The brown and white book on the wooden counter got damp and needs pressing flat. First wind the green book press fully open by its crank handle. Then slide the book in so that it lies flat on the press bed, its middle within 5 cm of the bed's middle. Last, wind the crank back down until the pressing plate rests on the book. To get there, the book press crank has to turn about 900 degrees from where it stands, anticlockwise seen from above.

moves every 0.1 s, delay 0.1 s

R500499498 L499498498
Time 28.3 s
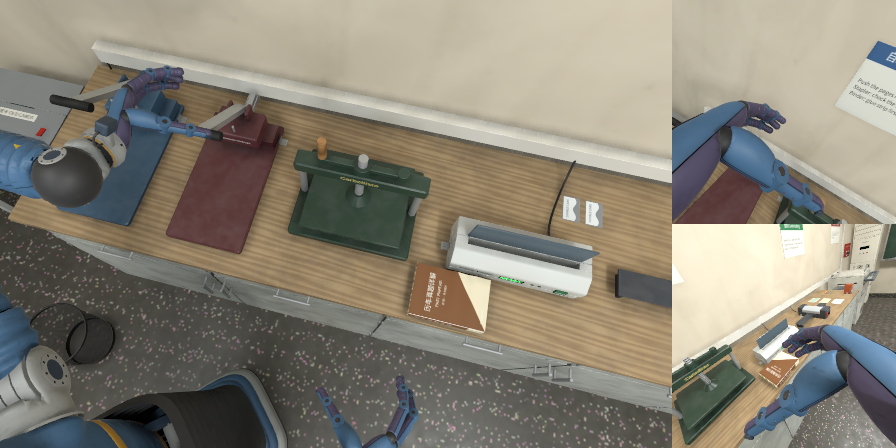C569 R513688248494558581600498509116t515473639i523611642m506611642r489611637e538726111 L436647365579541545548503412116t515527639i523389642m506389642r489389637e292657350

Lt508495502i500496499m500499500
Lt539472504i501482493m500490500r500495499
R499498499 L500498498t567433490i502471487m499466495r498480496
Lt561401465i503461475m499459490r495466489
Lt515391446i502476483m498460482r493461480
Lt480422457i501488490m499475483r495476484
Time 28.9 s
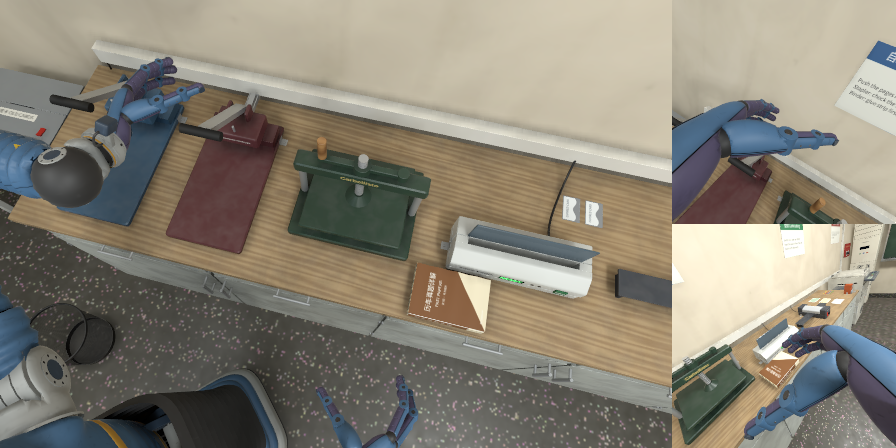C569 R513688248494558581600498509116t515473639i523611642m506611642r489611637e538726111 L437647365579541545548503412089t586461628i525357627m505356638r487366633e292657350

Lt474462479i501492492m499488489r498488490
Lt487490496i499499500m500499498r499495495
Lt495508507i492526520m499528517r500511509
Lt491526514i488570535m499595519r503565526
Lt479542513i491598523m502624472r507615497
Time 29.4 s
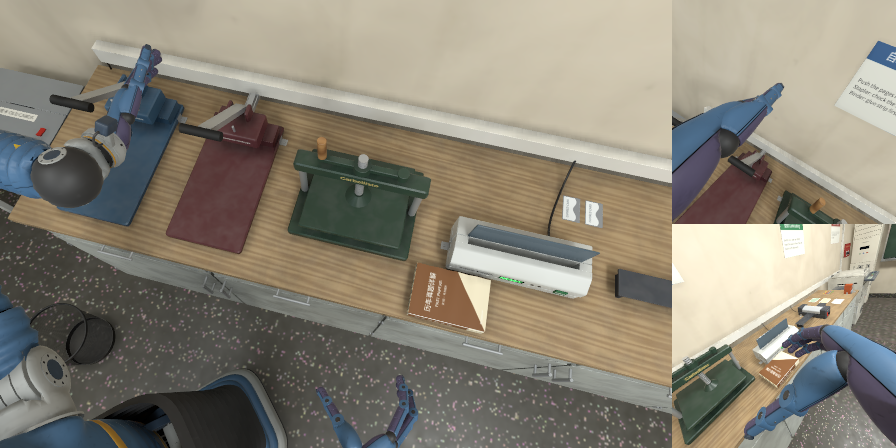C569 R513688248494558581600498509116t515473639i523611642m506611642r489611637e538726111 L437647365579541545548503412025t567385588i524350622m504340628r482343618e292657350

Lt465553501i496576506m503590443r508606445
Lt468542492i500536497m503534451r507555436
Lt480523493i501511497m501505483r502511464
Lt492508496i500505498m500501496r500501491
Lt495505498i500505498m500501497r500499494
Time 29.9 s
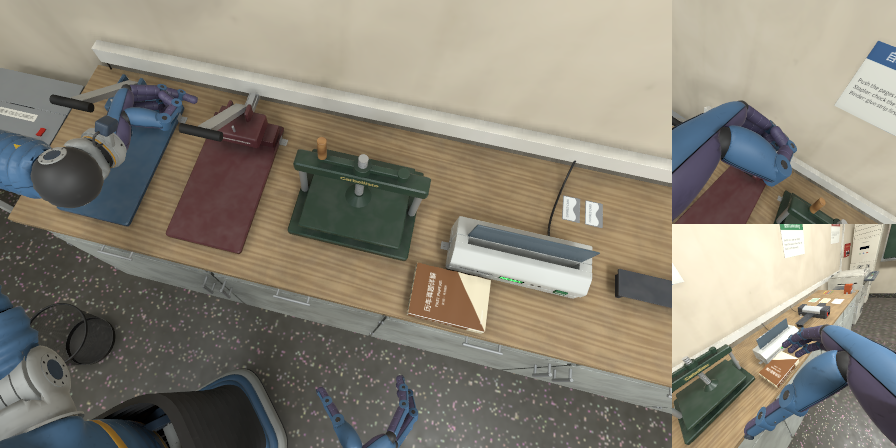C569 R513688248494558581600498509116t515473639i523611642m506611642r489611637e538726111 L437647365579541545548503412000t526448592i515449645m506466588r491469577e292657350

R501500499500501501500t500503501i500496500m500496500r500496500 L502499499500500501500m500501497
R503502500500502504500t500504502i500495500m500495500r500495500 L505501501500501502500i500503499m500501497
R508507502501504508500i500495500m500495500r500495500 L512504504499503505500i500503499m500501497
R512511504501506512500t500505502i500495500m500495500r500495500 L519507507499504508500i500503499m500500497
R515514506501508515500t500505501i500495500m500495500r500495500 L525509508499505509500i500502500
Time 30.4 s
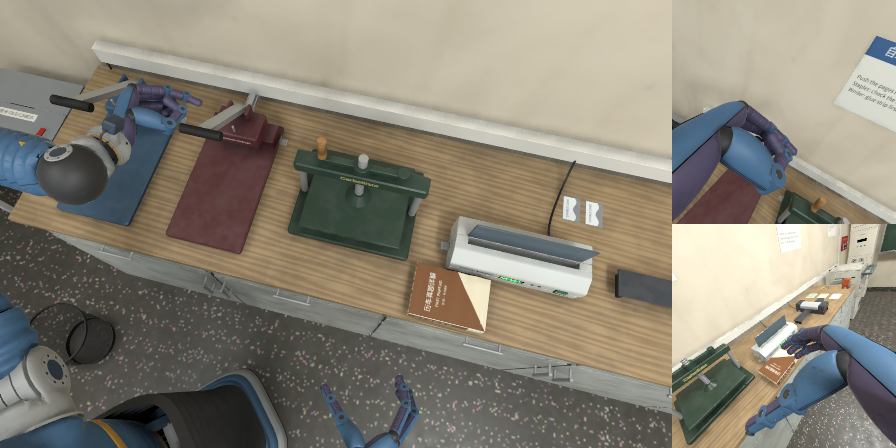C569 R514690249493558581600504506114t515476640i523606642m506606642r490607637e538727112 L439648366579544543546504411000t522453590i515456643m506467583r491468571e294656350

R516515506500509517500t500506501i500495500m500495500r500495500 L526511509499505510500
R517516507500509517500i500495500m500495500r500495500 L526512510498506510500m500499499
R516516507501509517500t500504500i500495500m500495500r500495500 L525512510498506510500
R515515507501510516500t500504500i500495500m500495500r500495500 L525511510499506510500
R515515507500510516500i500495500m500495500r500495500 L525511510500506510500
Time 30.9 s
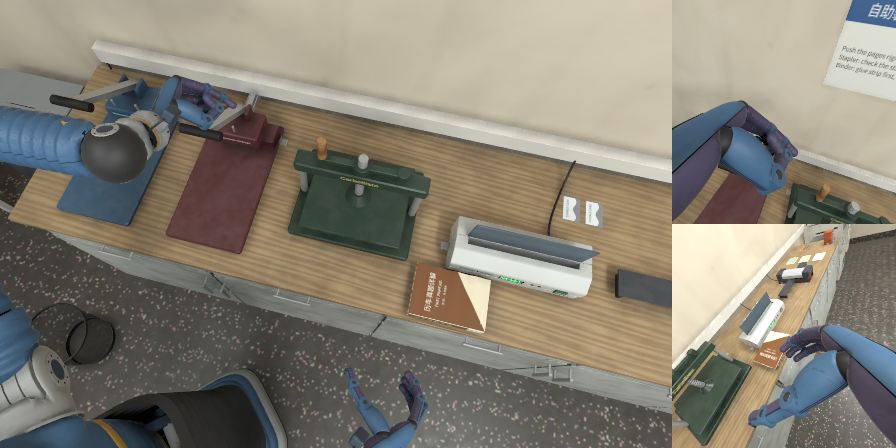C569 R522698253488554583594534491098t515484642i523597642m506598642r490598637e538733117 L453656372573559534536509407000t522453590i515458643m506466581r491468571e303647349

R515516508500510516500t499502502i500495500m500495500r500495500 L525512510500507510500
R516516509500510517500t500503500i500495500m500495500r500495500 L524512509500507510500
R516515509500511516500t500502501i500495500m500495500r500495500 L524512509500507509500
R515515508500511516500t500503498i500495500m500495500r500495500 L523512509500507509500
R514515509501511515500t500505498i500495500m500495500r500495500 L522513509501507509500
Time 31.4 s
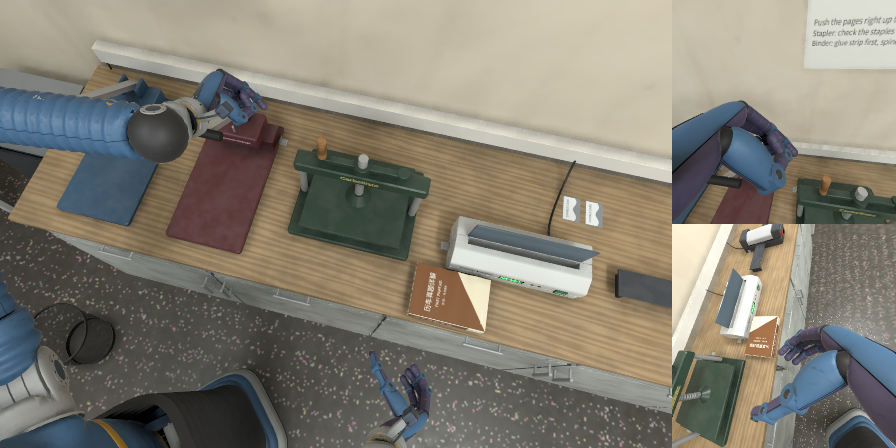C569 R531707259488550586576560475086t515489643i523589642m506590642r490590637e538739123 L466664377564573525523513404000t522453590i515458643m506466581r491468571e314641349

R514515509501511515500t500507498i500495500m500495500r500495500 L521513509502508509500
R515515510500511515500t500505500i500495500m500495500r500495500 L520513508502508508500
R514515510500512516500t500505501i500495500m500495500r500495500 L519513508502508507500
R514515511500512515500t500505501i500495500m500495500r500495500e501497507 L517513508503509507500
R514515511499512515500t500505501i500495500m500495500r500495500e502494506 L516513507503509507500
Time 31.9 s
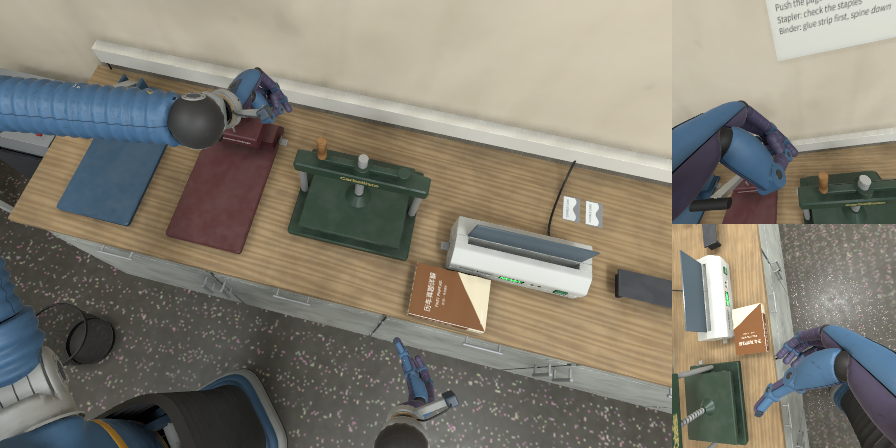C569 R539716265492547588549578462071t515496642i523581642m506582642r490582637e538745130 L477673383555582519507518402000t522453590i515458643m506466581r491468571e325638350

R513513511499513514500t500505501i500495500m500495500r500495500 L514511506504509507500
R512515512499513514500t500505501i500495500m500495500r500495500 L513512506504509507500
R513514513499513514500t500505501i500495500m500495500r500495500 L512512506504509506500
R513513513499514514500t500505501i500495500m500495500r500495500e500503517 L512512505505509506500
R512512514498514513500t500504500i500495500m500495500r500495500e502492512 L510511504505509506500
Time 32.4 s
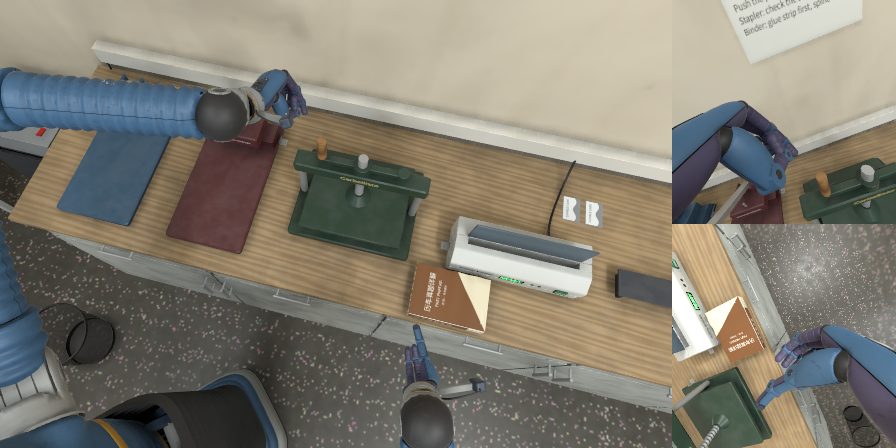C569 R547725272500548588517587453055t515504643i523573642m506574642r490574637e538745136 L484681387546587516488524404000t522453590i515458643m506466581r491468571e332638351

R511512514498514512500t500504500i500495500m500495500r500495500e502491513 L509511503505509506500
R511512515498514512500t500504500i500495500m500495500r500495500 L507510503506508505500
R511513515498515512500t499505500i500495500m500495500r500495500 L507511503506508505500
R512512516497515512500t499505500i500495500m500495500r500495500 L506510503506509505500
R511512517497515512500t500505500i500495500m500495500r500495500 L505509503507509505500
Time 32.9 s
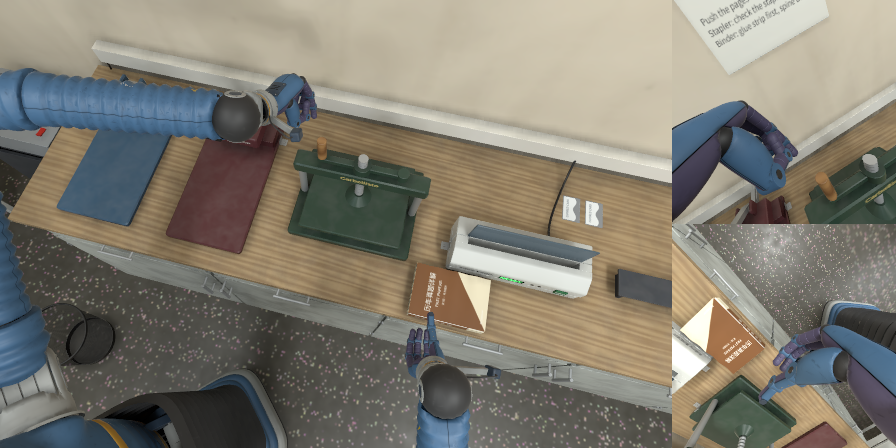C569 R554732280511552584484585449039t515511644i523565642m506565642r490566637e539743145 L488688390539590518470531410000t522453590i515458643m506466581r491468571e336639353

R510511517498515512500t500505500i500495500m500495500r500495500 L504509502507509505500
R510511517498515512500t500505500i500495500m500495500r500495500 L504510501506509505500
R510511518498515511500t500505500i500495500m500495500r500495500 L505510501506509505500
R510511518497515511500t500505500i500495500m500495500r500495500 L505511502507509505500
R509511519497516511500t500505500i500495500m500495500r500495500 L506513503507509504500
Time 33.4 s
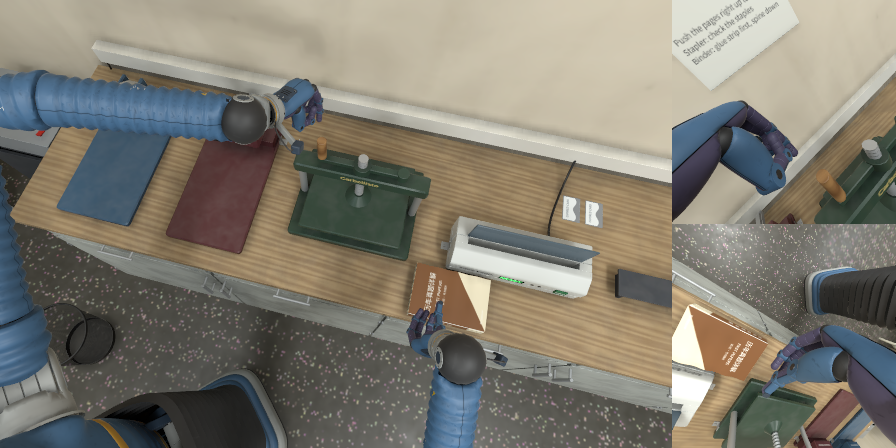C569 R560740290521560577452575454022t515520644i523557642m506557642r490558637e537745157 L491694392533592522452537420000t522453590i515458643m506466581r491468571e338641354

R509511520498516511500t500505500i500495500m500495500r500495500 L506515504506508504500
R509511520498516511500t500505500i500495500m500495500r500495500 L506515505506508504500
R509510520498516510500t500505500i500495500m500495500r500495500 L507514504505507504500e513508506
R509509521497516510500t500505500i500495500m500495500r500495500 L506511503504505503500
R509509521497516510500t500504500m500496500r500496500 L504507501
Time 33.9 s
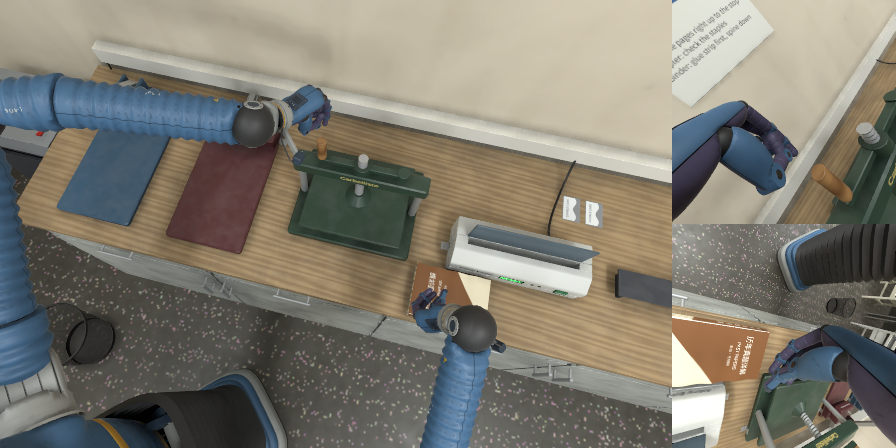C569 R566747301529569566427561468006t515528644i523549642m506549642r490550638e535745171 L494703396529592528438540433000t522453590i515458643m506466581r491468571e342643356

R508509522497516510500t500504500 L502502500501501500500
R508509522498516510500t500503499
R508510522498516510500t500503499e492492530
R508510522497516509500t500503499e493485527 L499498498
R508510521497515509500t500505500e492486528
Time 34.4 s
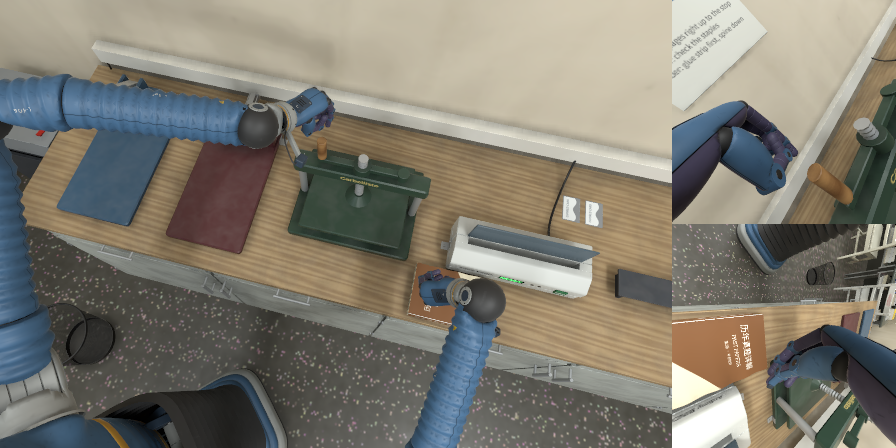C569 R571754313532579553410543489000t515533644i523546643m506545642r490546638e531743186 L496706397529591529436541435000t522453590i515458643m506466581r491468571e343644356

R507509519498513508500t500505500i499496498m500498499
R506509514498510506500t500505500
R503504509499507504500t500503500i499497499
R501502504500504502500m500499499
hold
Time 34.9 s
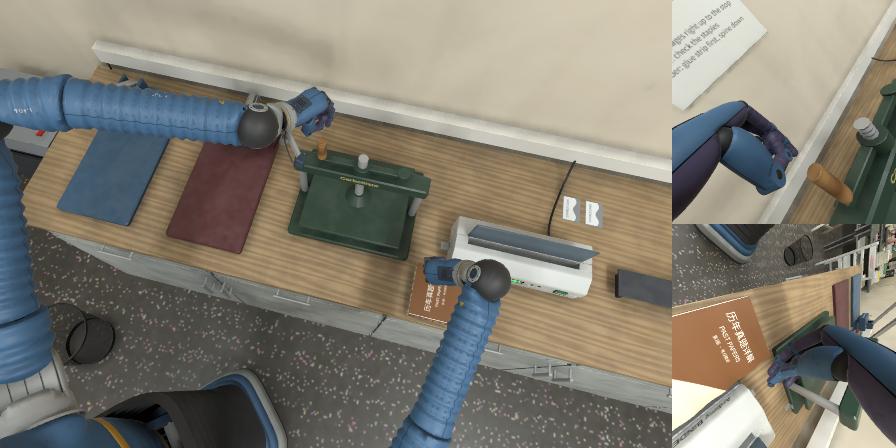C569 R574760321531585542405531507000t515535644i523545642m506545642r490546638e527738197 L496706397529591529436541435000t522453590i515458643m506466581r491468571e343644356

hold
R500498498 L500498498
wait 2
L499497498
R499496497 L499496497
L499495497
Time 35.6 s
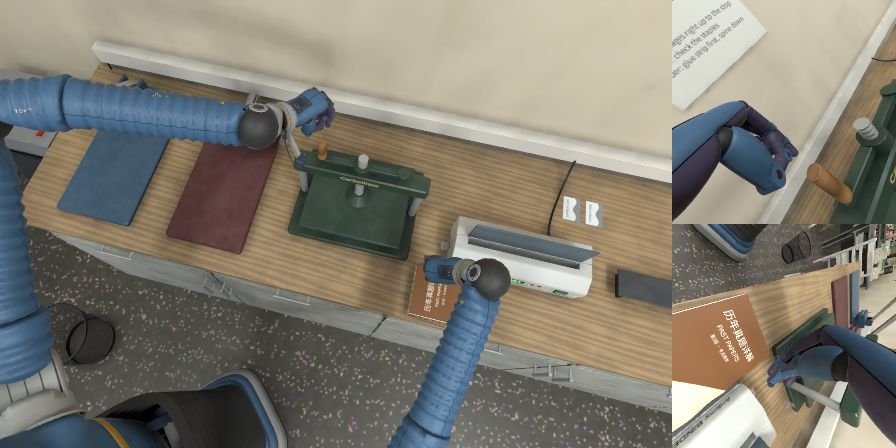C569 R574760322531585542405530508000t515535644i523545643m506545642r490546638e527738197 L496706397529591529436541435000t522453590i515458643m506466581r491468571e343644356

hold
hold
hold
R501502504500503501500 L500503499
R503508511499506503500 L499509498
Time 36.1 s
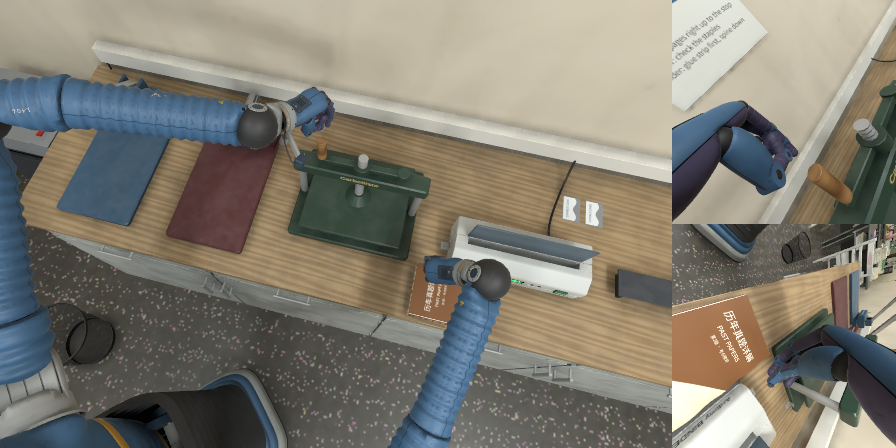C569 R574759322531585542405530508000t515535644i523545643m506545642r490546638e527738197 L496705396529591529436541435000t522453590i515458643m506466581r491468571e343644356

R506516520498510506500 L498516497
R508522525498513508500 L497519495
R507526523498511507500 L495514490500501500500
R504527516498508505500 L492505484
R502526507 L490498478500501500500
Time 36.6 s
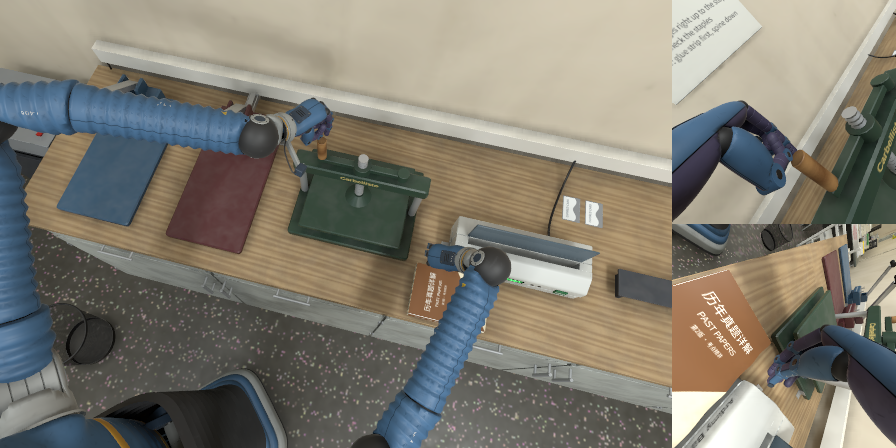C569 R578770332528590534405521524000t515535644i523545643m506545642r490546637e520734211 L495713395529591529436541435000t522453590i515458643m506466581r491468571e342647358

R501525501e490498513 L491497473500502501500
R500525498e494500508 L494497463499504501500
R501522496e495501504 L498497453499505501500
R501513486501501500500 L507498447499506501500i501504498
R503503475 L517498446499507501500i501505498
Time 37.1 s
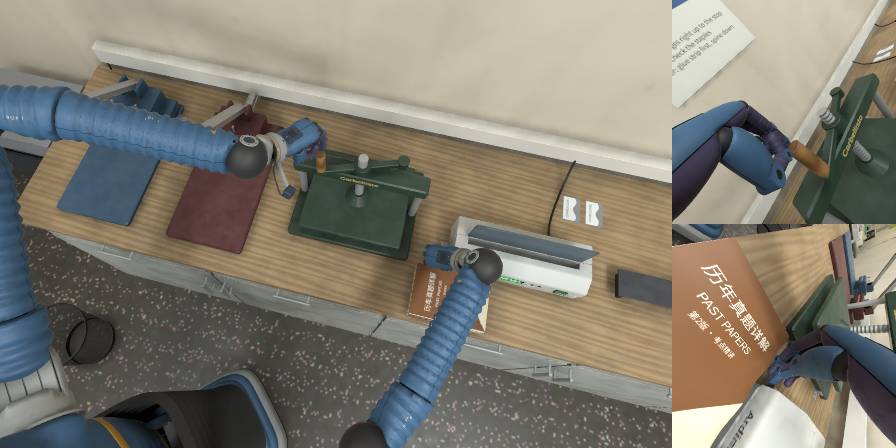C569 R578784334527591532406519527000t515535644i523545643m506545642r490546638e517735215 L491713379529592527432540438000t522453590i515455644m507465581r491468571e338645357

R504499468 L529498450500508501500i501505497
R503499467 L538498457500509500500i501506497
R504500467 L546498468500508499500e545502500
R503497469500499500500 L550498477500507499500e548515506
R503486477500496497500 L553499490500506499500i501505498e549526511
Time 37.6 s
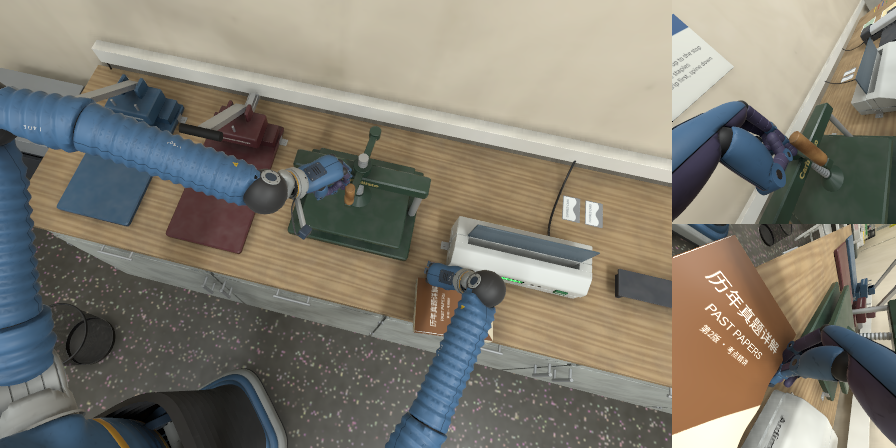C569 R580785321528590532406519528000t515535644i523546643m506545642r490546638e526743197 L507713357532592523424539448000t522453590i515457642m507465581r491468571e355640354

R501475484501493493500r500501500 L555499502501504498500e550523506
R499467489501490489500t500494500i501507500m500508501r499509501 L553499515501502498500i500499501e547524505
R498470487501489487500t500478500i502522501m501523502r499522501 L550499524501501498500i499497501e544527505
R497476483502488487500t501473500i502533501m500528501r500532500 L542500536501499498500i499496502e537525504
R497485478502488487500t500473498i499523499m500526499r501523499 L535500544501498497500i499495502e532518500
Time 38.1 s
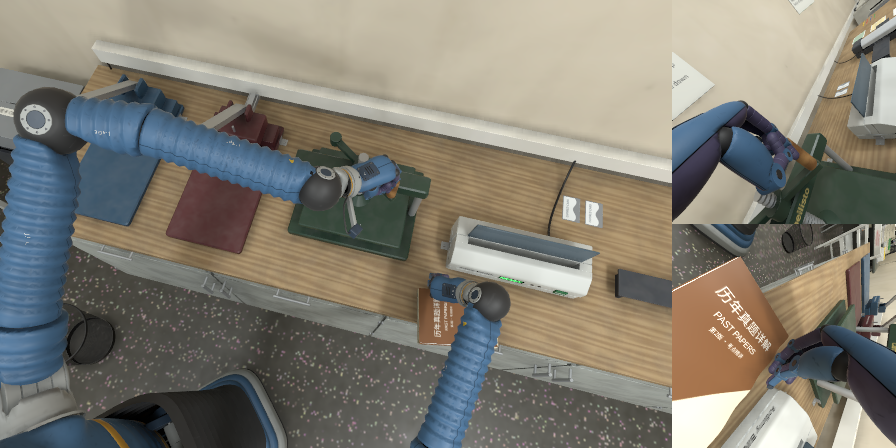C569 R581774312537585537407533516012t515528644i524554643m506555643r489556638e532740184 L535713359534591522422541453000t522453590i517465639m507465581r491468571e378650356

R497491473502488486500t500484498i498515498 L524499550501497497500i499494503e524515500
R497493472502488486500i499506499m500508499r500506499 L513498554501495498500i499493503e517515502
R497495471501488486500 L499497557501494499500i499493503
R496495471501488486500r500503500 L488497557501494499500i499494502
R496496470502488487500 L476498553501493499500i499495502
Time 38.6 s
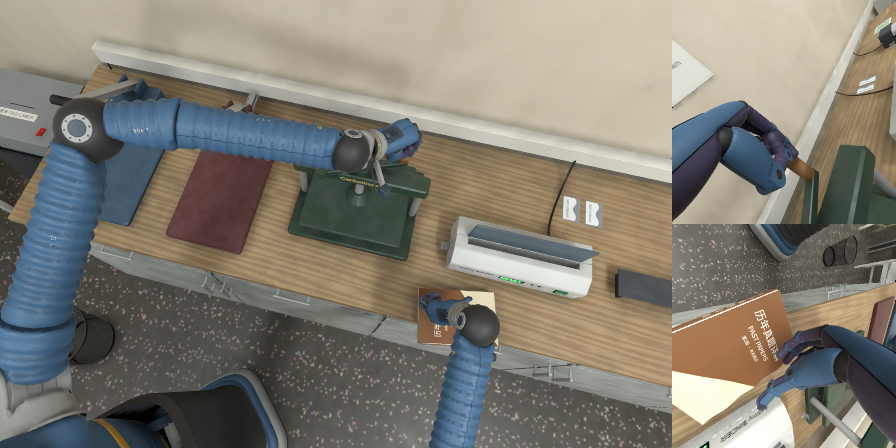C569 R581769300547573550417555498064t515503643i523582642m506582642r490582637e537742165 L546714385535590524426543448000t522453590i516459642m506465581r491468571e387657357

R497496470502488487500 L467498547501493499500i498495502
R498496471501488486500 L458497537501493499500
R498496471501488486500 L451498528500493500500
R498497471502488486500 L446497516500494501500
R498497471502488486500 L444497505500495501500i500502499e456505510
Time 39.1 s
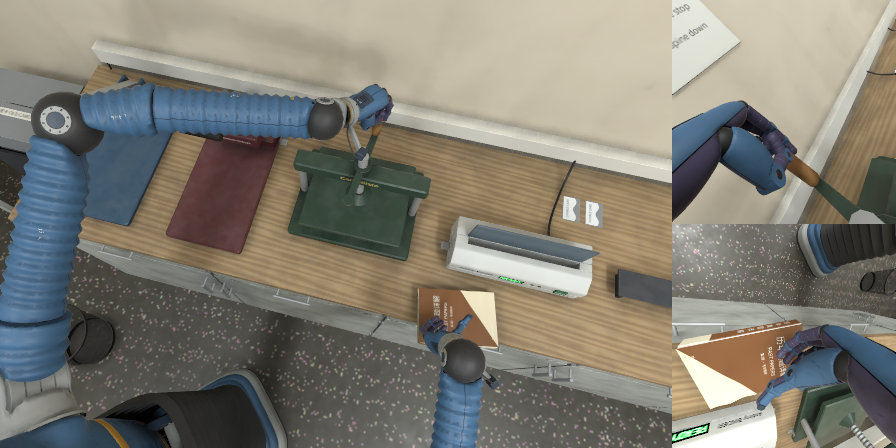C569 R580767286552558562436575483064t515503643i523582642m506582642r490583637e539743144 L528713408533590529433544440000t522453590i514453644m507465581r491468571e372659362

R498500471502488486500 L444497492499496501500e454507509
R498504472503489486500 L447497481499497502500i500504498e455506506
R499510474504489486500 L453498469499498502500
R500514476505489486500 L460498460498500502500i501506498
R500522479506490486500 L469498452498502502500i501507497
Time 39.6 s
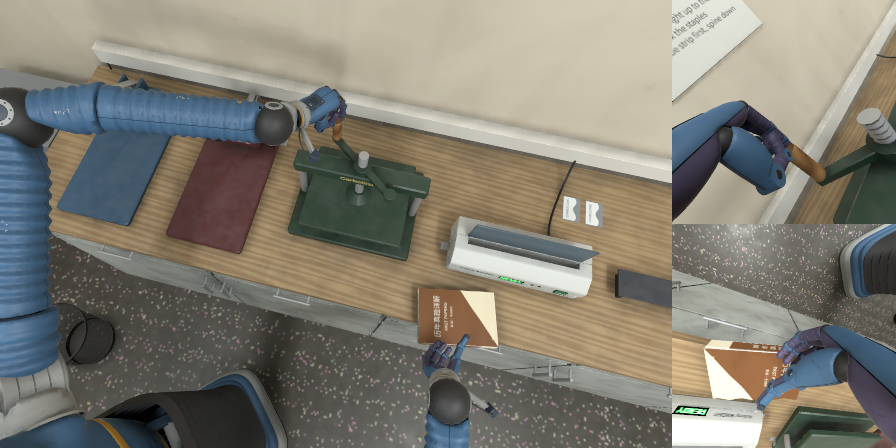C569 R579768272550541576462590477064t515503643i523582642m506582642r490583637e537745123 L500713403530590530437543436000t522453590i514451645m507465581r491468571e346662366

R500529482507492486500 L479497446499503502500i501507497
R500534486507493486500 L491498443499505502500i501508497
R501534489507494488500 L502498442499506502500i501508497e508492497
R501527492506495491500 L514498444499507502500i501508497e521488496
R500517495505497495500 L524499448499508501500i501508497e531486495
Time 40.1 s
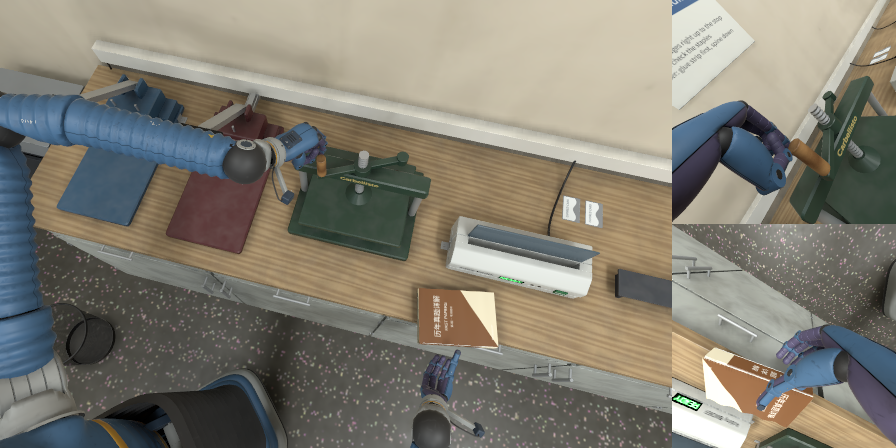C569 R579783265546520587488598484064t515503643i523582642m506582642r490583637e531755106 L491713376530592527432540439000t522453590i515455643m507465581r491468571e337660365

R499507497 L535498455499509500500i501507497e540484493
R499502498501500499500 L542499464500508500500e546485492
R500498499 L548498475500507500500e551488491
L549498485500506499500
L539499494500504499500i500499500
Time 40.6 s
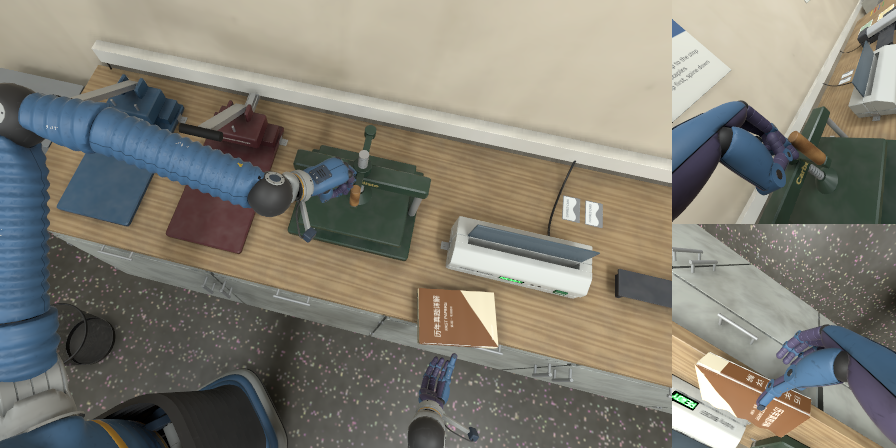C569 R579787264544513589494599488064t515503643i523582642m506582642r490583637e529758103 L510713356532592522424539449000t522453590i516464640m507465581r491468571e356653361

L525499499500503499500i499498501
L511499501i499497501
Li499496502
Li499495502
Li499494503
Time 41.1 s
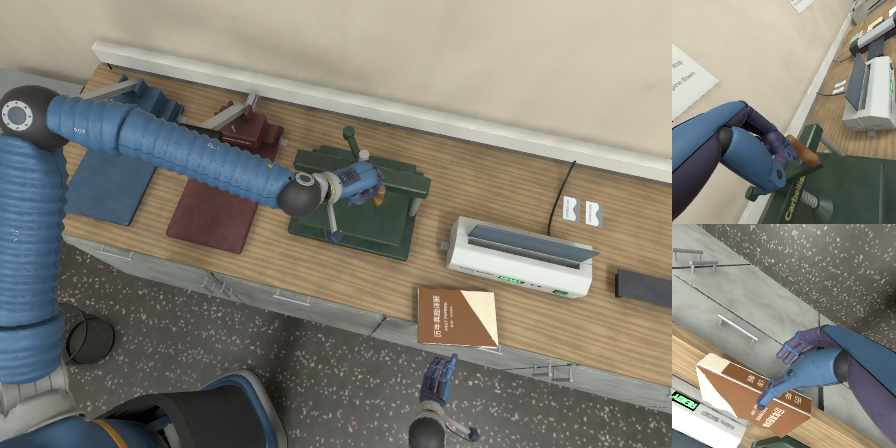C569 R579787264545513589494599488064t515503643i523582642m506582642r490583637e529758103 L523713354534592521422540452000t522453590i517464639m507465581r491468571e367651359

Li498493503
L499499501i498492503
Li498492503
R498499501 Li498492503
hold
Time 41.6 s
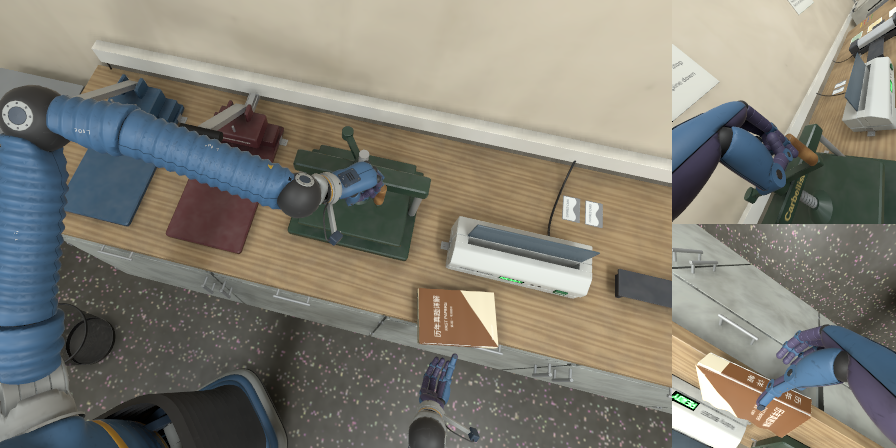C569 R579787264544513589494599488064t515503643i523582642m506582642r490583637e529758103 L523713354534592521422540452000t522453590i516460641m507465581r491468571e367651359

R499498501
hold
Li499495502
R499498502 L501499502
R501498508500502500500 L509498504501500499500
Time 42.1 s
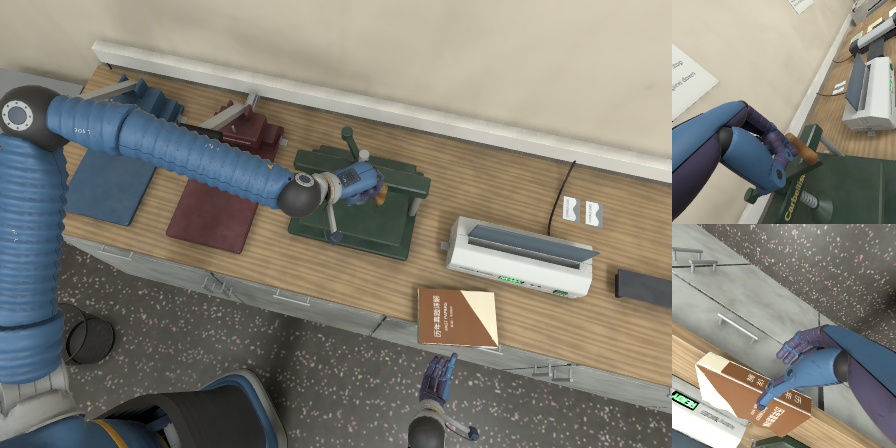C569 R579787264544514589494599488064t515503643i523582642m506582642r490583637e529758104 L523713354534592521422540452000t522453590i515458642m507465581r491468571e367651359

R503497514500503500500 L520498507
R505498519500503500500 L534497515
R508498520 L541497525501500499500
R509499519500501500500 L540497534501499498500i499496501e536511496
R509499516 L532498542501498498500
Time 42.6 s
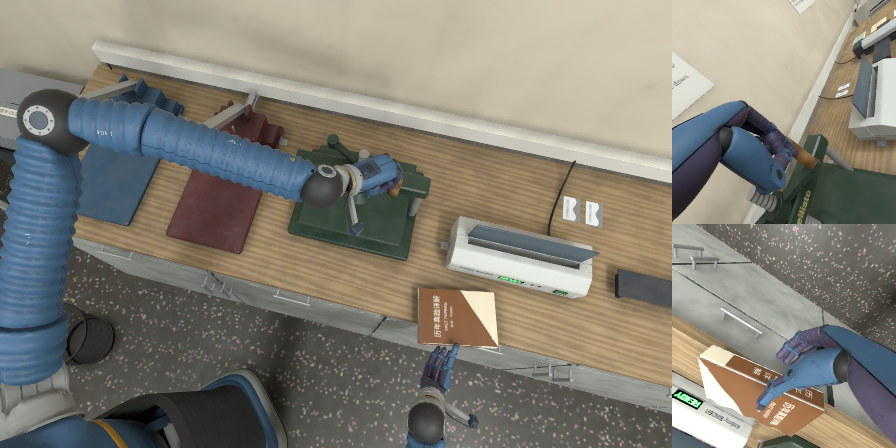C569 R581787272547514587493599488064t515503643i523582642m506582642r490583637e530760112 L536713360535591522422541453000t522453590i515457643m507465581r491468571e378651357

R507498516 L521498549501496498500
R506498514t500503500i500497500m500498500r500498500 L510497552501495498500i499497501
R504498510t500505501i500495500m500495500r500495500 L498498554501495498500
R502498506t500505501i500495500 L488498554501494498500i499498501
Rt499500500i500495500m500495500r500495500 L477498551501493499500
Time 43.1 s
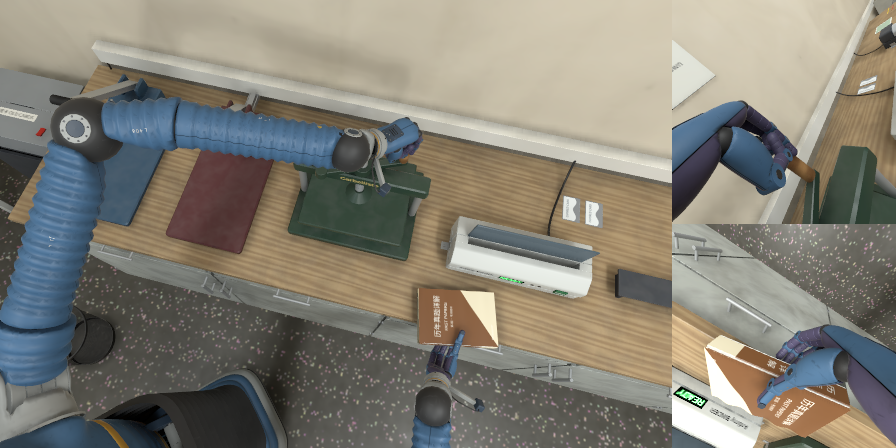C569 R586787279548514587493599488059t515505644i523579642m506580642r490581637e532761120 L546713385535590525426543449000t522453590i515457643m507465581r491468571e387656357

Rt500499500i500495500m500495500r500495500 L468497546501493500500
Ri500495500m500495500r500495500 L460498537500494500500e474509512
Ri500495500m500495500r500495500e502498503 L453498529500494500500i500499501e466509513
Ri500495500m500495500r500495500 L448498518500494500500
Rt500499500i500495500m500495500r500495500 L446497508500495501500i500501499
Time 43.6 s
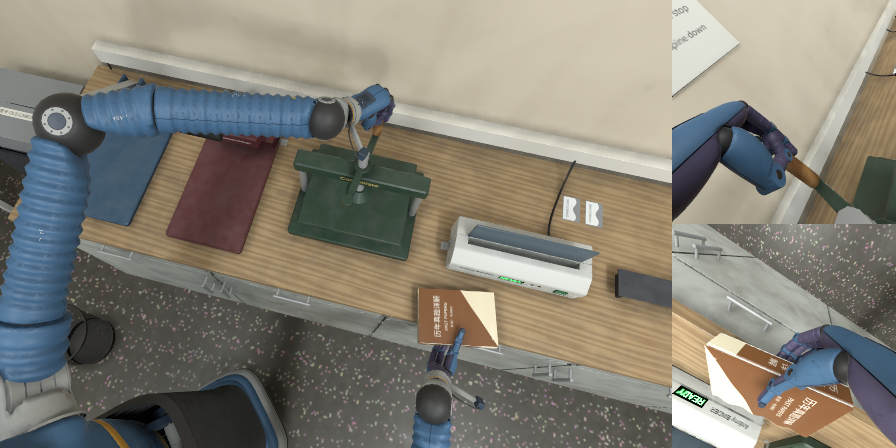C569 R586788280548514587493599488051t515506644i523571642m506572642r490573637e532760121 L529713407533590529432544441000t522453590i515455644m507465581r491468571e373659362

Ri500495500m500495500r500495500 L446497495499496501500i500502499
Ri500495500m500495500r500495500 L447497484499497502500i500504498
Ri500495500m500495500r500495500 L452497473499498502500i501506498
Ri500495500m500495500r500495500 L458497464498499502500e464505503
Ri500500499m500495500r500495500 L466497456498501502500i501508497e472505502
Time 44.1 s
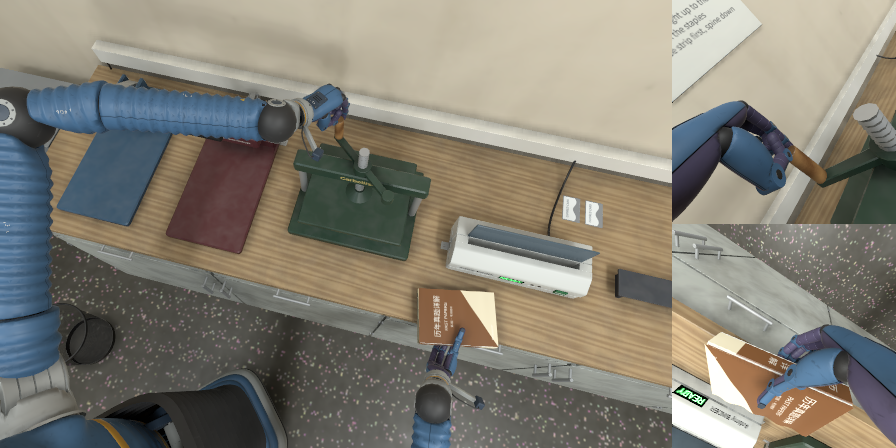C569 R586787280548514587493599488044t515505644i523563642m506564642r490564637e532760121 L502713404530591530436542436000t522453590i514452645m507465581r491468571e347661366

Ri500498500m500499500r499500500 L475497450499502502500i501508497
Rt500509501i499494498m500498499r500498499 L486498445499504502500i501508496
Rt501521502i498488496m500495497r500496499 L497498443499506502500i501508496
Rt501532501i497483493m500492496r500495498 L508498444499507501500i501508496
R500497499t501530501i498482493m500491496r500495498 L518498447499507501500i501507497e524488496
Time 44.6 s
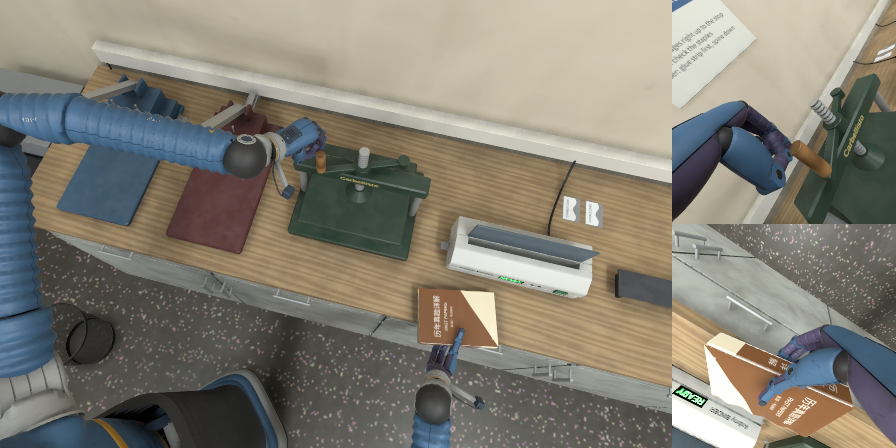C569 R586787280548514587493599488037t515509644i523561642m506562642r490562638e532760121 L491713379529592527432540438000t522453590i515457643m507465581r491468571e336660365

R500495499500500500500t501529500i498479492m499488496r500494498 L528498453499508501500
R500492500499500501500i497478492m499487496 L536498459499508500500
R500487500499500501500 L544498468500508499500i500502499
R500482501499500501500r501493497 L549498477500507499500
R500479502498500501500 L552498489501505499500i500499500
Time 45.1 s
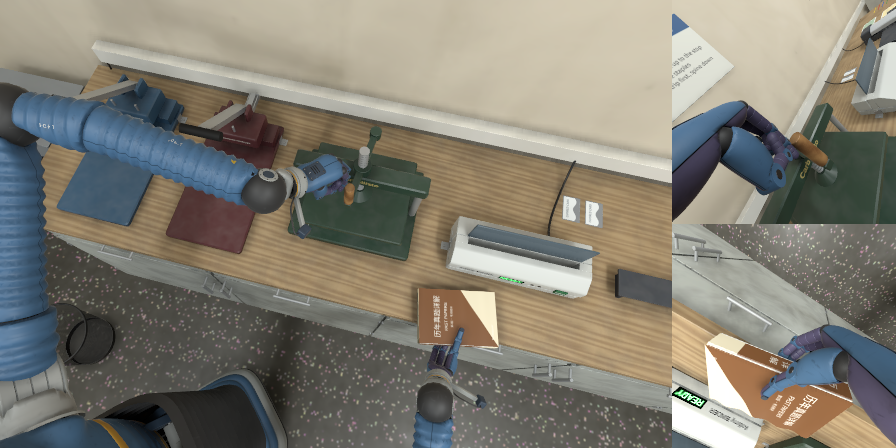C569 R586786280548517586492599485031t514516646i522562643m506562643r489563638e533758122 L507713357532592523424539448000t522453590i516464640m507465581r491468571e352653362

R500479501498500501500 L552498500501504498500i499498501e551501492
R500481500498500501500 L551499512e547506494
R500483500499500501500 L545500521501501498500i499496502e543509495
R499487500500500501500 L536498525i499495502
R499492500 L525498525501499498500i499494503
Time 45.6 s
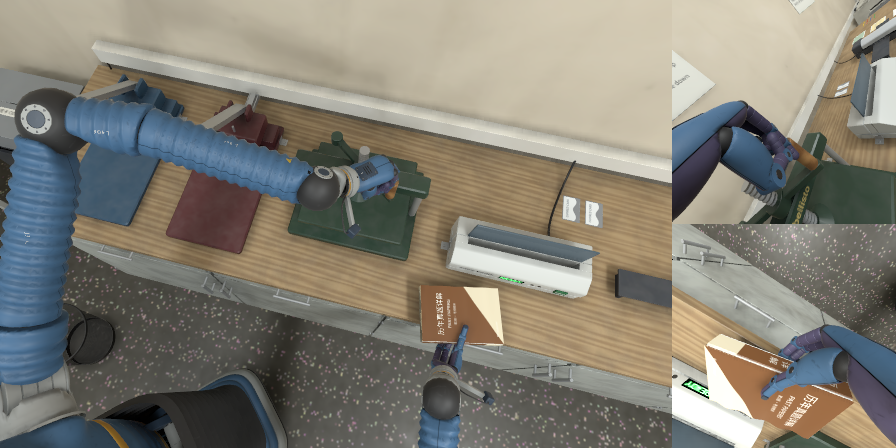C569 R586778281547522585490597480030t514516646i522562643m505562643r490563638e535753125 L534713359535591521422541453000t522453590i517465639m507465581r491468571e376651357

L515498521i498493503
L509498517i498492504
L506498514501499499500i498492503
L504498511i498492503
R499497499 L503498508
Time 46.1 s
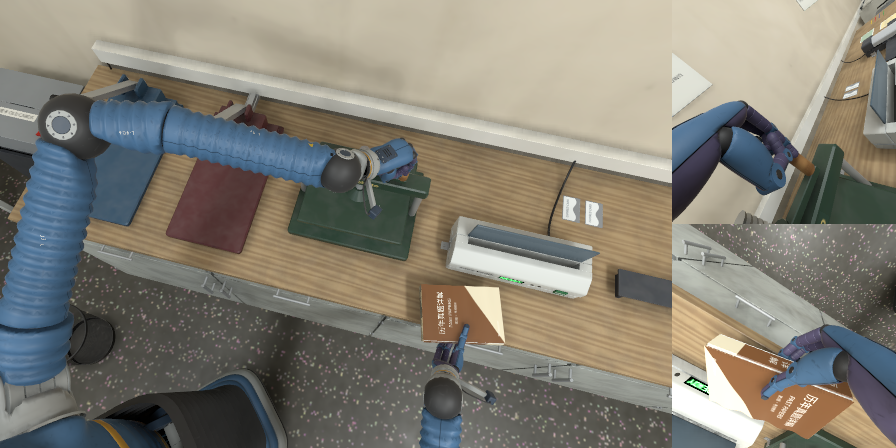C569 R586776281547523585489597480030t514516646i522562643m505562643r490564638e535752125 L543713369536591523423542452000t522453590i516460642m507465581r491468571e383653356

L501498505
hold
L498499503
Li498493502
Rt502524499i498478491r500493498
R497497501 Li498493503
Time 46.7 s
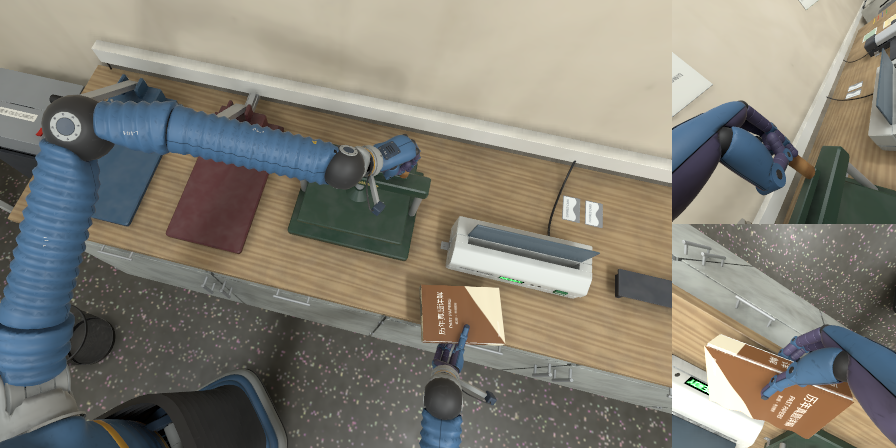C569 R586777281547523585489597480030t514516646i522562643m505562643r490564638e535752125 L545713371536590523423543452000t522453590i516459642m507465581r491468571e384654356

R491497504502501500500 L497499502i498492503
R481497510 L496498499
R468497518501501501500 L494497496
R457496524501501501500 L493493494
R451496527502501501500 L494483496
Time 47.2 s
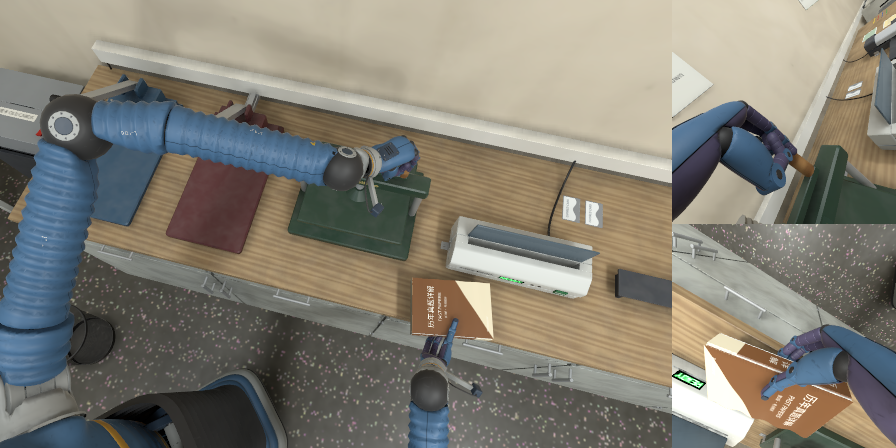C569 R577777287548523585488597481031t514516646i523562643m506562643r490564638e535754128 L544712370536590523423543452000t522453590i515453644m507465581r491468571e384653356

R450496527502502501500e499508529 L498476501
R450497528502502501500 L502477510500499500500i500502500
R452497529502502501500 L504485520500498500500i501504499
R454498530 L505492528500498499500i501505498
R456497531502502501500 L505499529500498499500
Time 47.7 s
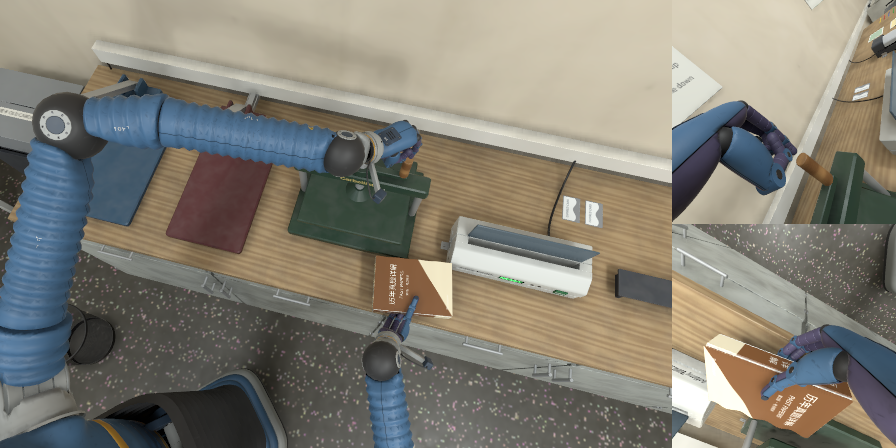C569 R552776301551523583486597482031t514516646i523561643m506562643r490564638e534758143 L544704375536590524424543451000t522453590i515455644m507465581r491468571e383650354

R456497532502502501500t503524499e494507543 L504508522501498499500i500502499
R457497533501503500500 L502514513501498500500
R460496534501503500500 L500515505
R462496535 L500512499
R463496535502502500500 L499509497
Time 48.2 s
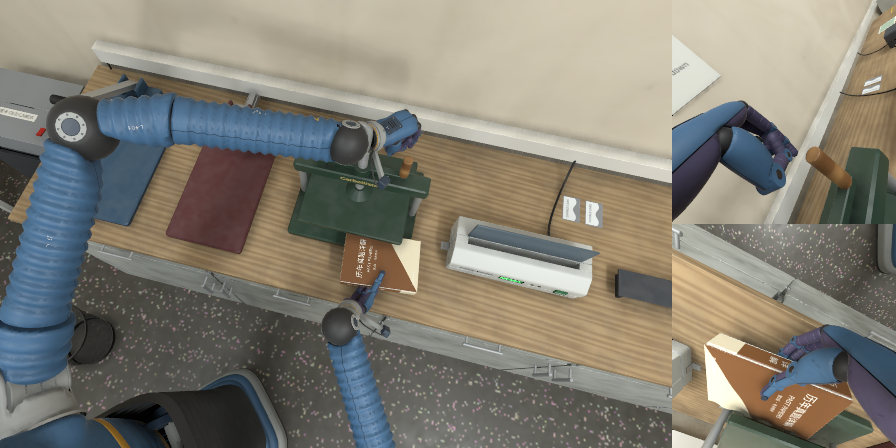C569 R530777320554523581484597483031t515515645i523562643m506562643r490564638e531761165 L546710385535590525426543449000t522453590i515458642m507465581r491468571e386654356

R464496534502503500500 L500504497
R465497533501503500500 L499500498
R470497529501503500500
R477497522e488498531
R484496513e492497521
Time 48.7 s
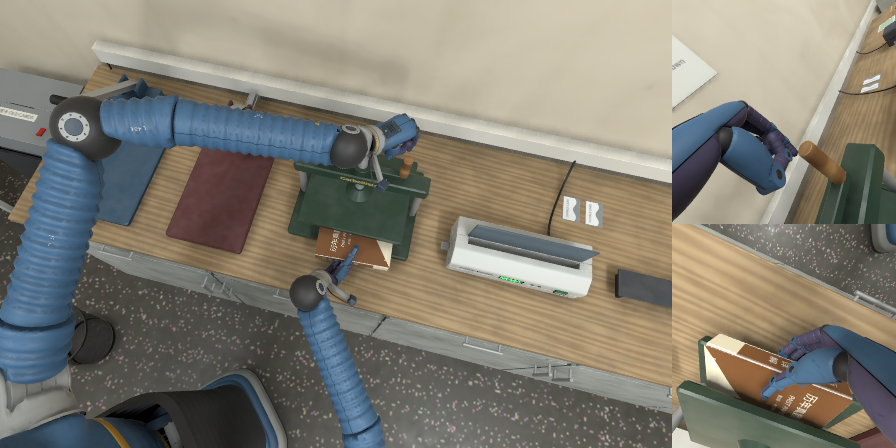C569 R513777337558523578483597484031t515515645i523562643m506562643r490564638e523763188 L546713385535590525426543449000t522453590i515458642m507465581r491468571e386655356

R490495507e494500513
R495499503500501500500t502516501i498485495m500491497r500495499 L500498497
R498501501t500504500i500497499m500498499r500499500 L500498498
R499502500t500499500i500501500m500501500r500501500
R499502499
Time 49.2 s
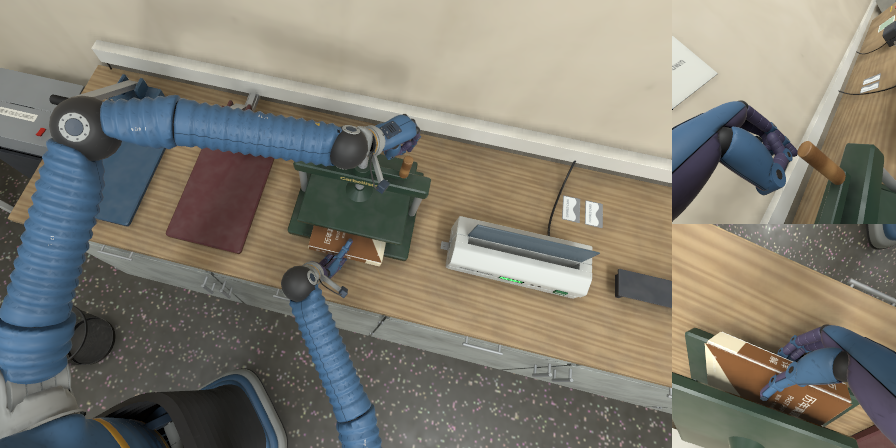C569 R509777341559524577483597484034t515514645i524564644m506564644r489565639e521763194 L546713384535590525426543449000t522453590i515458642m507465581r491468571e387655356

R499502499500500501500t501500500m500500499r500500499
R501502501494499504500i500500499m500500499
R503501503488499508500t501498500i500503500m499504499r500502499
R504500504486499510500t501493499i499510499m499510498r500506499
R503499504485499510500t500492499i499513499m500512498r500507498
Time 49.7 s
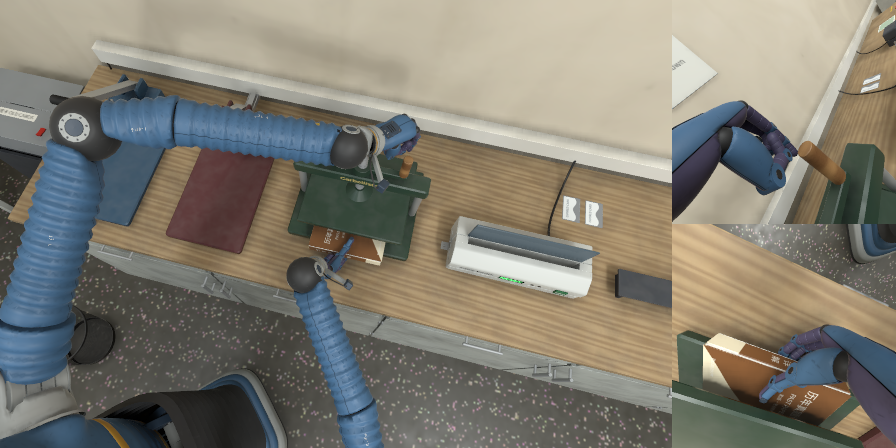C569 R510779342556538574475593472040t515511645i524567643m506566644r489569639e520760198 L546713385535590525426543449000t522453590i515458642m507465581r491468571e387655356

R503498504485500509500t500495499i499511498m500511497r500507498
R503498504486500509500t500500499i500502499m500510498
R503498503487499509500i500497500r500501500
R502499501489499507500t500503500m501507501r500498501
R500499494494500504500
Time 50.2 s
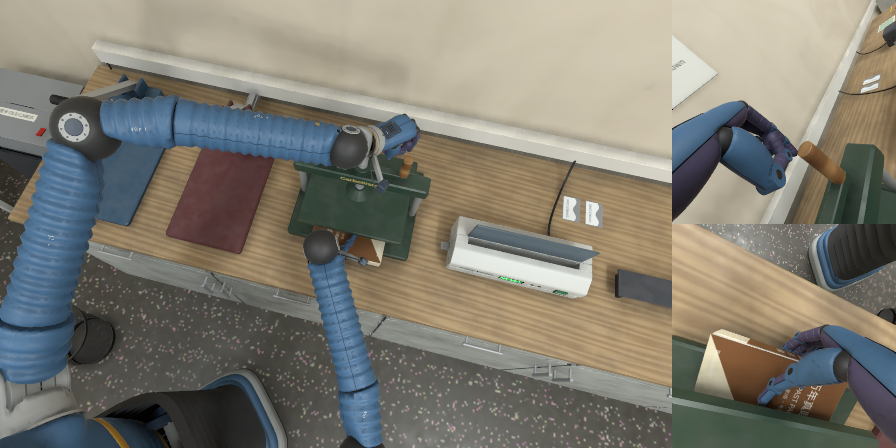C569 R511780344546564562461577449054t515507644i523575642m505576640r489577637e516753209 L546713384535590525426543449000t522453590i515458642m507465581r491468571e387655356

R497498487t500502500i500499500m501503502r500501500
R496498478t500505500i500496500m500498502r500502500e511496485
R493498473t500505500i500496500e515490480
R493498471t499500500i500496500m500496501e513495479
R493499474t500498500i500496500m500495500 Le504508503
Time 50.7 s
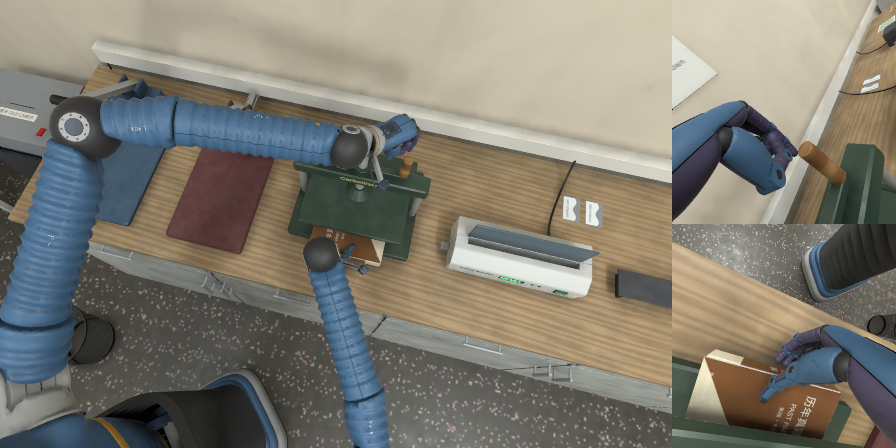C569 R509780335545567559460575447046t515512644i523571642m506575642r489578637e520750204 L546713384535590525426543449000t522453590i515458642m507465581r491468571e387655356

R495500480i500496500m500495500
R496499487i500496500m500495500
R495496494500498499500i500496500m500495500
R495495497501497499500i500496500m500495500
R494495499502496499500i500496500m500495500
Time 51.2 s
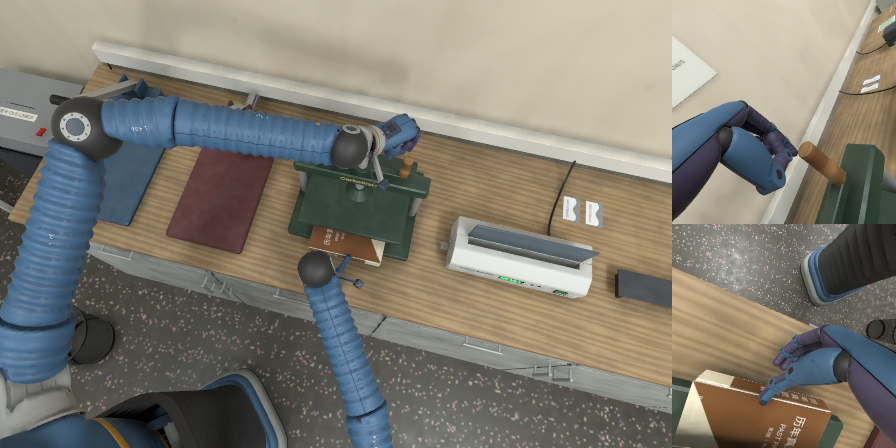C569 R507780328544566560461575446042t515509644i523564642m506567642r489578637e523751198 L546713385535590525426543449000t522453590i515458642m507465581r491468571e386656357

R494496499501496499500i500496500m500495500
R494496500501496499500i500496500m500495500
R495495500501497499500i500496500m500495500
Ri500496500m500495500
Ri500496500m500495500
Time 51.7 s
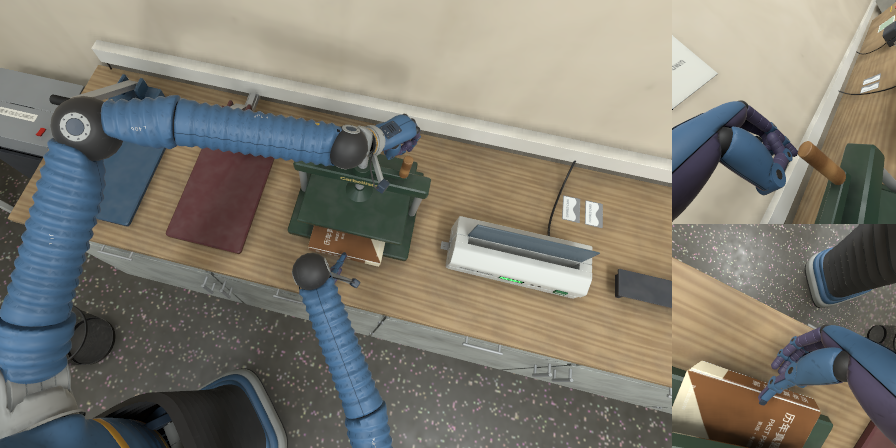C569 R504779328541564564466577446034t515509644i523558642m506559642r489578637e524750197 L546713384535590525426543449000t522453590i515458642m507465581r491468571e386656357

Ri500496500m500495500
Ri500496500m500495500
Ri500496500m500495500
Ri500495500m500495500
R500498497i500495500m500495500
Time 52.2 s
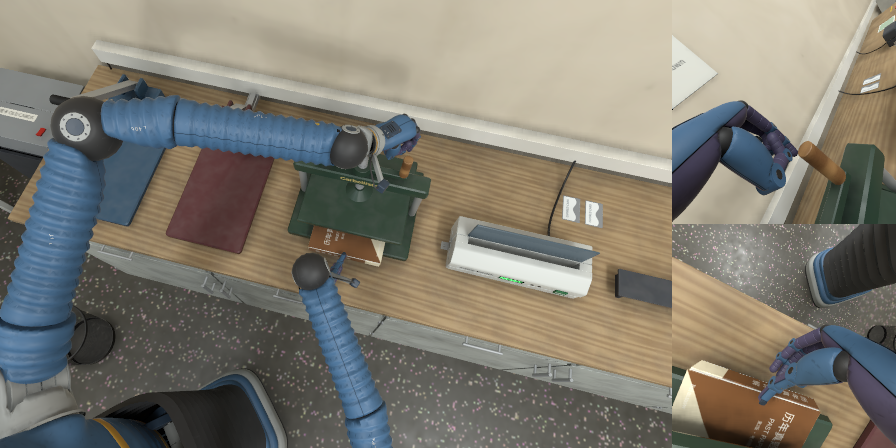C569 R504779328541564564466577446027t515509644i523551642m506551642r489578637e524750197 L546713385535590525426543449000t522453590i515458642m507465581r491468571e386656357

Ri500495500m500495500
Rt500502500i500499499m500499499
Rt500512501i499496497m500498498r500498500
Rt500501500i500499500m500499500
Rt500502500r500495500
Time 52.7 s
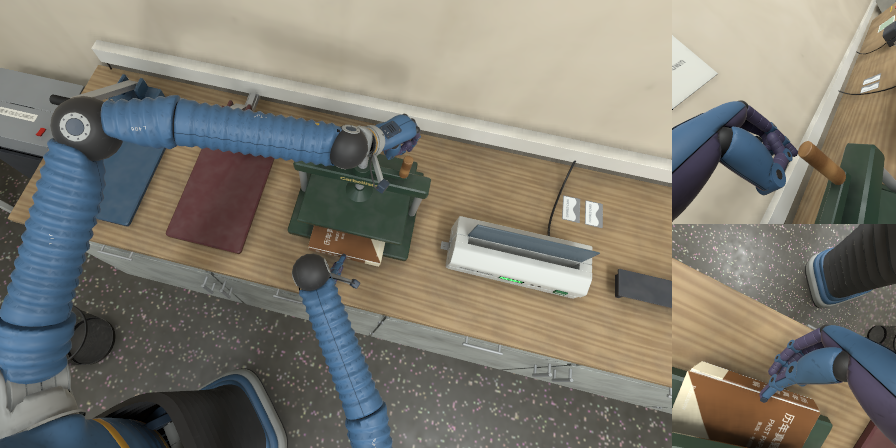C569 R504779328541564564466577446014t515516645i522545640m506545641r489577637e524750197 L546713384535590525426543449000t522453590i515458642m507465581r491468571e386656357

Rt500502500i501500502r500495500
Rr500495500
R501497499t500505500r500495500
R502497500t500504500r500495500
R502497501t500505500r500495500
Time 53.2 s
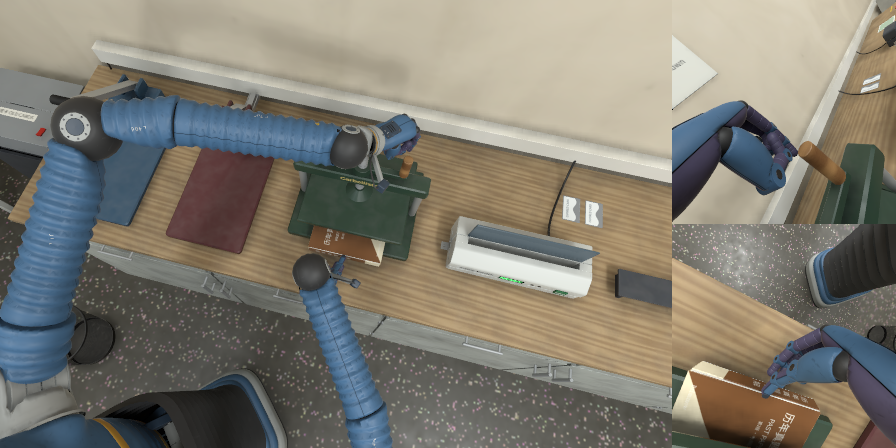C569 R504778328541564564466577446011t515519645i523545642m506545642r489569637e524750197 L546713385535590525426543449000t522453590i515458642m507465581r491468571e386656357

R502498503t500505500r500495500
R502498505t500505500r500495500
R503498512t500505500r500495500
R505498520t500504500r500495500
R506499525t499504500r500495500
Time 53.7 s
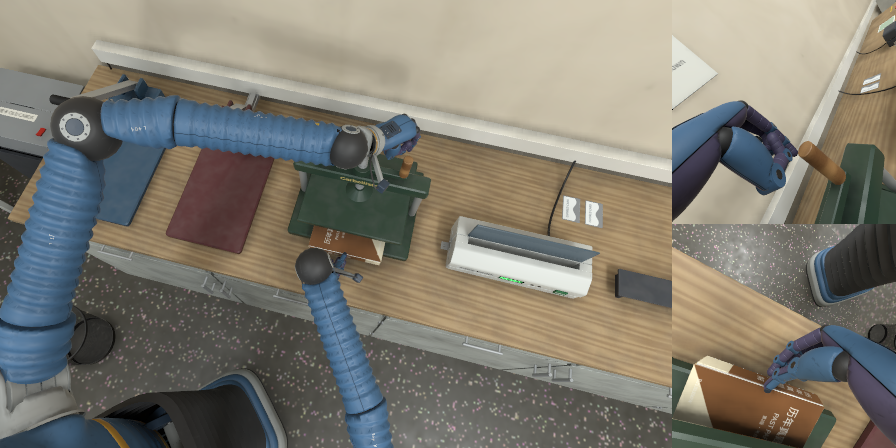C569 R506778332541564564465577446003t516526645i523545642m506545642r489561637e523749199 L546713384535590525426543449000t522453590i515458642m507465581r491468571e386656357

R506499527t499504499r500495500
R507499528r500495500
R507499529t500505500r500495500
R507499526t500505500r500495500
R506500521t500505500r500495500
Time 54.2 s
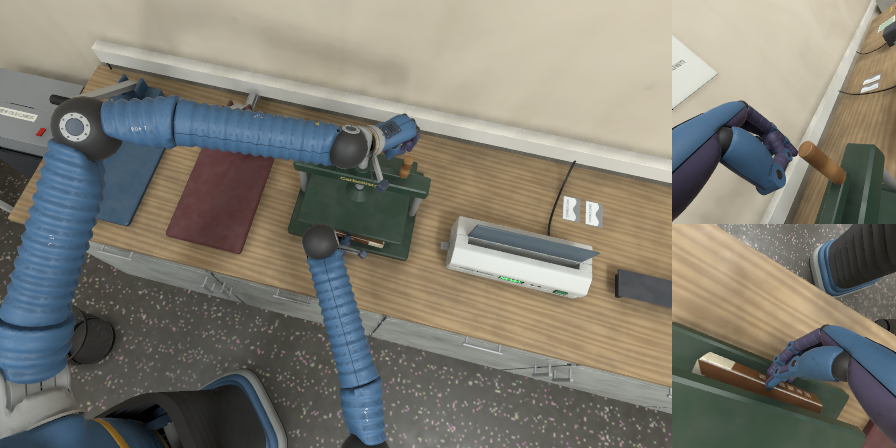C569 R509778347541564564465576446000t515530644i523545642m506545642r489553638e517746211 L546713385535590525426543449000t522453590i515458642m507465581r491468571e386656357

R504499515r500495500
R502499510t500505500r500495500e494493511
R501499500e501489503 L500498496
R498499488e508491492 L500498493
R495498475t500504499 L500497488500501500500
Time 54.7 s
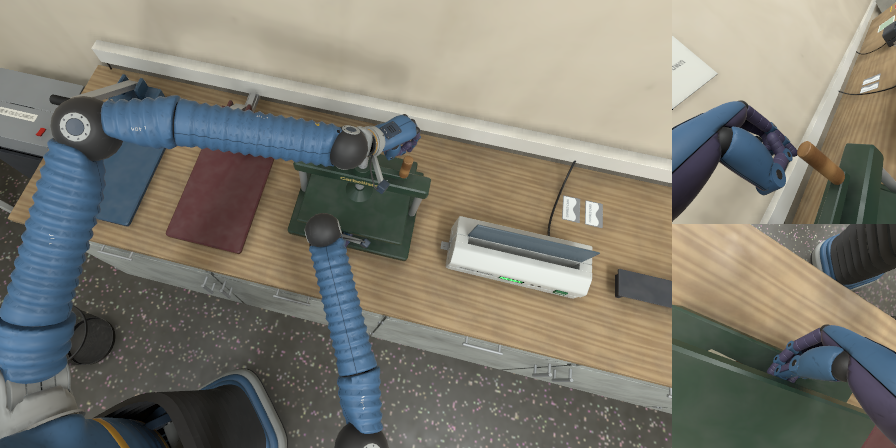C569 R511778352542564564466577446000t515533644i523545643m506545642r489546638e515741216 L546713384535590525426543449000t522453590i515458642m507465581r491468571e387656357

R491495464t500502500i500502500m500503500r500503500 L499496482500502500500
R494493456501500500500t500498500i500506500m500507500r500507500 L497495475500502500500
R499491452502501499500t500494501i501509500m500509500r500510500 L494496469500503500500
R505488451504502498500t500490500i500511499m500511500r500510500 L487497462499503501500
R509485452505503497500t500489500i499511499m500511500r500510500 L477497456499503501500
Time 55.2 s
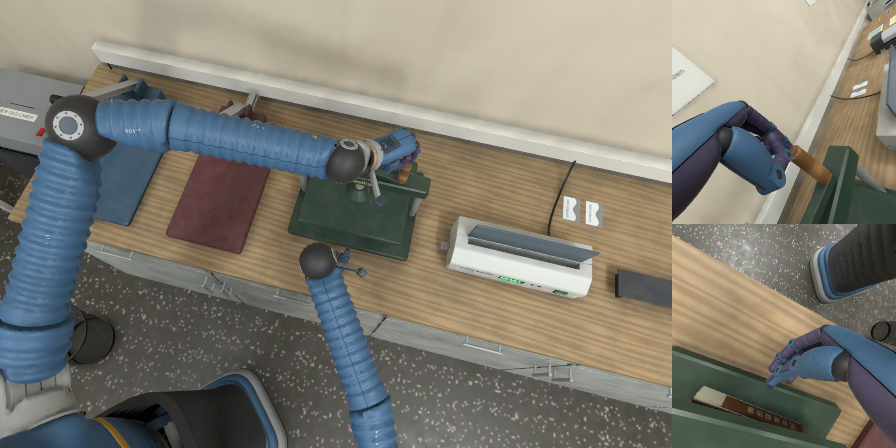C569 R509776332543562566466578448008t515530644i524553643m506553642r489554637e525742200 L544712373536590523424543452000t522453590i515456643m507465581r491468571e385654356

R512484451505503497500t500489500i499511500m500511500r500511500 L466497456499502501500i501503499
R513484451505503496500t500488500i500511500m500510500r500511500 L458497462499501502500
R512485454504503496500t500488499i500510500m500510500r500511500 L451498473499500502500i501504498
R511486460504502497500t500488499i500510500m500510500r500510500 L446499483499499502500e460503510
R508489470503502498500t500488499i500510500m500511500r500510500 L444499496499496502500i500504498e456506511
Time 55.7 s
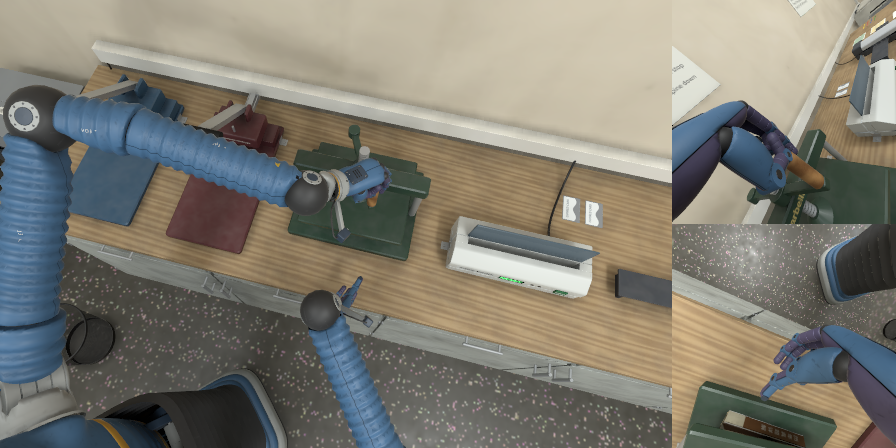C569 R515768308550553569469585457042t515514644i523571642m506571642r489572638e534742176 L524712354535591522422541453000t522453590i516457643m507465581r491468571e370650358

R505493480502502499500t500488498i500511500m500511500r500510500 L445498507499495502500i500504499e456509510
R503496489t500488498i500511500m500511500r500511500 L449498519499494502500e457511509
Rt500489498i500511500m500510500r500511500 L453499529499492502500e460514508
R500497498t500488499i500511500m500510500r500511500 L462498538499491501500e466515507
Rt500490501i500510500m500511500r500511500 L471498545500492501500i500502499e474516507
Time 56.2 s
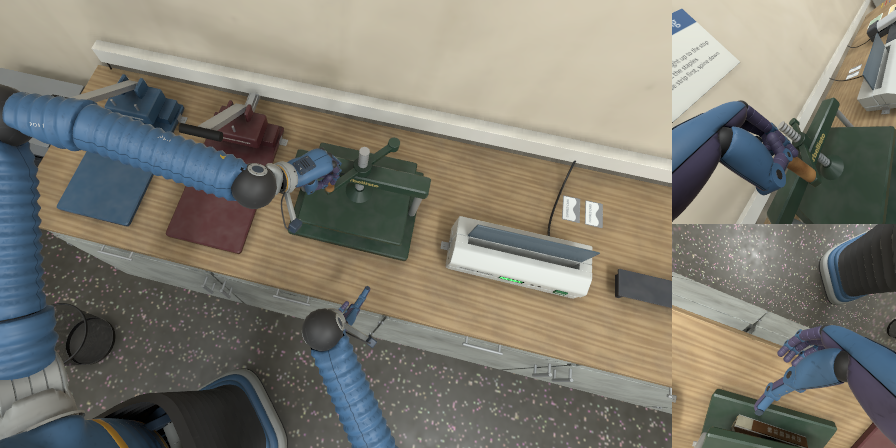C569 R518766301552550569469586460078t515495642i523588642m506588642r489589638e537742166 L497712363531592524427539443000t522453590i516460642m507465581r491468571e345655363

Ri500510500m500511500r500510500 L482497550501493500500i500500499
Rt500487498i500510500m500511500r500510500 L492498553501493500500
Rt500487497i500511500m500510500r500510500 L505498553501494500500i499497501
Rt500488496i500510500m500510500r500510500 L517498552502496499500
Ri500507500 L528498546i499496502
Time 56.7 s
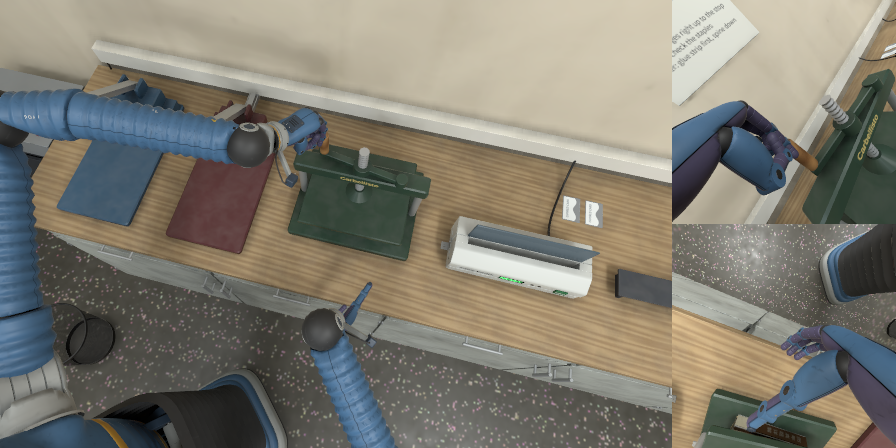C569 R518765301552550569469586460113t515478640i523606642m506606642r489606638e537742166 L492712391528592528434540436000t522453590i516462640m507465581r491468571e337661365

L536499540502499499500i499495502
L544498530502500498500e548500499
L550497521502502498500i499495502e552502498
L553498510502504498500
L555497498501505498500i499496502
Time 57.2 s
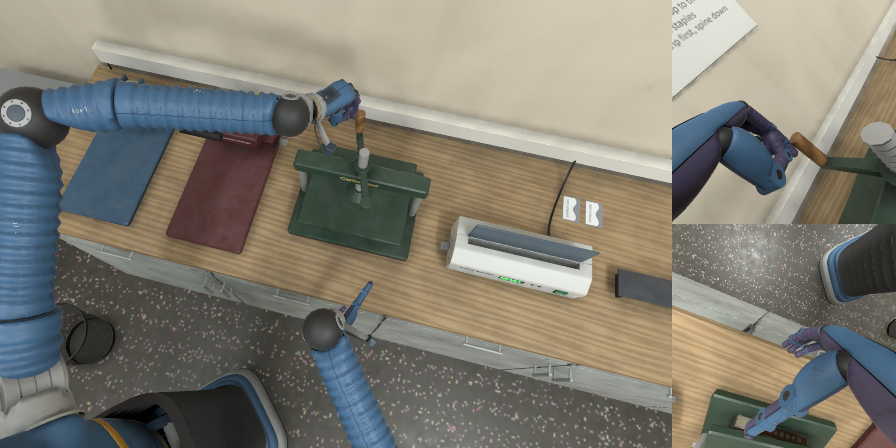C569 R518765301552550569469586460116t515473639i523611642m506611642r489611638e537742166 L514712409530591529435542437000t522453590i515459642m507465581r491468571e357659365

L552498485501505499500
L547497475501505499500
L535497473501505498500
R499498499 L521498477501504499500
L510498486i500500499
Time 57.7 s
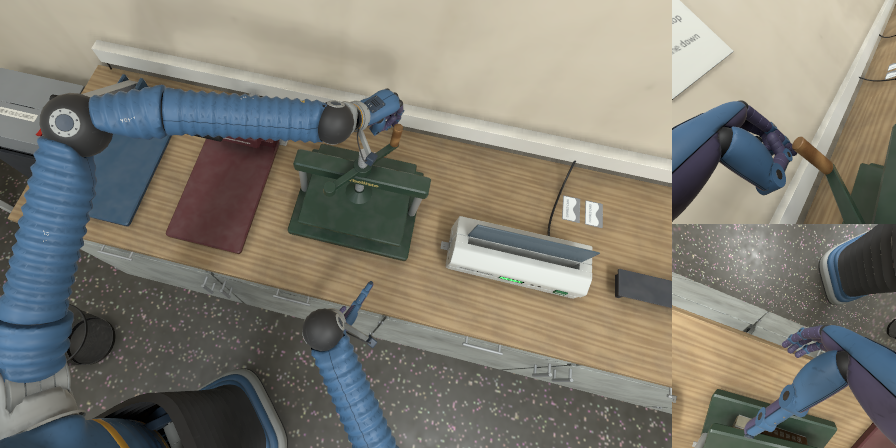C569 R518765301552550569469586460116t515473639i523611642m506611642r489611638e537742166 L538712401534590527430544443000t522453590i515456643m507465581r491468571e380657360

hold
L500498497i500501499
L499497498
Li500501500
R500498498 L502497495
L507498487500502500500i500502500
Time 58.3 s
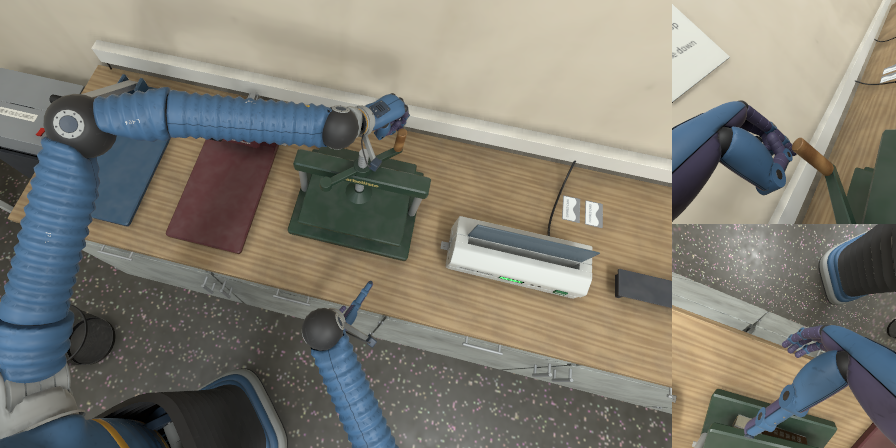C569 R518765301552550569469586460116t515473639i523611642m506611642r489611638e537742166 L540712398534590527429544444000t522453590i515457642m507465581r491468571e382657359

L512498475500504500500
L515498460500505500500
L511498448500505500500i500502499e512498494
L502497443500505501500e504497496
L489497445499505501500i500502499
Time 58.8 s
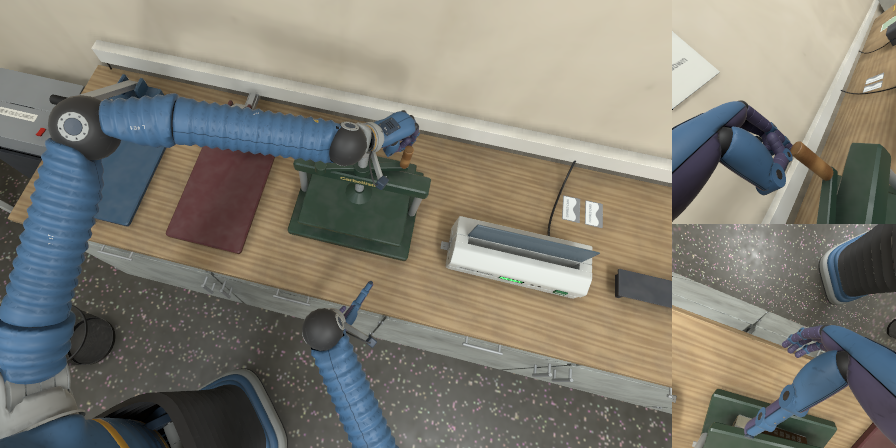C569 R518765301552550569469586460116t515473639i523611642m506611642r489611638e537742166 L546712383536590525426544449000t522453590i515457643m507465581r491468571e386655356

L477497449499504501500
L467498454499503501500
L459498461499502502500
L452498471499500502500i500503498
L448498481498498502500
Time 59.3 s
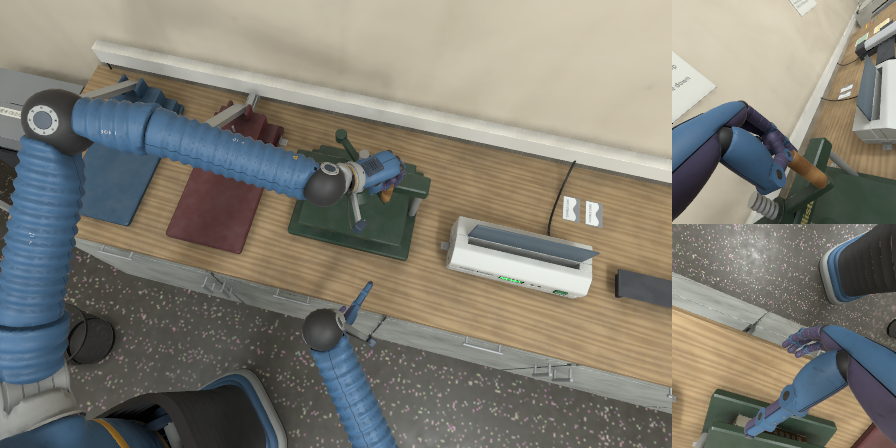C569 R518765301552550569469586460116t515473639i523611642m506611642r489611638e537742166 L533712358536591522422542453000t522453590i515457643m507465581r491468571e375651357

L445498492498497502500e458505510
L445498504499495502500i500503499e456510511
L448498516499494502500
L453498526499493502500
L460498535500492501500
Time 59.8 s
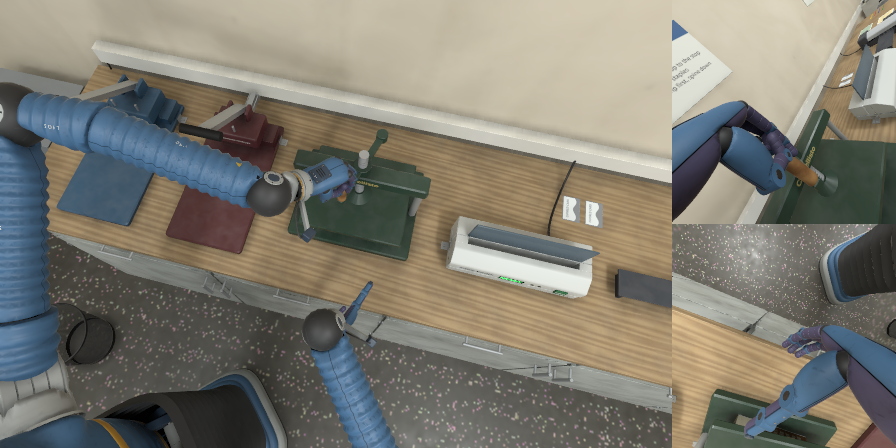C569 R518765301552550569469586460116t515473639i523611642m506611642r489611638e537742166 L505712357533592523425540447000t522453590i515458642m507465581r491468571e351653362

L468498543500492501500
L479498549501492500500e482516507
L490498552501493500500e493513506
L502499553501494500500i500499500e505507504
L513499552501495499500i499498501e517504503
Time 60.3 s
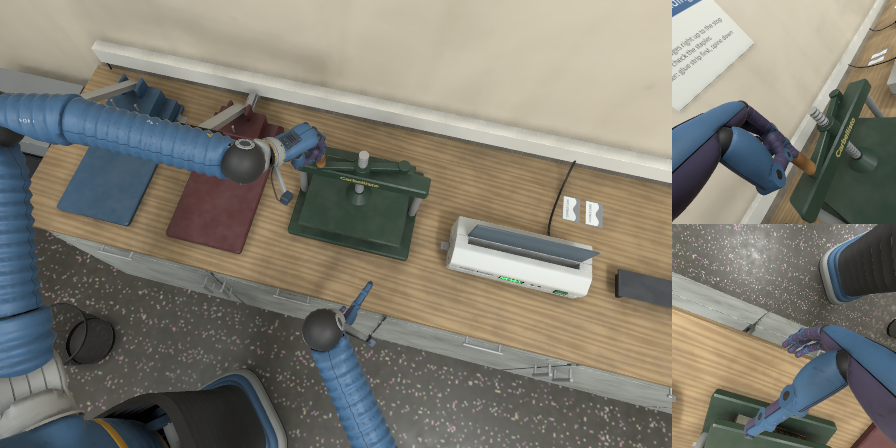C569 R518765301552550569469586460116t515473639i523611642m506611642r489611638e537742166 L491712381529592527433540438000t522453590i516461641m507465581r491468571e336661365

L524498548502497499500i499497501
L534498542502499499500i499496502
L542497533502501498500i499496502
L548497523502502498500i499495502
L552498513502503498500
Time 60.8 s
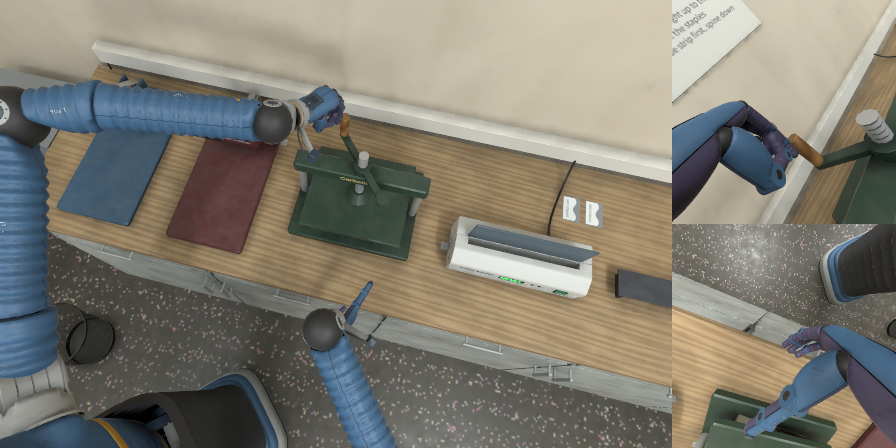C569 R518765301552550569469586460116t515473639i523611642m506611642r489611638e537742166 L504712405529591529436541436000t522453590i516460641m507465581r491468571e350659365

L554498501502504498500i499496501e556501493
L551498490501504499500e551504493
R499498499 L544497482501505499500i499497501e544503492
L534497479501504499500e534502492
L523498480501503499500
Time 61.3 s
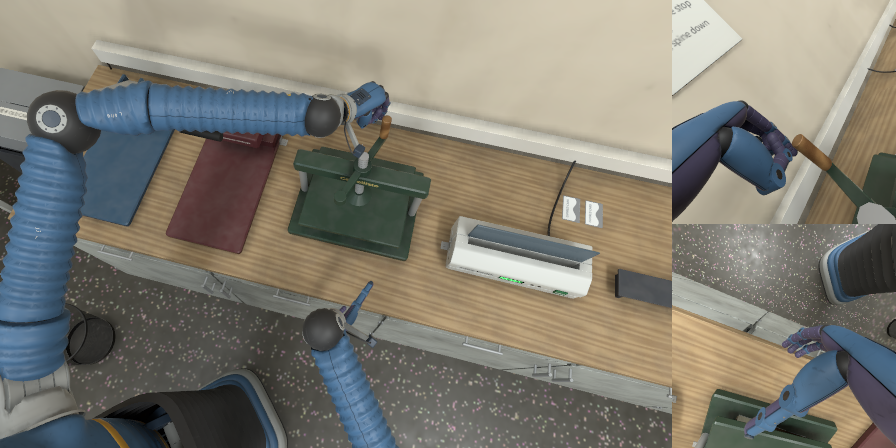C569 R518765301552550569469586460116t515473639i523611642m506611642r489611638e537742166 L531712406532590528432543441000t522453590i515457642m507465581r491468571e375658361

L515497483501503499500
L509497487
L508498488500502499500i500500501
L507498488
L506498489500502500500i500501500
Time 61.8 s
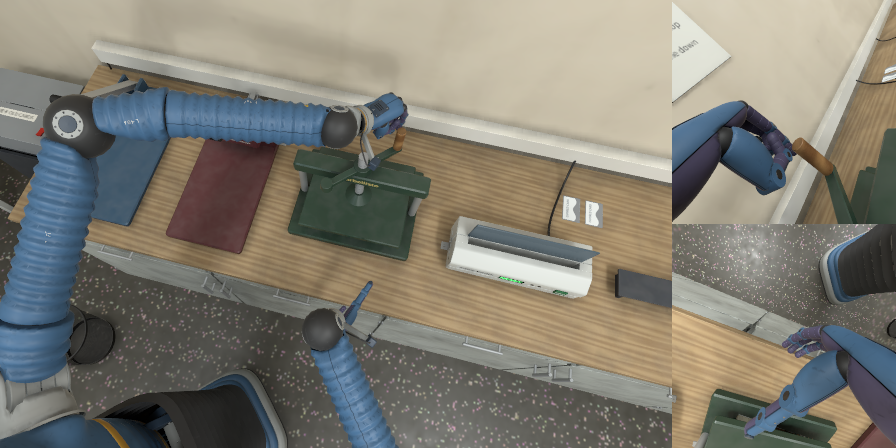C569 R518765301552550569469586460116t515473639i523611642m506611642r489611638e537742166 L540712398535590527429544445000t522453590i515456643m507465581r491468571e382658359

L505498490
L504498492
Li500501499
Li500502499
Li500502498
Li500503498
L501498495
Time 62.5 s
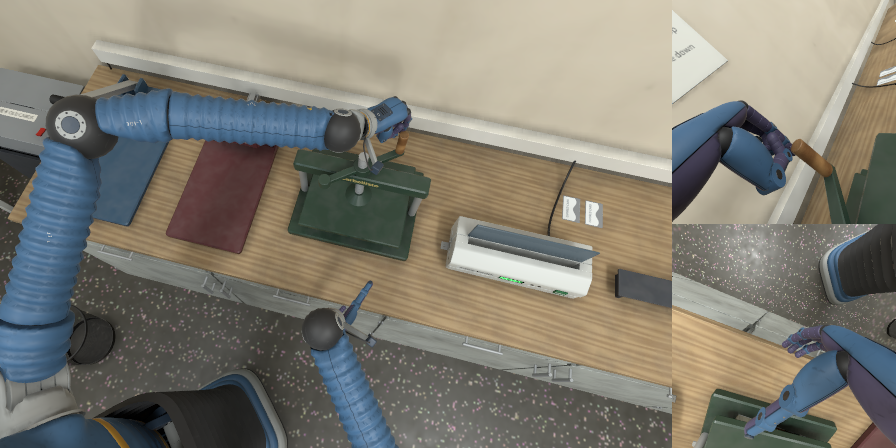C569 R518765301552550569469586460116t515473639i523611642m506611642r489611638e537742166 L541712396535590527429544445000t522453590i515456643m507465581r491468571e383657358

L500497496
L498497498500500500500i500503499
L496497502500499500500i501504499
L494497505
L491495508500499500500
R499498499 L491489509500498500500i500504498
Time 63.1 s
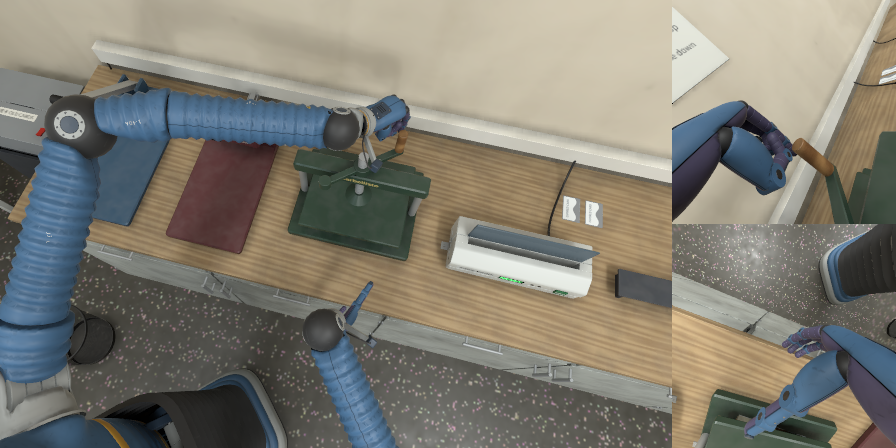C569 R518765301552550569469586460116t515473639i523611642m506611642r489611638e537742166 L540712398535590527429544445000t522453590i516458642m507465581r491468571e383657359

L494476505i500501499
L495467498i500499500
L489463491i500498501
L479467484500500501500
L469476475
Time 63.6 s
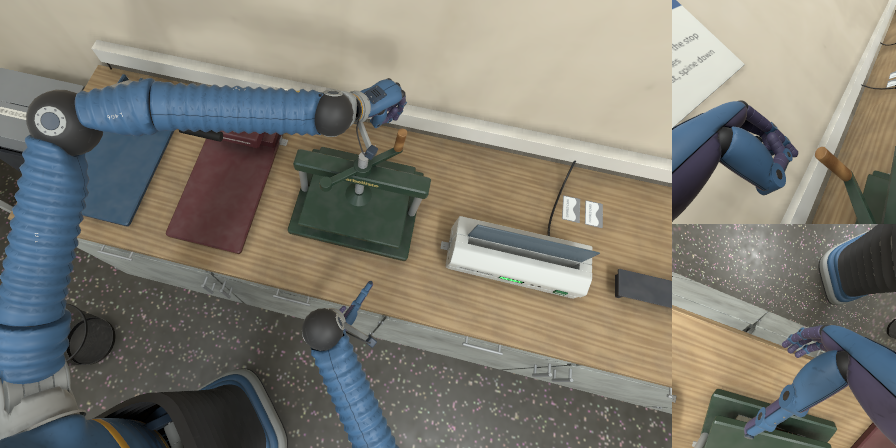C569 R518765301552550569469586460116t515473639i523611642m506611642r489611638e537742166 L535699398534590528430544444000t522453590i516459642m507465581r491468571e378653357

L462485469499500501500e468494504
L459490467498500502500e466497505
L459491466e467497503
R500499499 L460491466499500502500e467497502
L460491465499500502500e468499502
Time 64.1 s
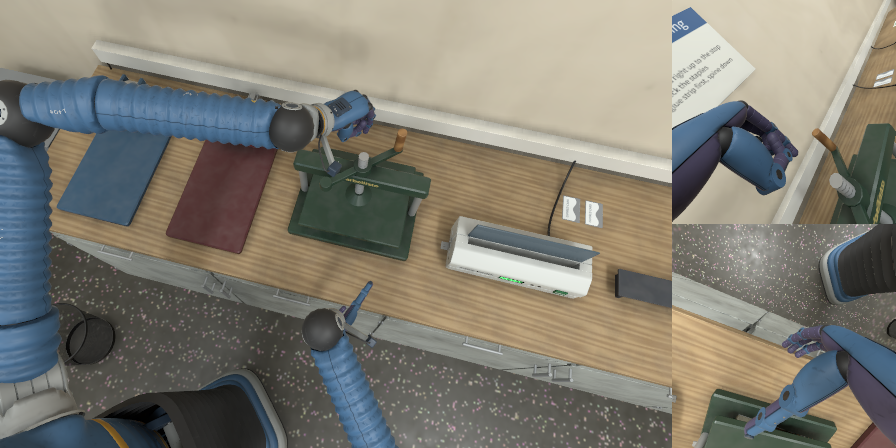C569 R518765301552550569469586460116t515473639i523611642m506611642r489611638e537742166 L515693382533591526429542443000t522453590i516459642m507465581r491468571e359648358

L459490465498500502500
L460491467
L464492470499500502500
L471493475499500502500
L481495483
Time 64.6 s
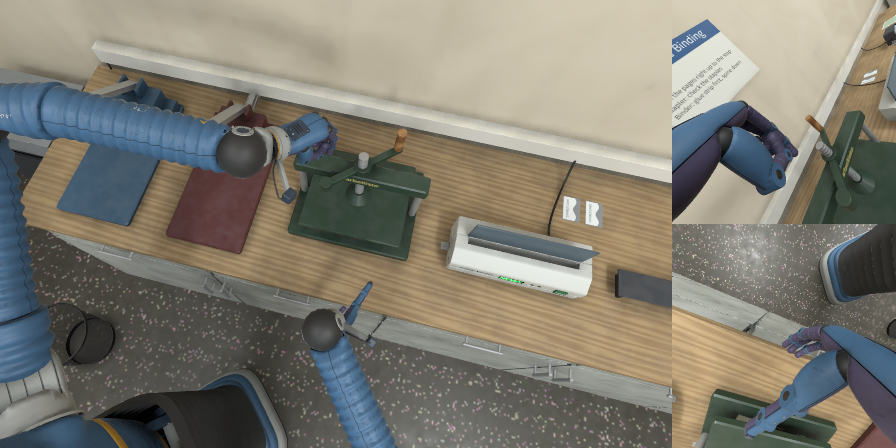C569 R518765301552550569469586460116t515473639i523611642m506611642r489611638e537742166 L495689366531592525429540442000t522453590i516459642m507465581r491468571e340647358

L489497490
L495498495
L498498497
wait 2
Lt500500501i499498501
Lt500501514i499485504m500500507r500501502
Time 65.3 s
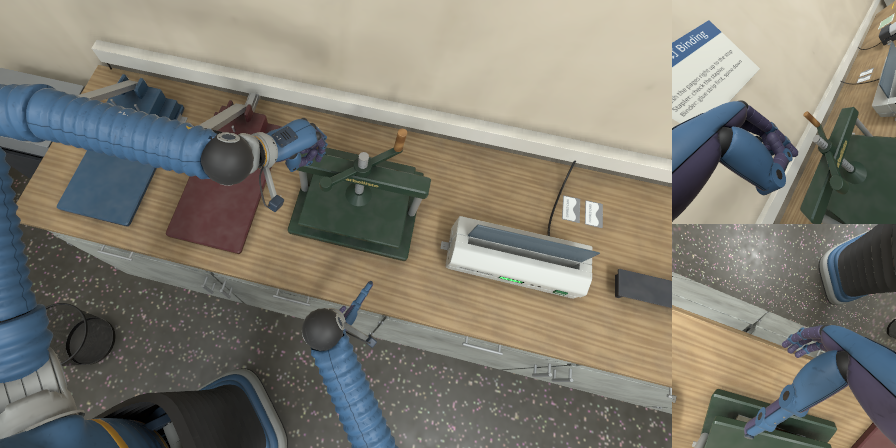C569 R518765301552550569469586460116t515473639i523611642m506611642r489611638e537742166 L491688363530592524428539442000t522453590i516459642m507465581r491468571e336647358

Lt498518540i498463505m499492529r499501519
Lt495552549i502447502m497465553r497476553
Lt495565532i505451497m496432550r497436562
Lt496551508i507473496m501436527r495423541
Lt498526496i506485496r501447511
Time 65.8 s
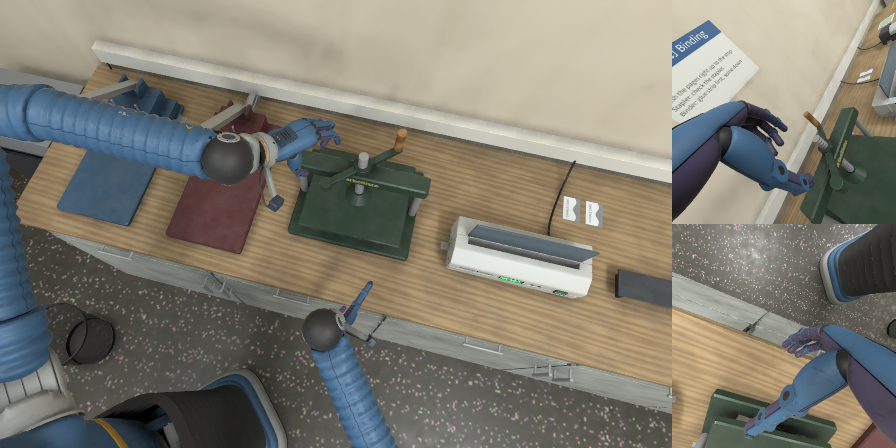C569 R518765301552550569469586460116t515473639i523611642m506611642r489611638e537742166 L491688363530592524428539442089t516511643i518398645m502414641r488426636e336647358

Lm503486499r502479499
Lt500504498m501495500r502493499
hold
hold
Lt500501500
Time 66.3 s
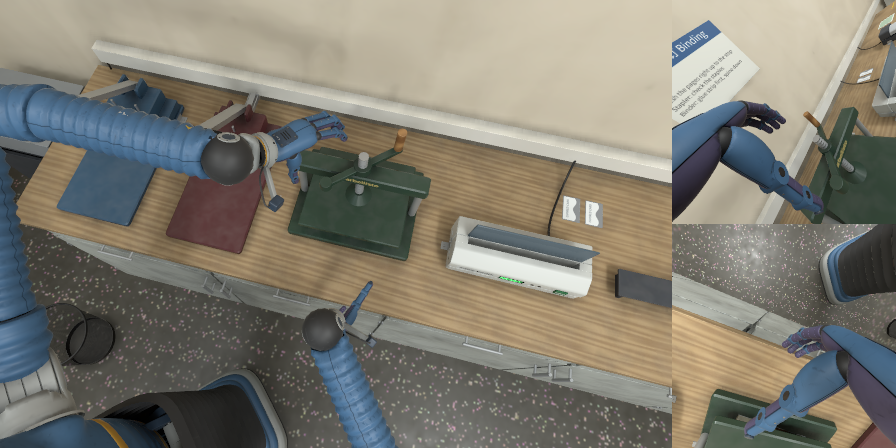C569 R518765301552550569469586460116t515473639i523611642m506611642r489611638e537742166 L491688363530592524428539442116t515526639i523389642m506389642r489388638e336647358

hold
hold
hold
hold
hold
hold
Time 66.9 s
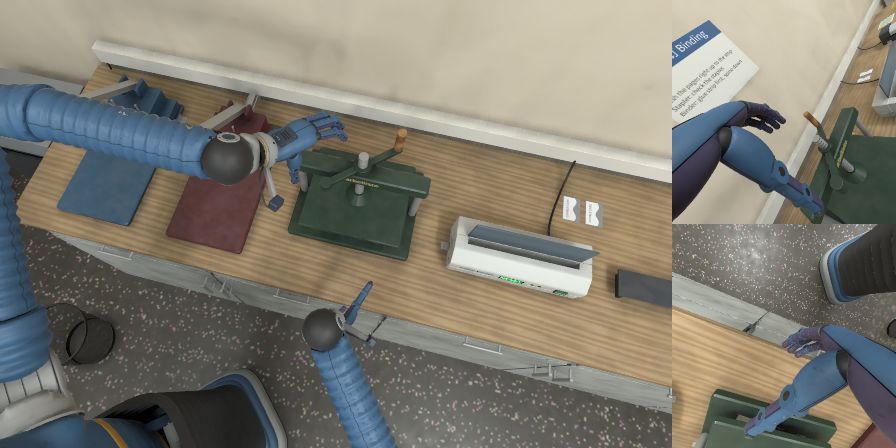C569 R518765301552550569469586460116t515473639i523611642m506611642r489611638e537742166 L491688363530592524428539442116t515527639i523389642m506389642r489388638e336647358

hold
hold
hold
hold
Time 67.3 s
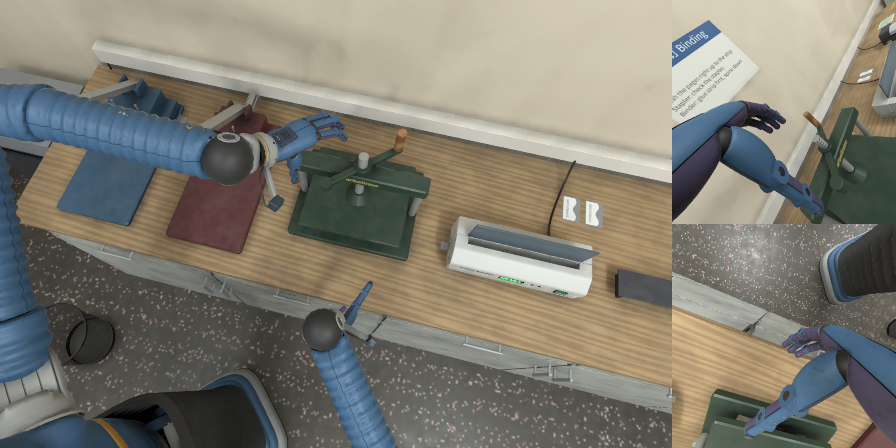C569 R518765301552550569469586460116t515473639i523611642m506611642r489611638e537742166 L491688363530592524428539442116t515527639i523389642m506389642r489388638e336647358

hold
hold
hold
hold
hold
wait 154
done
